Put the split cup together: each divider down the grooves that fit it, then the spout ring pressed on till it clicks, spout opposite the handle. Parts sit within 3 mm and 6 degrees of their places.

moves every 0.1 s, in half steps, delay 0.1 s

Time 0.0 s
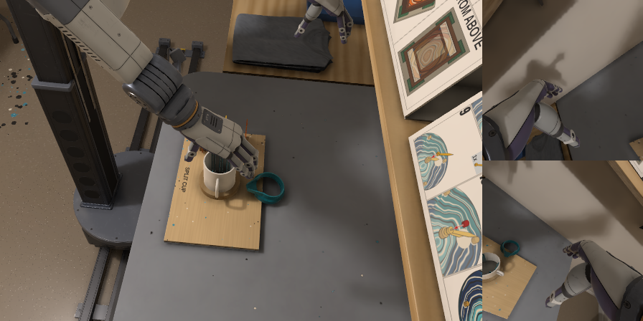C552 R500667379500600500600500491096t515488623i521606624m504606625r487607622l472604602e422559388 L562670482500600500400500509096t515512623i521394624m504394625r487393622l472396602e514630564

hold
B500499495
B500496482
B500493464
B500490448
B501487437
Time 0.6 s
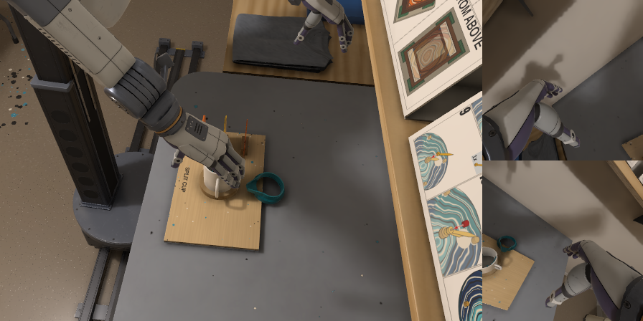C552 R491667371500600500599500484096t515488623i521606624m504606625r487607622l472604602e416559386 L560670470500600500401500516096t515512623i521394624m504394625r487393622l472396602e517630558

B502486432
B502486432
B502488438
B502490450
B502493465
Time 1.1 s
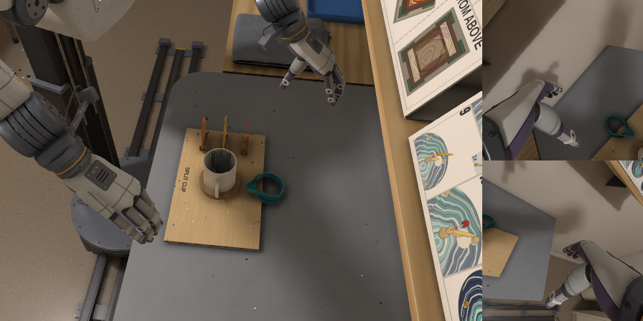C552 R457667347500600500592500462096t515488623i521606624m504606625r487607622l472604602e388559381 L547670427500600500408500538096t515512623i521394624m504394625r487393622l472396602e526630524

B501497483
hold
hold
hold
hold
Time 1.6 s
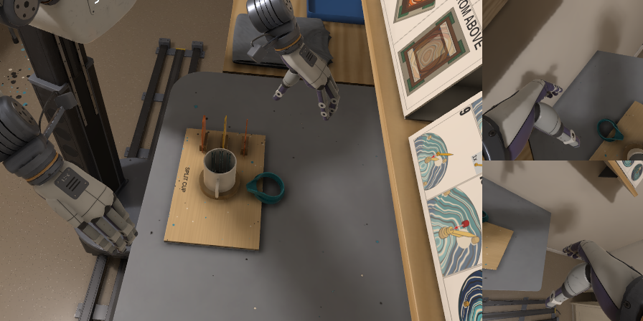C552 R451667344500600500591500458096t515488623i521606624m504606625r487607622l472604602e380559380 L544670420500600500409500542096t515512623i521394624m504394625r487393622l472396602e527630514

hold
hold
hold
hold
hold
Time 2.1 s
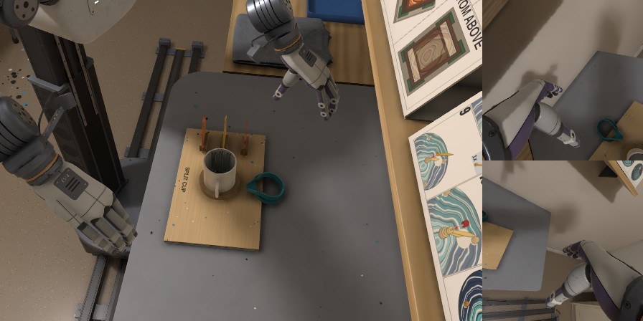C552 R451667344500600500591500458096t515488623i521606624m504606625r487607622l472604602e380559380 L544670420500600500409500542096t515512623i521394624m504394625r487393622l472396602e527630514

hold
hold
Li501500500r500505501
Lm501500500r500528499l501515506
Li502500500m502500500r501560478l505546502
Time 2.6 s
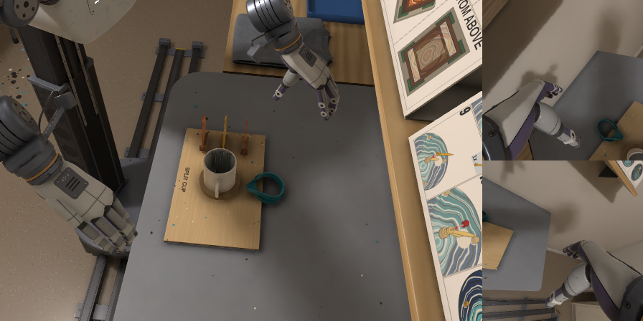C552 R451667344500600500591500458096t515488623i521606624m504606625r487607622l472604602e380559380 L544670420500600500409500542096t515512623i522395624m504394625r487396622l472396602e527630514

Lr502559452l507564478
Lr504536447l506548454
Ll503521458
Ll500500478
Lr500499497l500499493
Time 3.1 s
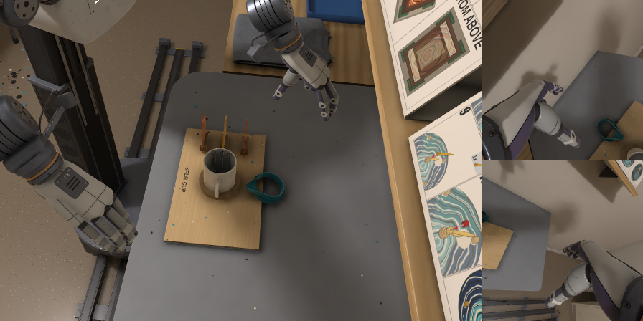C552 R451667344500600500591500458096t515488623i521606624m504606625r487607622l472604602e380559380 L544670420500600500409500542096t515512623i523394624m506394625r490460568l478462564e527630514

L493506504t500491501i501512501m500509500r500500499l501499497
L479518515500496500500t500488501i501514501m500512500l501500498
L459536529499492498500t500487501i500513500m500512500
L439552543499488498500t500488500i500511500m500512500
L424566552498486497500t500487500i500512500m500512500
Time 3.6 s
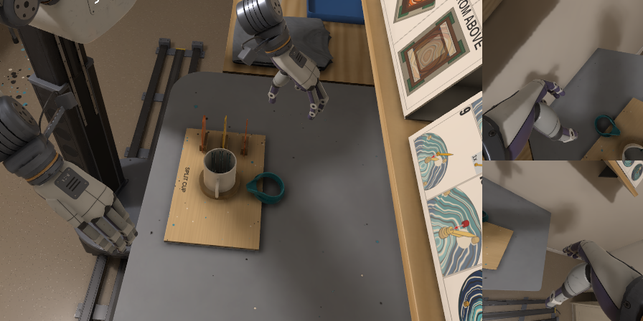C552 R451667344500600500591500458096t515488623i521606624m504606625r487607622l472604602e380559380 L538675424501600499408501539076t515500624i524409625m506406625r490460566l479461560e528633516

L419570555501486497500t500487500i500513500m500512500e496544521
L417572556501486497500t500488500i500512500m500512500e494544517
L419570555501484497500t500489500i500511500m500512500e491546512
L419570555501484497500t500491500i500510500m500512500e487550505
L419570555501486497500t500491500i500505500m500507500e483552503
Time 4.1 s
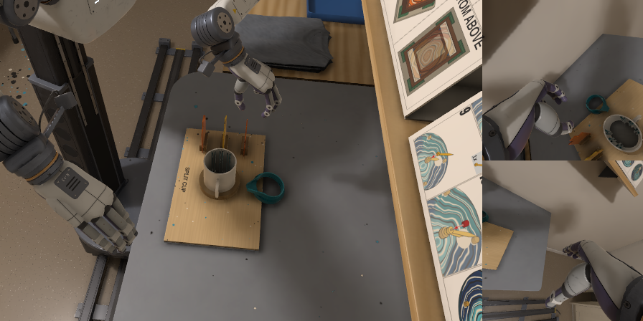C552 R451667344500600500591500458096t515488623i521606624m504606625r487607622l472604602e380559380 L518692438504600499404504527040t515481624i524428625m506425625r490460566l479461560e526644521

L419570555501486497500t500490500i500505500m500505500e479556501
L419570555499486498500t500497500i500505500m500505500e473560497
L419570555501484497500t500496500i500505500m500505500e469564495
L420568554501486497500t500496500i500505500m500505500e466564494
L430560546501488497500m500505500e470552492
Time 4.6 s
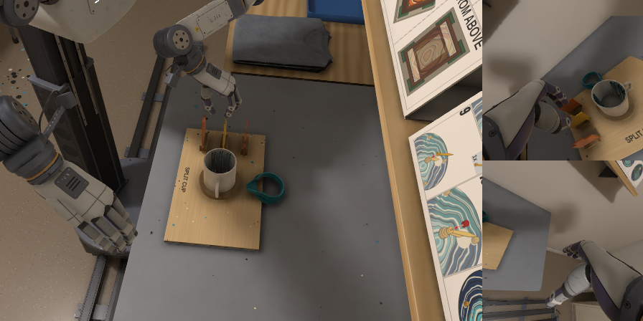C552 R451667344500600500591500458096t515488623i521606624m504606625r487607622l472604602e380559380 L498710451507600499401507514022t515473625i524436625m506435625r490460566l479461560e521659522

L449544532499490498500t500496500e482524485
L470526520t500494498i499504499m500504499r500500499l500500499e496498481
L487512510t500498500i500501500m500501500r500499500e501490486
L495504503503500501500
Lr500500501
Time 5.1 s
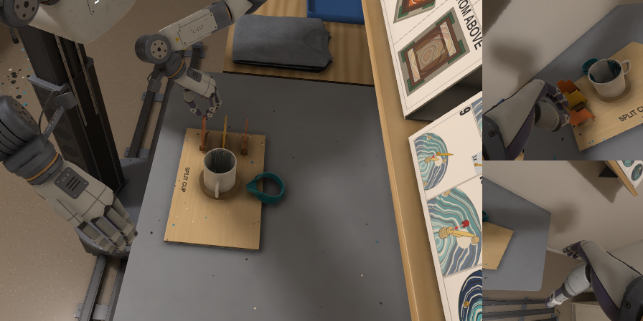C552 R451667344500600500591500458096t515488623i521606624m504606625r487607622l472604602e380559380 L488718458508600499401508509011t515466624i523440625m506440625r490460566l479461559e517664518

Li500499500
hold
hold
L502514499
L502524499
L500530500
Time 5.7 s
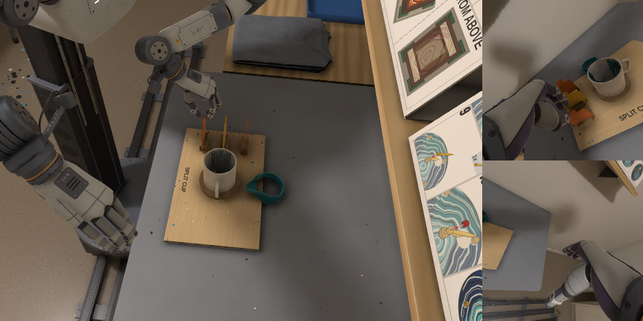C552 R451667344500600500591500458096t515488623i521606624m504606625r487607622l472604602e380559380 L488720457508600500401508509013t515467625i524439625m506439625r490460567l479461559e517664518

L500524500498498501500t500494500i500505500m500505500
L500516500
L501508502i500505500m500505500
Lt500495500i500505500m500505500
Lt500495500i500505500m500505500
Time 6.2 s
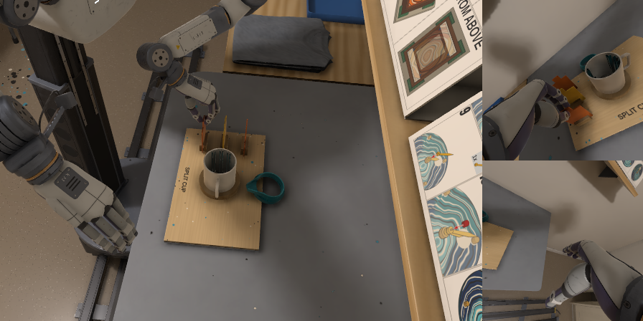C552 R451667344500600500591500458096t515488623i521606624m504606625r487607622l472604602e380559380 L488724458507600499401508508002t515462625i524444625m506444626r490460567l479461559e516667519

Lt500499500i500503500m500501500
Lt500493497i499502498m500502498r500500499
Lt501488495i498504498m500504497r500500497l501500498
L500500500t502484494i498505497m500506496
L500494500t502486495r500500497l501499497
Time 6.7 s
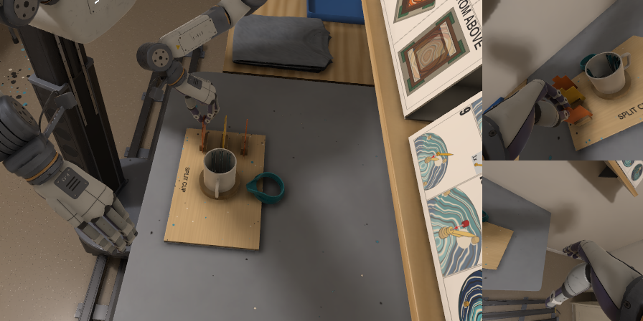C552 R451667344500600500591500458096t515488623i521606624m504606625r487607622l472604602e380559380 L488724458507600499401507508000t515459624i523446625m506446625r490460565l479461558e516667519

L499478498i499507497m499507497r500500497e508486493
L501452497r500500497l500500498e516468484
L501426497r500500497l500500498e530426464
L501406497e538390450
L504400486r500500497l500499498e530380445
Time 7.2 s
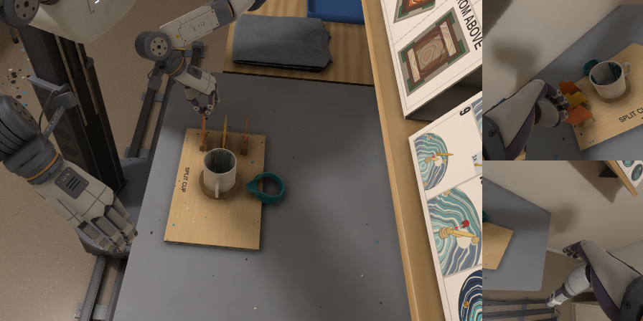C552 R451667344500600500591500458096t515488623i521606624m504606625r487607622l472604602e380559380 L488713457508600499401508508000t515459624i524446625m505446625r490460561l479460555e519660516

L507406465e516398449
L512428437t501487495r500499497l500499498e503402442
L516458414e491404433
L522482399e477434433
L523496394r499499499l500499499e474488448
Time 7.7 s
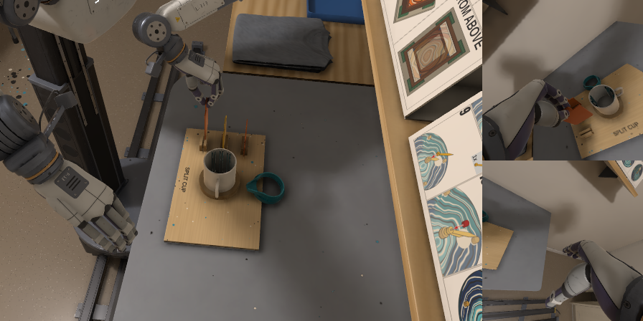C552 R451667344500600500591500458096t515488623i521606624m504606625r487607622l472604602e380559381 L491696444508600499401508508000t515459624i524446625m505446625r491459557l478459552e522633502

L520500404e474532464
L517502423500502500500e475550473
L511506452r500498499e482542485
L506514478e487538494
L502514496e495528503
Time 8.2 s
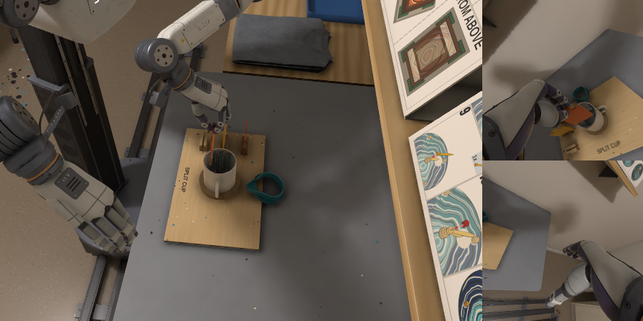C552 R451667344500600500591500458096t515488623i521606624m504606625r487607622l472604602e380559380 L495696424507600500401507508000t515459624i524446625m505446625r490458556l478458551e516637492

Le500512504
L501504502
hold
hold
L497510499502502499500e495514499
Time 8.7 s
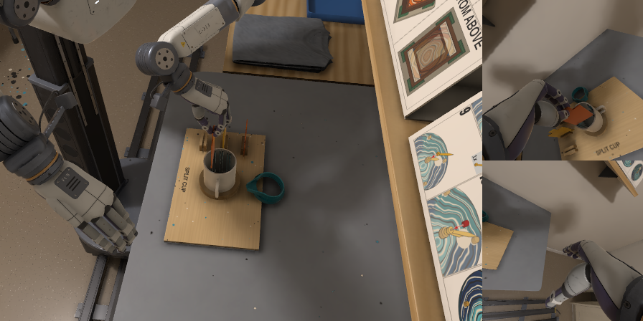C552 R451667344500600500591500458096t515488623i521606624m504606625r487607622l472604602e380559381 L496698424508600499401508508000t515459624i524446625m505446625r490457556l478458551e516640493

L497518499e494524501
L497524499502502499500e493528504
L500522500e494528506
hold
hold
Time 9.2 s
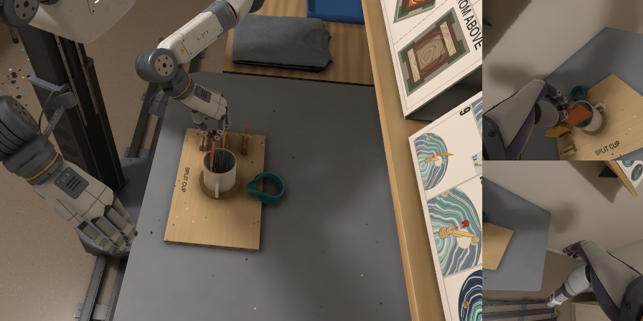C552 R451667344500600500591500458096t515488623i521606624m504606625r487607622l472604602e380559380 L495702424508600501401508510000t515459624i524446625m505446625r490457556l478458551e515645493

L500500500
hold
hold
L500518500e493524504
L500538500e488546512
L500558500e481568518
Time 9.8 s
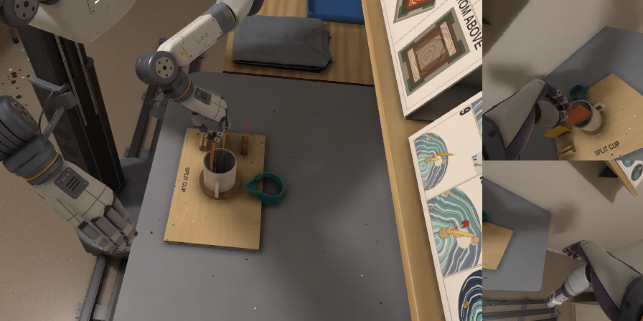C552 R451667344500600500591500458096t515488623i521606624m504606625r487607622l472604602e380559380 L495705424508600501401508510000t515459624i524446625m505446625r490457556l478458551e514647494

L500566500e475576521
L500570500e470578524
L500566500e468572524
L500550500e473554521
L498532501t501490496i499505498m500505497e481536516
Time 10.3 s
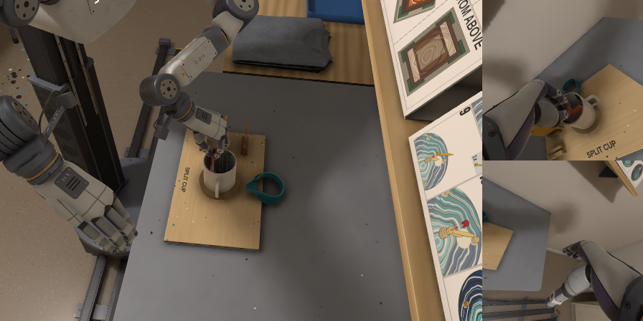C552 R451667344500600500591500458096t515488623i521606624m504606625r487607622l472604602e380559380 L495721424508600501401508510000t515459624i524446625m505446625r490457556l478458551e507665498

L500514500t500497499i500502499m500502499e490522511
L503506501t500501500i500499500m500499500e493516509
Lt500503500i500496500m500497500e497508506
Lt500505500i500495500m500495500
Lt500506500i500494500m500494500r500502504l501502502
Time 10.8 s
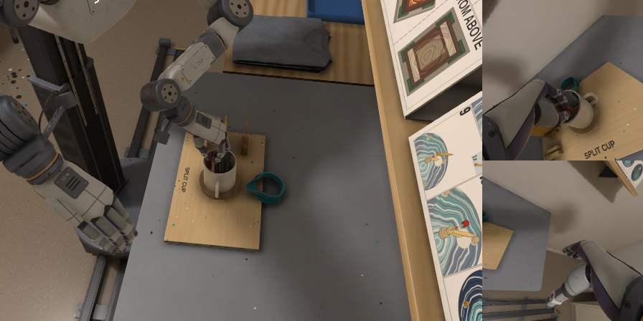C552 R451667344500600500591500458096t515488623i521606624m504606625r487607622l472604602e380559381 L495723424508600500401508510003t515462624i524444625m506444625r490457556l478458551e504671501

Li500497500r500501504l500501503
Lm501498500r500502507l501502506
L500488500
L500470500r500500504l500500503
L504462519r500500502l500500502
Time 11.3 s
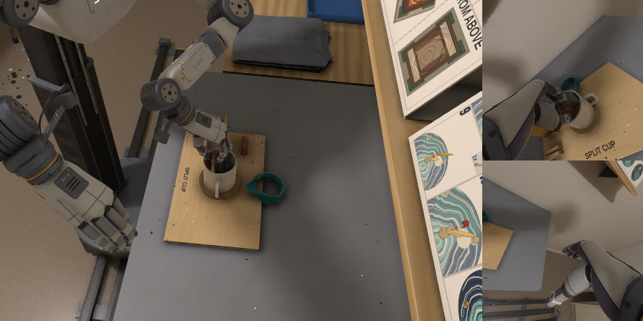C552 R451667344500600500591500458096t515488623i521606624m504606625r487607622l472604602e380559380 L496722424508600500401508510012t515467624i524440625m506439625r490459563l479461557e504671501

L513468553r500500502l500500502
L521482583498500501500e541498573
L526496599e540498588
L525504601498498501500r500501501e533498592
L522508596e526498591
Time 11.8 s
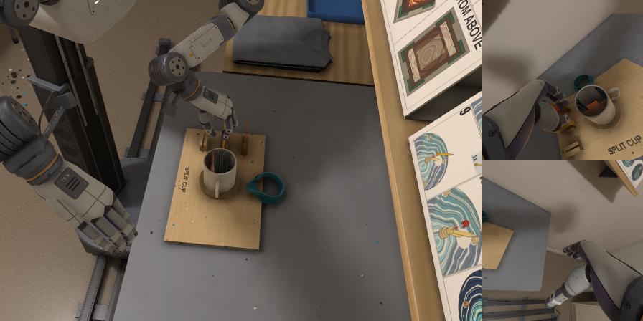C552 R451667344500600500591500458096t515488623i521606624m504606625r487607622l472604602e380559380 L500717441508600499401508510013t515467624i524440625m507439625r490459565l479460559e512670513

L518506578e519498575
L512504556e514496555
L507502531
L503502512
hold
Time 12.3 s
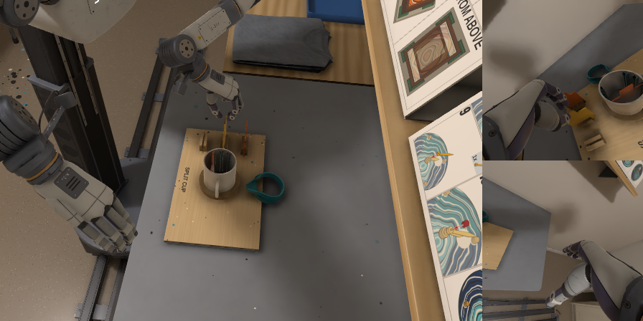C552 R451667344500600500591500458096t515488623i521606624m504606625r487607622l472604602e380559380 L503718456508600499401508509013t515467624i524440625m507439625r490460566l479460559e516669530

L500500500
L500500500500498500500
hold
hold
L502512499
L502524499
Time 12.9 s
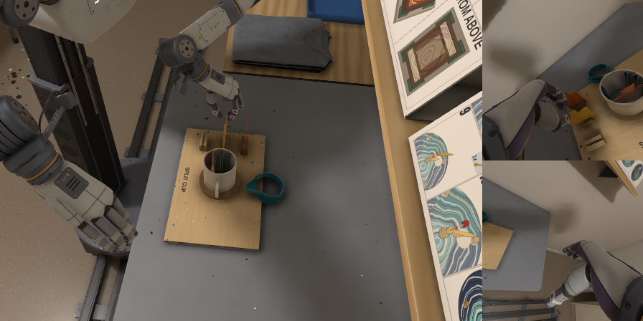C552 R451667344500600500591500458096t515488623i521606624m504606625r487607622l472604602e380559380 L503718456508600499401508508013t515467624i524440625m507439625r490460566l479460559e516669531

L500530500
L500526500t500495500i500503500m500505500
L500518500
Lt500495500i500503500m500505500
Lt500495500i500504500m500505500
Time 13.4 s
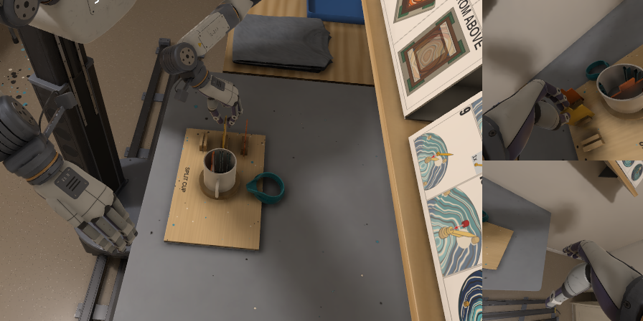C552 R451667344500600500591500458096t515488623i521606624m504606625r487607622l472604602e380559380 L503724456508600499401508508007t515464624i524442625m507443625r490460566l479460559e514671531

Lt500496500m500505500
Lt500495500i500504500m500505500
Lt500501499i500504500m500500499
L500502500t500501499i500504500
Lt500492498i499501499m499505498
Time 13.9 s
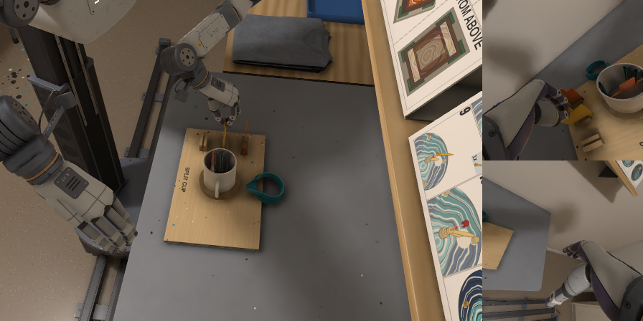C552 R451667344500600500591500458096t515488623i521606624m504606625r487607622l472604602e380559380 L503724456508600499401508508000t515462625i524446625m507446626r490460566l479460559e514671531

Lt501485496i499502499m499507498r500500498l500500498
L500502500t502481494i498504498m499509497r500500497
Li498506498m499509496l501500497
Lt502485494i498507497m499510495r500500497
Lr500500497l501499498
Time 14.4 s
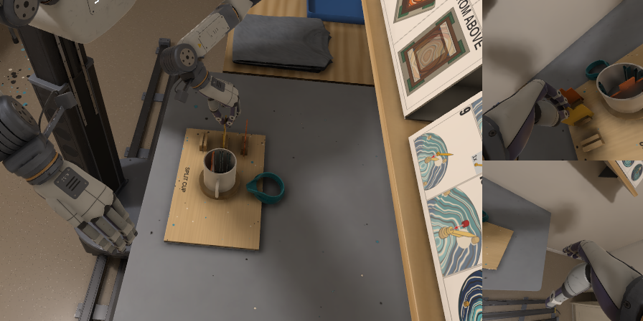C552 R451667344500600500591500458096t515488623i521606624m504606625r487607622l472604602e380559380 L503724456508600499401508508000t515459624i523446625m506447626r490460563l479460557e514672531

Li499506497l500500498
Lr500500497l500500498
L500500500
L500496500r500499497l500499498
L500478500
L502452499e512480493
L502428499t501485495r500499498l500499498e519470489
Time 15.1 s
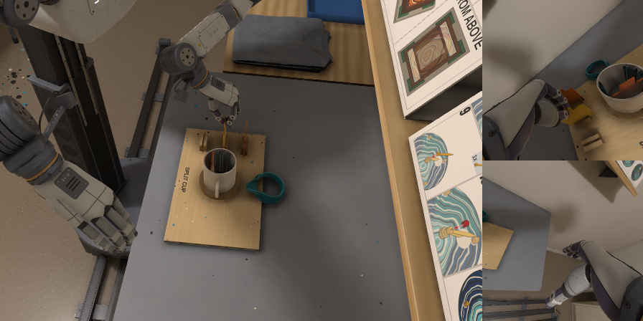C552 R451667344500600500591500458096t515488623i521606624m504606625r487607622l472604602e380559380 L503723456508600499401508508000t515460624i523446625m506447626r490460558l479459553e515671531

L501408497e522464482
L496404486e534434459
L497406467i499506498r499498499e541398432
L495428440e530394413
L494456415e503432407
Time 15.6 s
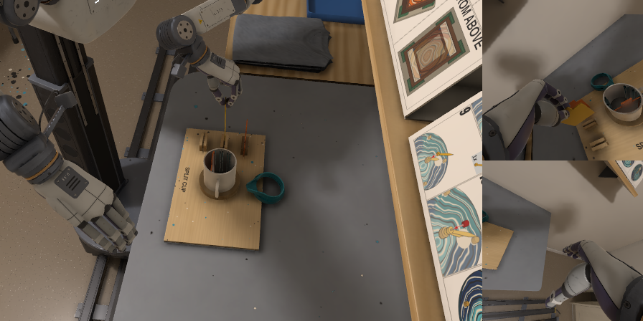C552 R451667344500600500591500458096t515488623i521606624m504606625r487607622l472604602e380559381 L503702454508600498401508508000t515460625i523446625m506447626r490458556l478458551e522657524

L489480399e480472407
L489494395e469490412
L493500405500500500500
L495502424
L497504451
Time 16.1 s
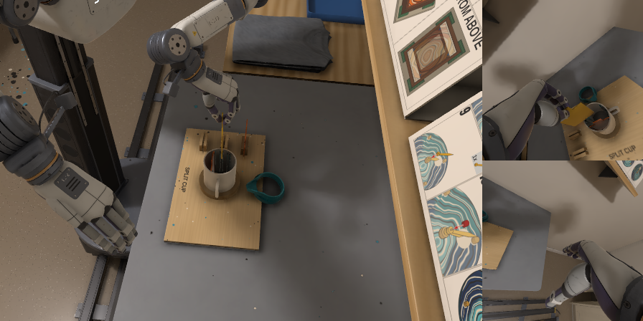C552 R451667344500600500591500458096t515488623i521606624m504606625r487607622l472604602e380559380 L501696430508600500401508508000t515460625i523446625m506447626r490457556l478458551e518648501

L498512478
L500514496
hold
hold
L500500500
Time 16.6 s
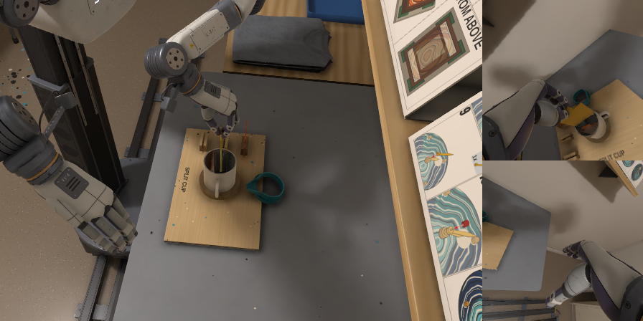C552 R451667344500600500591500458096t515488623i521606624m504606625r487607622l472604602e380559380 L501698424508600499401508508000t515460625i523446625m506447626r490457556l478458551e515649496

hold
hold
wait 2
L500498500
Lt500486495m499510495
L500498500
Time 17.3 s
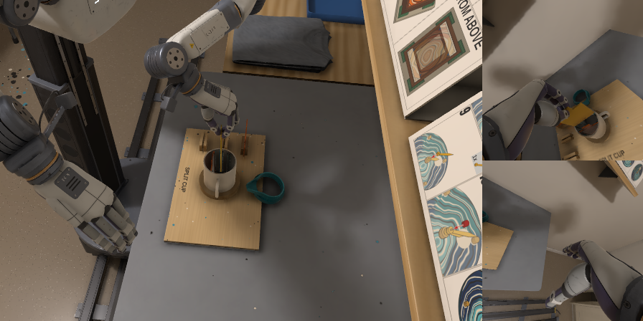C552 R451667344500600500591500458096t515488623i521606624m504606625r487607622l472604602e380559380 L501698424508600499401508508000t515460625i523446625m506447626r490457556l478458551e515649497

hold
hold
L500502500501506502500
L500506500501512502500
L500512500501514502500
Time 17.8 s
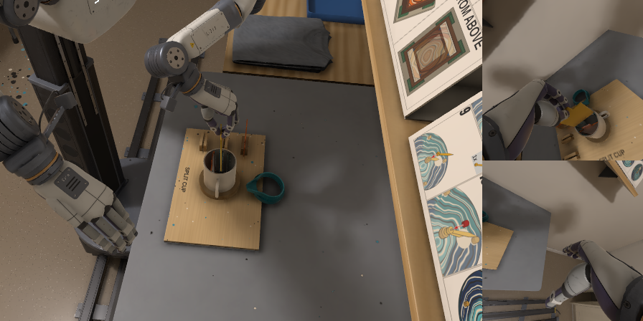C552 R451667344500600500591500458096t515488623i521606624m504606625r487607622l472604602e380559380 L500698424507600499401507510000t515460625i523446625m505448626r490457556l478458551e516649497

L500516500501512502500
L500518500
L500518500
hold
hold
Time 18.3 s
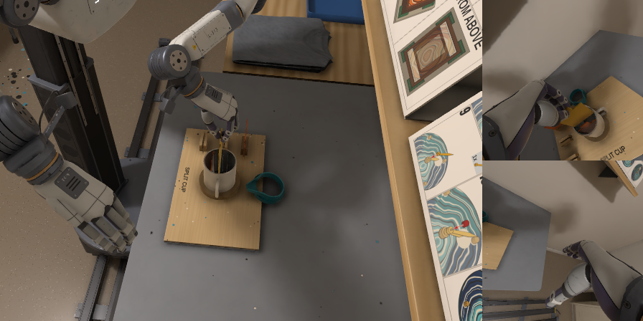C552 R451667344500600500591500458096t515488623i521606624m504606625r487607622l472604602e380559380 L500702424506600500402506517000t515460625i523446625m505448626r490457556l478458551e516650499

hold
L498518501e499502498
L498540501t500486495m501510494
L500558500
L500568500
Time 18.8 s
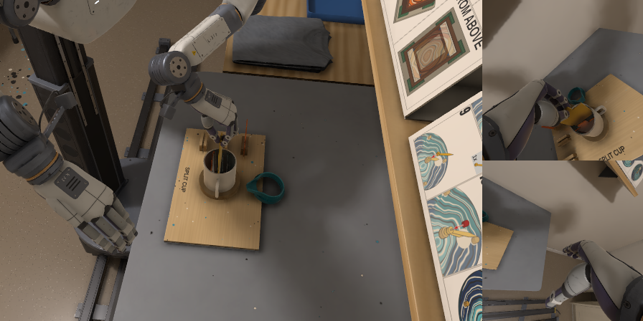C552 R451667344500600500591500458096t515488623i521606624m504606625r487607622l472604602e380559381 L500707424506600500402506517000t515460625i523446625m507448625r490457556l478458551e516651499

L500570500
L500564500500502500500e487524501
L500548500
L500532500t499489496i499504498m498507496
L500516500t500496499i500502500m499502499
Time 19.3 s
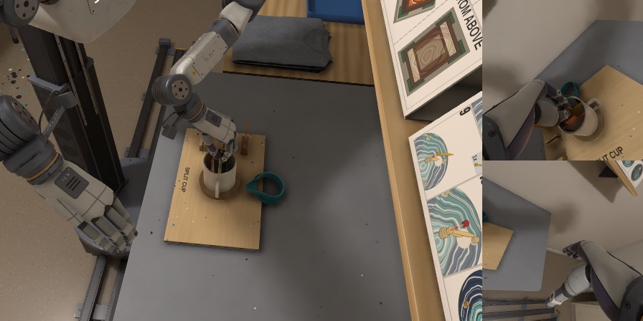C552 R451667344500600500591500458096t515488623i521606624m504606625r487607622l472604602e380559380 L500722424506600500402506518000t515460625i524446625m508448625r490457556l478458551e513658499

L502504499t500501500i500499500m500499500
Lt500503500i500497500m501497500
L502500499t500505500i500495500m501495500
Li500496500
Li500499500
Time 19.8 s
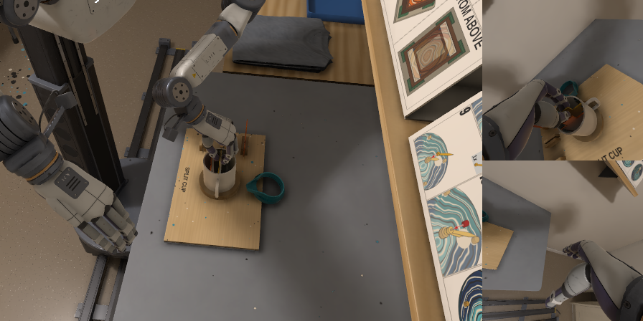C552 R451667344500600500591500458096t515488623i521606624m504606625r487607622l472604602e380559380 L501723424506600500402506518005t515463625i524442625m509444625r490457556l478458551e512659500

Lt500503500i500501500
L501490502t500503500i500502500
L501470502t500503500
L512460521499498498500t500505500i500498500m499496500r500501502l500501501
L530470554499494498500t500503500i500497500m498497500r500502506l501502505e535480547
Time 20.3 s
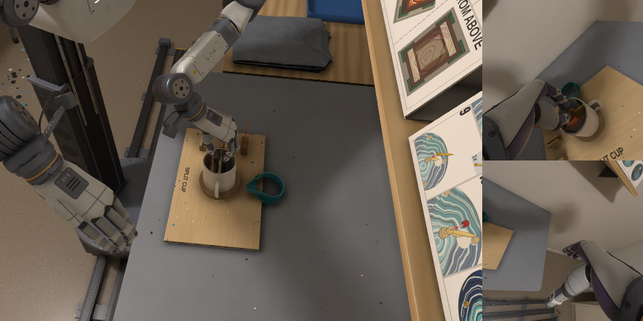C552 R451667344500600500591500458096t515488623i521606624m504606625r487607622l472604602e380559380 L501719424506600499402506518009t515467625i524443625m509442625r490457556l478458551e513658500

L547486584500492500500t500501500r500501505l500501504e544484574
L554498596500492500500t500499500r500501503l500501503e543486588
L554504596500492500500t500498500m499500500r500502503l501502503e533490592
L552506592499492498500r500502504l501502503e528488590
L542506575500494500500
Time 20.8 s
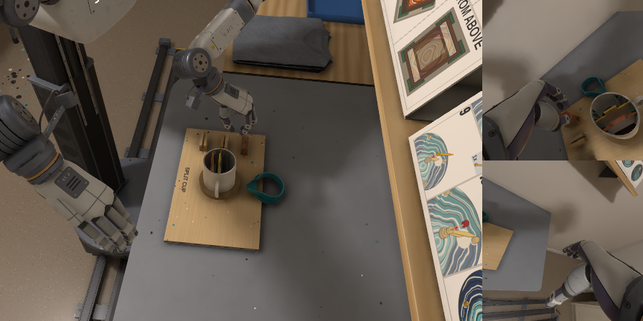C552 R451667344500600500591500458096t515488623i521606624m504606625r487607622l472604602e380559380 L513717445507600499401507511013t515468625i524440625m507439626r490460562l479461557e522654518

L530504554502496499500r500500502
L517502529502496499500r500499501l500499501
L507502512r500499501
Lr500499501l500499501
hold
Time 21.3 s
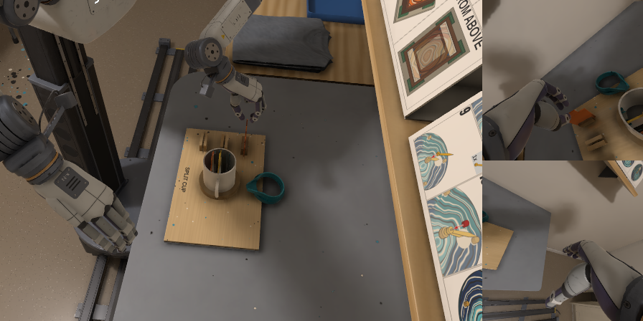C552 R451667344500600500591500458096t515488623i521606624m504606625r487607622l472604602e380559380 L518718455508600500401508508012t515467625i524440625m506439626r490460565l478461559e525653530

hold
L500512500
L500526500
L500532500
L500526500t500495500i500505500m500506500
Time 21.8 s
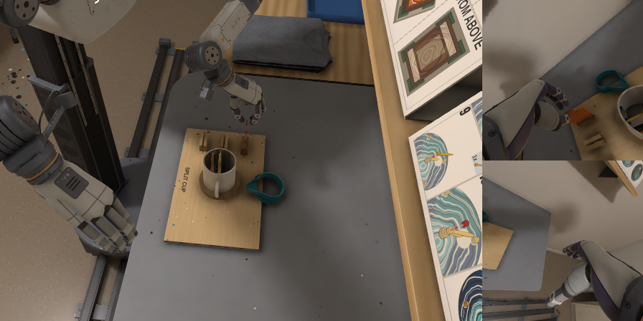C552 R451667344500600500591500458096t515488623i521606624m504606625r487607622l472604602e380559380 L518721455508600500401508508012t515467625i524440625m506439626r490460566l478461559e524654530

L500516500
L500508500t500495500i500505500m500506500
L500504500t500495500i500505500m500506500
Lt500495500i500505500
Lt500498499i500501499m500501499
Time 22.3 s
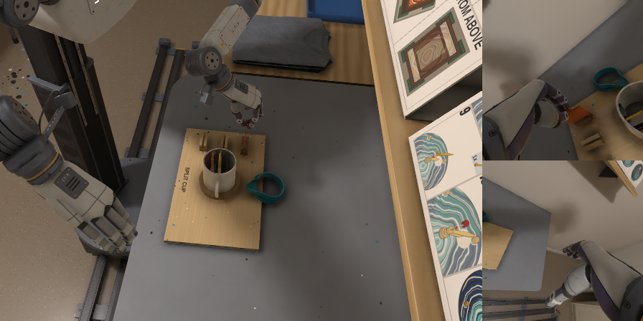C552 R451667344500600500591500458096t515488623i521606624m504606625r487607622l472604602e380559380 L518724455508600500401508508001t515462625i524446626m506446626r490460566l478461559e523656530

Lt500493497i499502498m499503497r500500499
Lt501487495i498504498m499505497r500500497l501500497
Lt501485495i498506498m499507497
Lt502487495m500507497r500500497
L500496500i499507497m500508496r500500497l501499498
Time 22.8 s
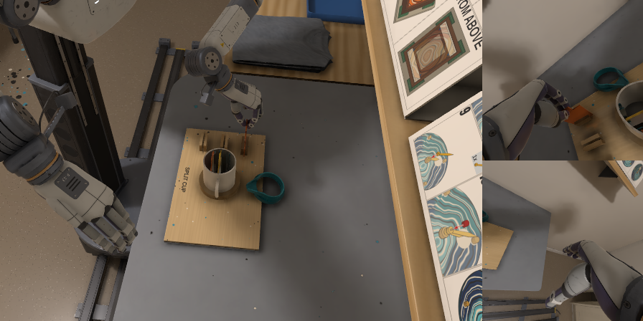C552 R451667344500600500591500458096t515488623i521606624m504606625r487607622l472604602e380559380 L518724455508600500401508508000t515460624i523446625m506447626r490460563l479461557e523656530

L500488500l501499498e504488500
L500464500t501487495r500500497l500500498e510476501
L500438500r500500497l500500498e515468505
L500414500e516460504
L499402494r500499497l500499498e517454497
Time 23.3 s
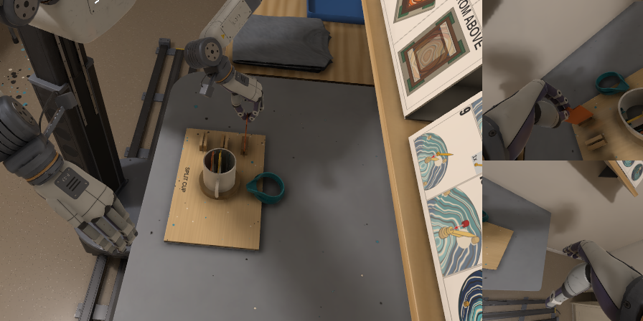C552 R451667344500600500591500458096t515488623i521606624m504606625r487607622l472604602e380559380 L518715455508600499401508508000t515460624i524447625m507447625r490460559l479460554e525652530

L490404476e511460475
L480416454e505464449
L468444426i498505498r500499499l500499499
L464472407
L459494399
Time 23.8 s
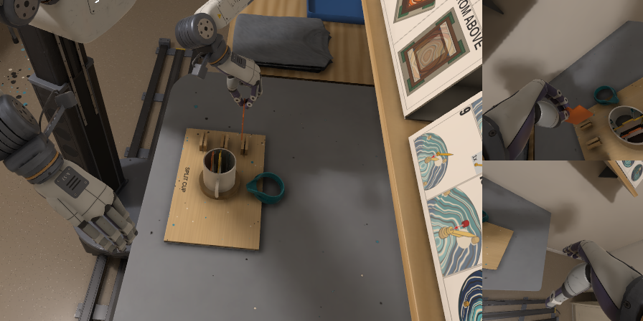C552 R451667344500600500591500458096t515488623i521606624m504606625r487607622l472604602e380559380 L514696445508600500401508508000t515460624i523447625m507447625r490459557l478459552e527643521

L458500402i499506498r499499499e463504401
L464502419
L473502439
L486508469
L496514489
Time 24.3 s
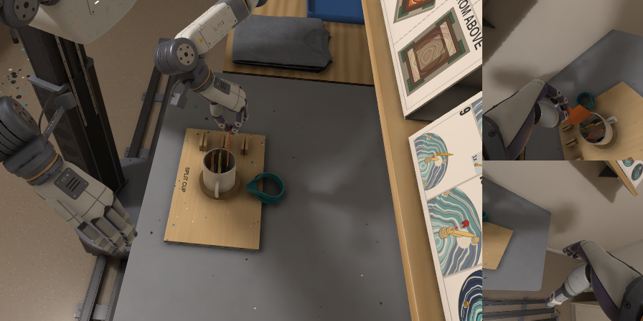C552 R451667344500600500591500458096t515488623i521606624m504606625r487607622l472604602e380559381 L505696424508600500401508508000t515460624i524447625m507447625r490458556l478458551e518645499

hold
hold
L501500502
hold
hold
L500510500500504500500
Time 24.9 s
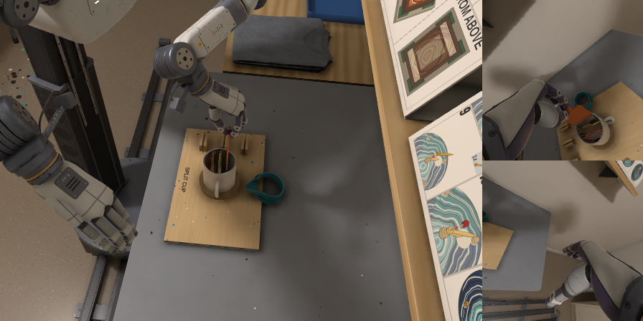C552 R451667344500600500591500458096t515488623i521606624m504606625r487607622l472604602e380559381 L505698423508600500401508508000t515460624i524447625m507447625r490458556l478458551e517646498

L501518502498508501500
L501524502
L501522502
L500514500
hold
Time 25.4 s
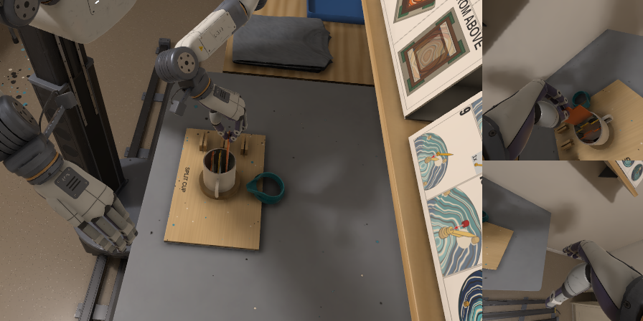C552 R451667344500600500591500458096t515488623i521606624m504606625r487607622l472604602e380559381 L505702424507600499401507511000t515460624i524447625m507447625r490458556l478458551e517648499

hold
L500500500
hold
L500510500
L500528500e496506498
L500548500
L500562500
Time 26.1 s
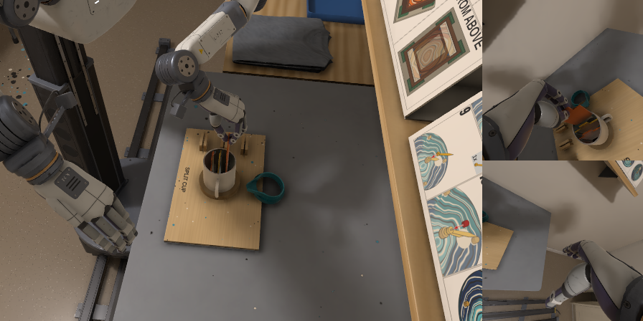C552 R451667344500600500591500458096t515488623i521606624m504606625r487607622l472604602e380559381 L505705424507600499401507511000t515460624i524447625m507447625r490458556l478458551e517649499

L500570500
L500568500
L500558500e487522498
L500540500
L500524500t501493498i499503499m499504498
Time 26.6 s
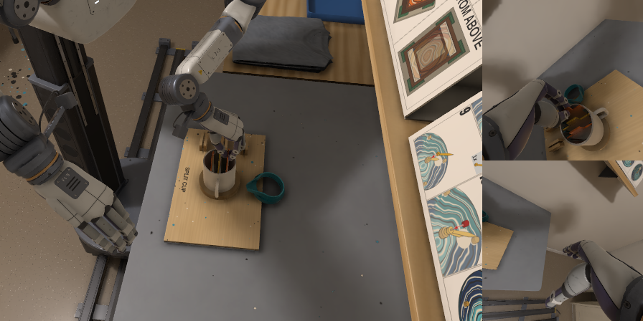C552 R451667344500600500591500458096t515488623i521606624m504606625r487607622l472604602e380559380 L505721424507600499401507511000t515460624i524447625m507447625r490458556l478458551e514656499

L503508501t500501500i500501500m500501500
Lt500502500i500498500m500498500
Lt500503500i500496500m500496500
hold
hold
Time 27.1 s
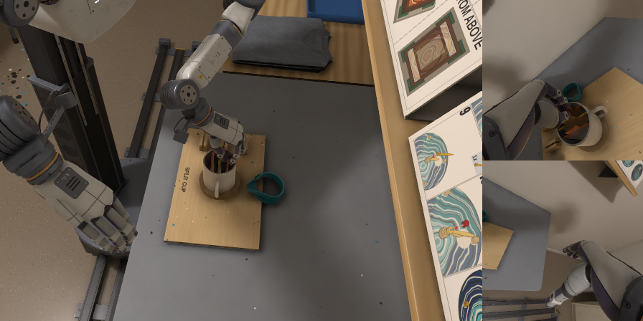C552 R451667344500600500591500458096t515488623i521606624m504606625r487607622l472604602e380559380 L506723424507600499401507511001t515462624i524445625m507446625r490458556l478458551e513657499

Lt500503500
L500498500
L500480500500502500500
L506460499500504500500t499509500i500495500m500493500r500501501l500501501
L528452497498514504500t499522500i500482500m500481500r501503503l500501504
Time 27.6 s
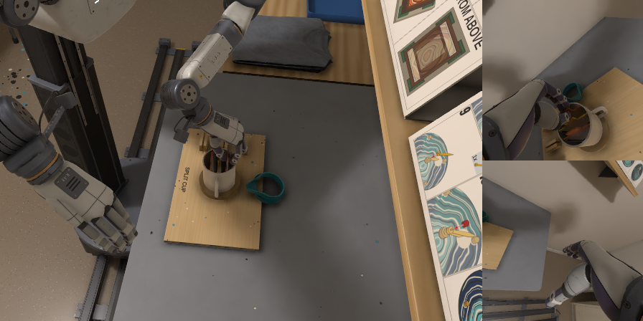C552 R451667344500600500591500458096t515488623i521606624m504606625r487607622l472604602e380559380 L506722424507600499401507512006t515464624i524442625m506443625r490458556l478458551e514656500

L553460495497526506500t500530500i500475500m500476500r500501506l500501503
L568472493494534510500t500535500i500464500m500465500r500501505l501502504e543456554
L572484492495536512500i500473500m500473500l501501504
L572498492495536512500r500500502l501501504
L569508492495536512500t500504500r500500502
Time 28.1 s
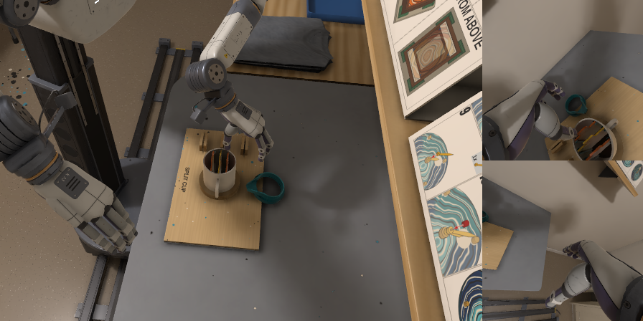C552 R451667344500600500591500458096t515488623i521606624m504606625r487607622l472604602e380559380 L518713422500600495406502533082t515503625i524405626m507406626r490460562l478461556e522647509

L565518492495536512500r500500502l500500502
L563524493497536511500m500499500r500500502
L554536494498536513500r500500502
L543544493498536513500e500502504
L529556494498536513500
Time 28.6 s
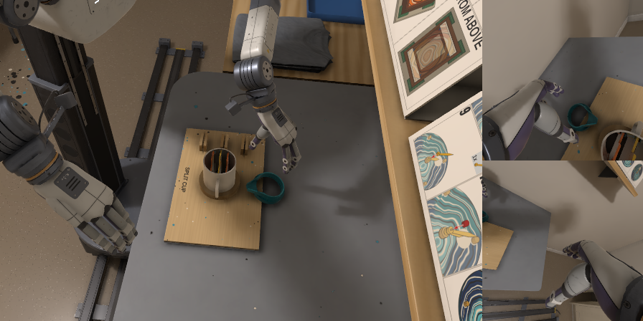C552 R451667344500600500591500458096t515488623i521606624m504606625r487607622l472604602e380559380 L533718420488599495421493561092t515507624i524400626m506400626r490460565l478461560e525646518

L519560496500536512500
L511566498500534512500
L508562498501532509500
L503548498500524507500
L502530499500516504500
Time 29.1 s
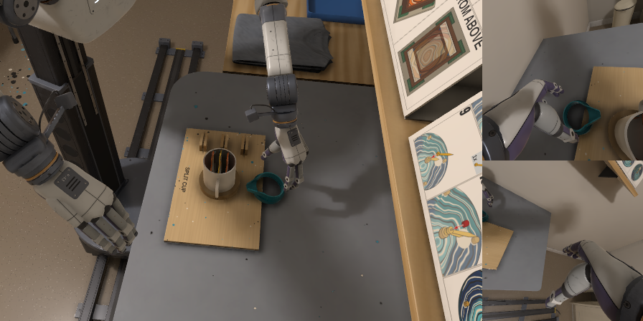C552 R451667344500600500591500458096t515488623i521606624m504606625r487607622l472604602e380559380 L538733420477597501444486581092t515507625i524400626m506400626r490460566l478461560e522651515

L500516500
L500506500500504500500
hold
hold
hold
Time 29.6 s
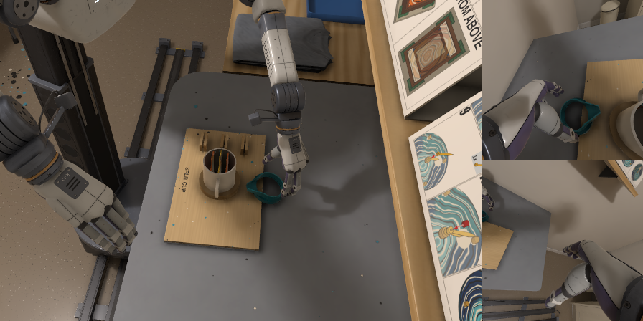C552 R451667344500600500591500458096t515488623i521606624m504606625r487607622l472604602e380559380 L538737420475597503451485586092t515507625i524400626m506400626r490460566l478461560e520654513

L497512502
L494526501
L489538502498500501500
L490540499e487518494
L491534501
L493524500t500495500i500505500m500505500
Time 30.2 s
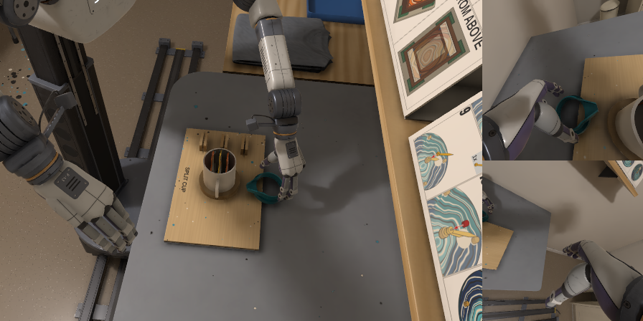C552 R451667344500600500591500458096t515488623i521606624m504606625r487607622l472604602e380559380 L536744420475597502451485586092t515507625i524400626m506400626r490460566l478461560e518658512

L497514502t500489500i500511500m500511500
L498508501t500489500i500511500m500512500
Lt500498500i500499500m500501500
Lt501487501i500504501m500504500r500500498l501500498
Lt501472500i499511501m500511499r500500497
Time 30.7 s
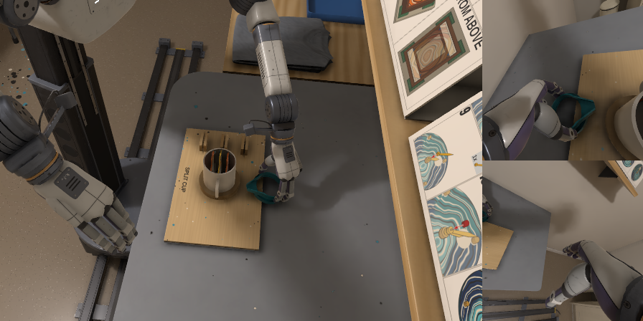C552 R451667344500600500591500458096t515488623i521606624m504606625r487607622l472604602e380559380 L535747420475597502450486586077t515500625i524407626m506408626r490460566l478461560e517660511

Lt502463497i499518500m499517498l501500497
Lr500500497
L503490498500502500500t501465495i499518499m500518497r500500497l501500497
L508468498499504498500
L506448499499512498500r500500497l500500498
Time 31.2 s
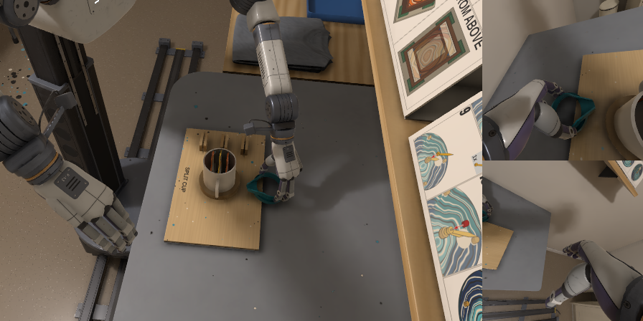C552 R451667344500600500591500458096t515488623i521606624m504606625r487607622l472604602e380559380 L536746420475597502451486586072t515496625i524409626m506409625r490460561l479461556e517660511

L500442500498526497500t502465496m500517498l500500498
L493444500498536497500
L493448500497538495500r500499498l500499498
L491452501498538497500
L490454499498538497500e509480504
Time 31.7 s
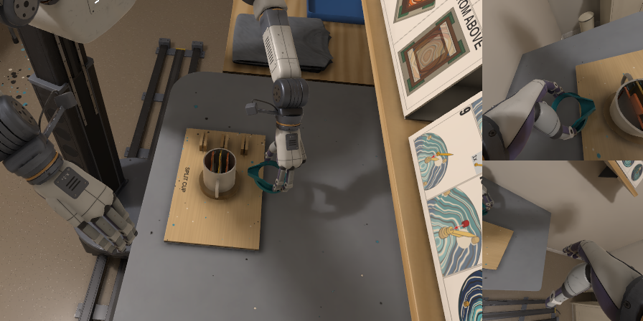C552 R451667344500600500591500458096t515488623i521606624m504606625r487607622l472604602e380559380 L535732420480598506473489596072t515496625i524409626m506409625r490460558l479460553e521654515

L490454499498538497500i498517500r500499499l500499499e508480498
L491454501497540495500e507482500
L489456502498540497500
L489456502498540497500t503465496r499499499l500499499
L485458502496538498500
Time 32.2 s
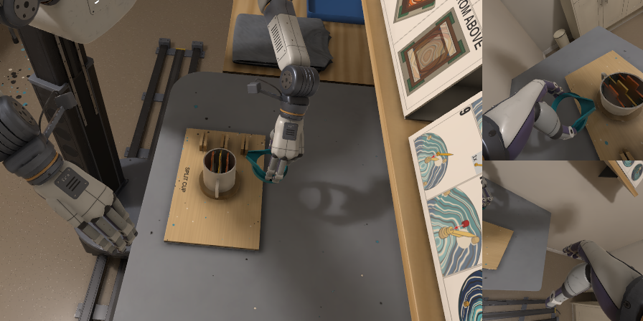C552 R451667344500600500591500458096t515488623i521606624m504606625r487607622l472604602e380559380 L533721420486599510507491599072t515496625i524409626m506409625r490459557l478459552e523650515

L482462501496538498500
L479468503496538498500r500498499
L474474504496538498500
L470478504496538498500
L465482504496540498500e499492491
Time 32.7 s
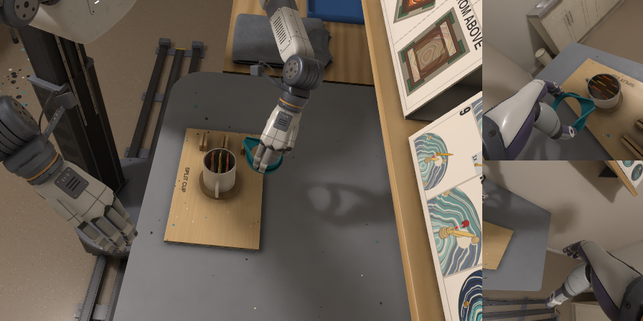C552 R451667344500600500591500458096t515488623i521606624m504606625r487607622l472604602e380559381 L528713421492599510539494592072t515496625i524409626m506409625r490457556l478458551e523648514

L461486504496540498500
L458492504496538498500
L455496506495538499500
L455498506496538500500
L455500506496538500500
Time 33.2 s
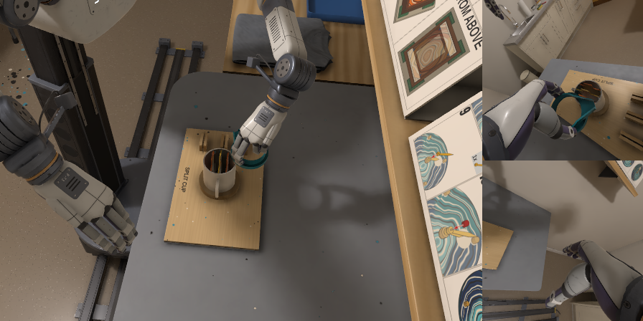C552 R451667344500600500591500458096t515488623i521606624m504606625r487607622l472604602e380559380 L518710422498600507568496574072t515496625i524409626m506409625r490457555l478458551e523648512

L455502506495538499500
L456506508495538499500
L456508508496540500500e493504483
L459514506497538502500e490504478
L463520503496538500500
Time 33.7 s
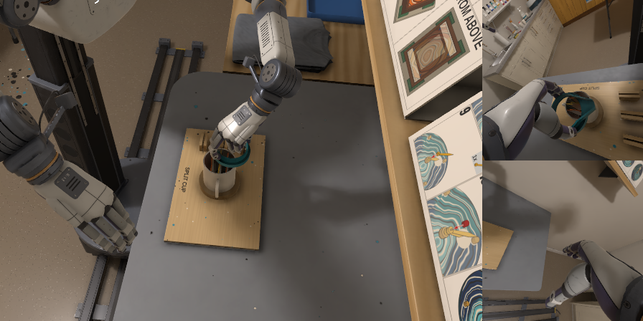C552 R451667344500600500591500458096t515488623i521606624m504606625r487607622l472604602e380559380 L507711423500600503588498547072t515496625i524409626m506409625r490457555l478458551e521650510

L465526504496536500500
L473522505497530502500
L483518503498518501500
L494516501
L498512501500502500500t501465496
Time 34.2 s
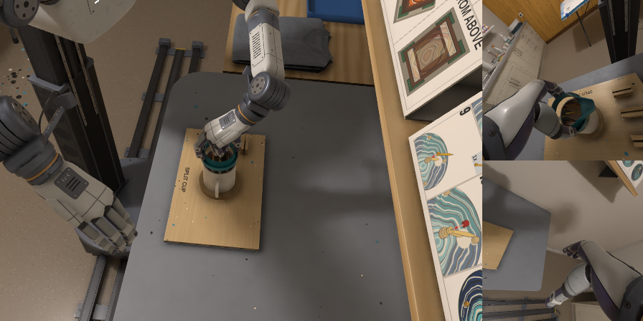C552 R451667344500600500591500458096t515488623i521606624m504606625r487607622l472604602e380559380 L500716424500600500597500524072t515496625i524409626m506409625r490457555l478458551e518653505

hold
hold
hold
L502508499499502498500
L502514499496504498500
L502520499
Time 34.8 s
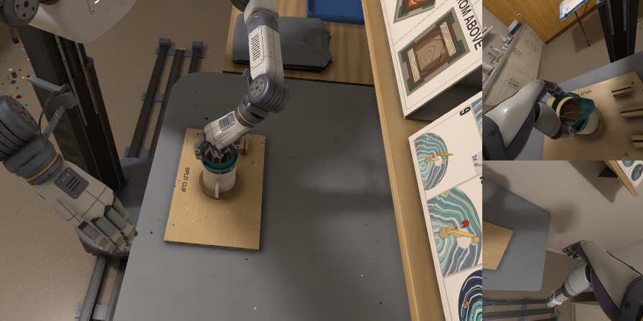C552 R451667344500600500591500458096t515488623i521606624m504606625r487607622l472604602e380559380 L500718424500600500597500523072t515496625i524409626m506409625r490457555l478458551e518654505

L502518499
L500516500
L500512500
L500510500
hold
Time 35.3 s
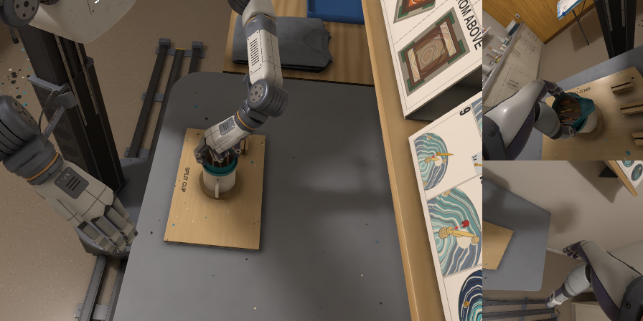C552 R451667344500600500591500458096t515488623i521606624m504606625r487607622l472604602e380559380 L500722424501600498598499522072t514496625i524409626m506409625r490457555l478458551e516655504

L501508502
hold
hold
L501500502
L501492502
L501488502
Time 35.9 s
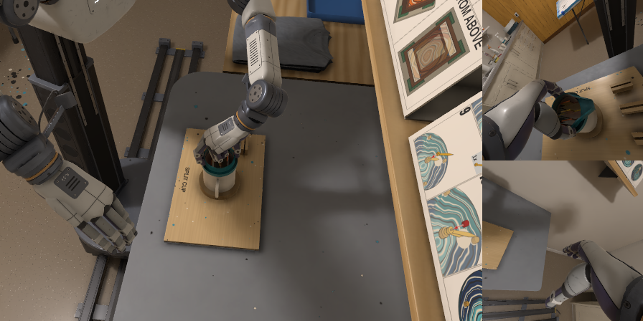C552 R450667344500600500591500458096t515488623i521606624m504606625r487607622l472604602e380559380 L500722424502600499598498522072t514496625i524409626m506409625r490457555l478458551e516655504

L502488499
L500490500
hold
Lt503466496
hold
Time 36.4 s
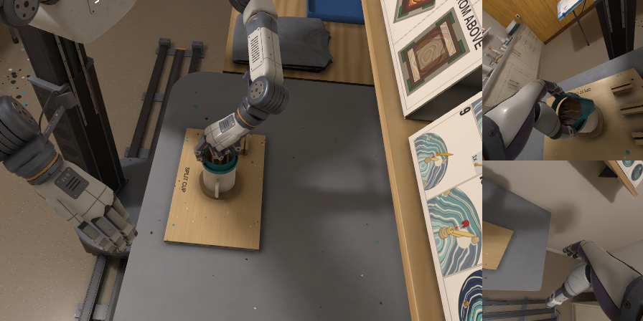C552 R451667344500600500591500458096t515488623i521606624m504606625r487607622l472604602e380559380 L500719424501600499598499522072t514496625i524409626m506409625r490457555l478458551e517655505

hold
L500506500500498500500
L500512500500496500500
L500516500500496500500
L500516500e499502498
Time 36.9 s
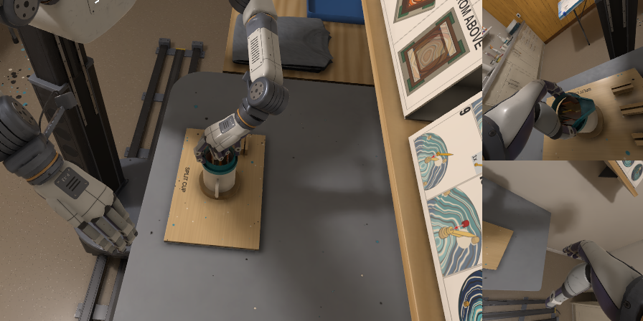C552 R451667344500600500591500458096t515488623i521606624m504606625r487607622l472604602e380559380 L500720424501600499597500523072t515496625i524409626m506409625r490457555l478458551e517655505

L500512500
hold
hold
hold
L500506500
L500514500
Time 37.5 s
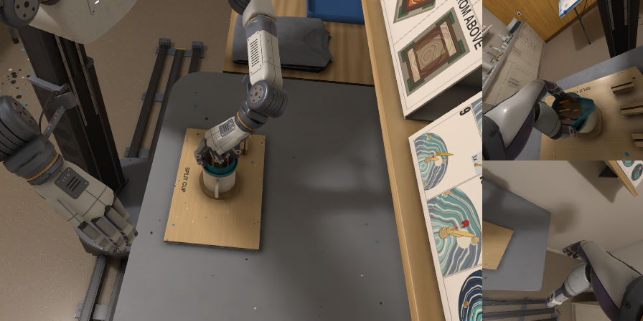C552 R451667344500600500591500458096t515488623i521606624m504606625r487607622l472604602e380559380 L500723424501600499597499524072t515496625i524409626m506409625r490457555l478458551e517656505

L500522500
L500528500
L500532500
L500536500
L501538502
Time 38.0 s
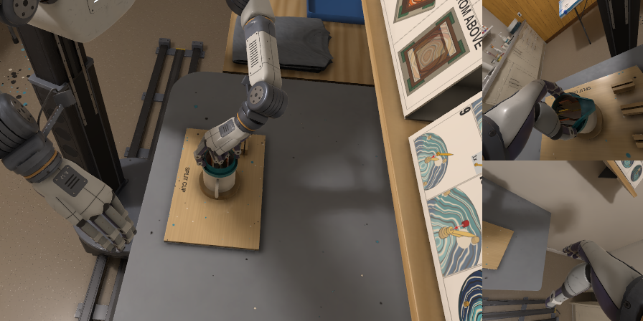C552 R450667345500600500591500458096t515488623i521606624m504606625r487607622l472604602e380559380 L500724424500600498597500524072t515498625i524410626m507410624r490457555l478458551e516656504

L503536501
L503526501
L503514501
L503504501
L501496502
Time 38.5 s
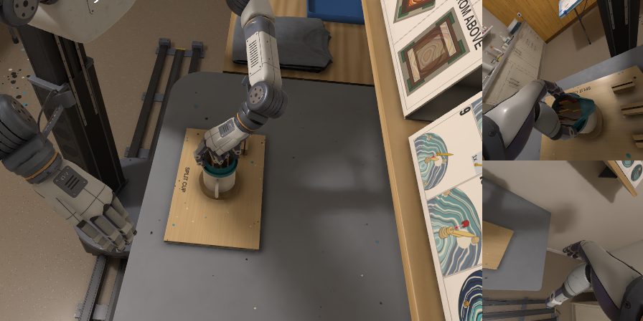C552 R450667345500600500591500458096t515488623i521606624m504606625r487607622l472604602e380559380 L500723424500600498597500524072t516498625i524411626m506410625r490457555l478458551e516657504

L500492500
L500490500
hold
hold
hold
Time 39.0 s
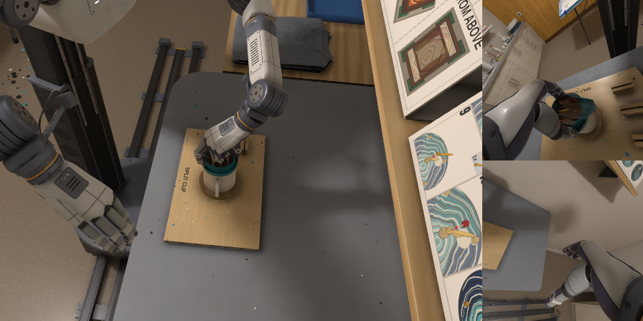C552 R451667344500600500591500458096t515488623i521606624m504606625r487607622l472604602e380559381 L500722424501600499597500524072t515497625i524410626m506410625r490457555l478458551e517656505

hold
L500502500
L500506500t501473499i499512500m500512499
L500508500t500491500i500504500m500504500
Lt500501500i500499500m500499500
L500500500t500503500i500497500m500497500
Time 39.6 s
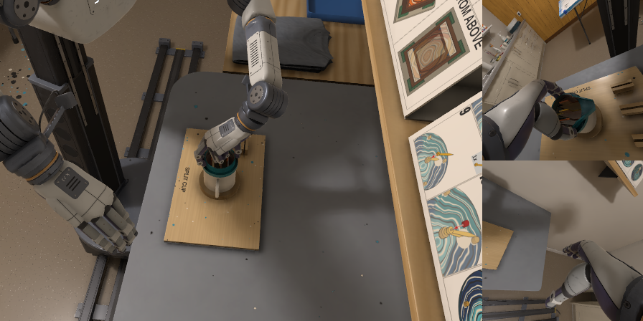C552 R451667344500600500591500458096t515488623i521606624m504606625r487607622l472604602e380559381 L500723424501600499597500524073t515498625i524409626m506410625r490457555l478458551e516656505

L500494500t500505500i500495500m500495500
L500476500t500508500i500491500m500489500r500502504l501502504e509482504
L498452501i500493500m500492500l500501503e517472509
L489426509t500503500r500502507l501502506e525462518
L476410519r500501504e529460529
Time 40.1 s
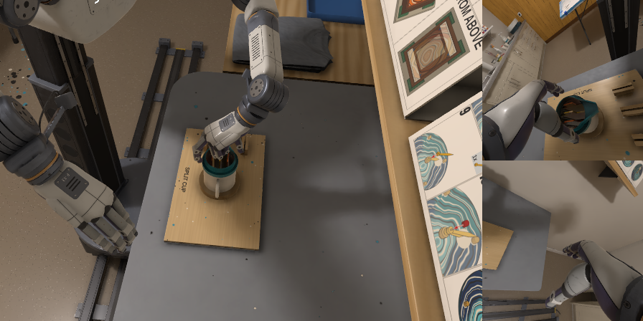C552 R451667344500600500591500458096t515488623i521606624m504606625r487607622l472604602e380559380 L500717424501600498597499524093t515508624i524400626m506399625r490458559l478460554e518654505

L463406529l500500503e529458534
L458412534r500500502l500500502
L462432530r500500502l500500502
L474456520r500500502
L487480510r500500502
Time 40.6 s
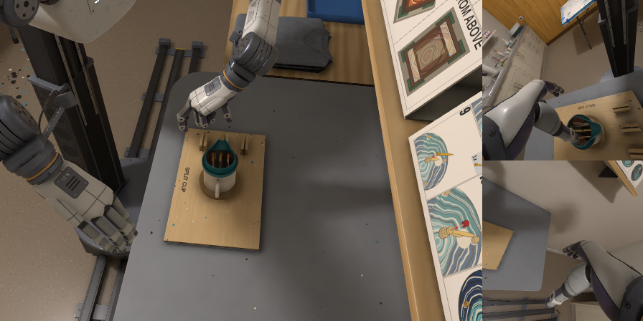C552 R451667344500600500591500458096t515488623i521606624m504606625r487607622l472604602e380559380 L491696431501600498597499524092t515507625i524400626m506399625r490459564l478460559e524644513

hold
L500500500
hold
hold
hold
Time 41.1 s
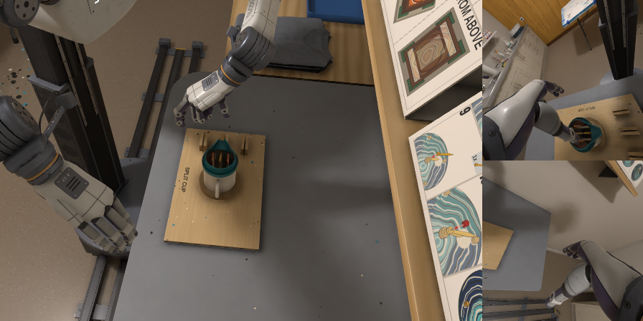C552 R451667344500600500591500458096t515488623i521606624m504606625r487607622l472604602e380559380 L490694431501600499597499524092t515507625i524400626m506399625r490459566l478460559e525643514

hold
hold
hold
hold
hold
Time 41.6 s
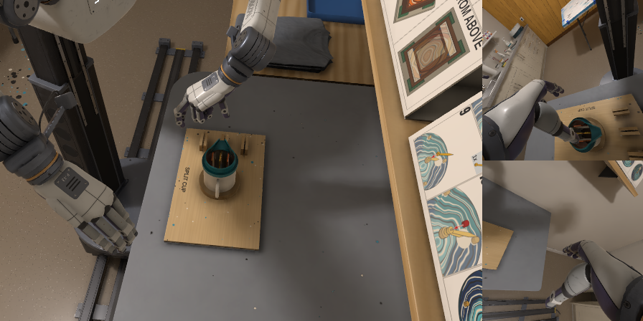C552 R451667344500600500591500458096t515488623i521606624m504606625r487607622l472604602e380559380 L490694431501600499597499524092t515507625i524400626m506399625r490459566l478460559e525643514

done
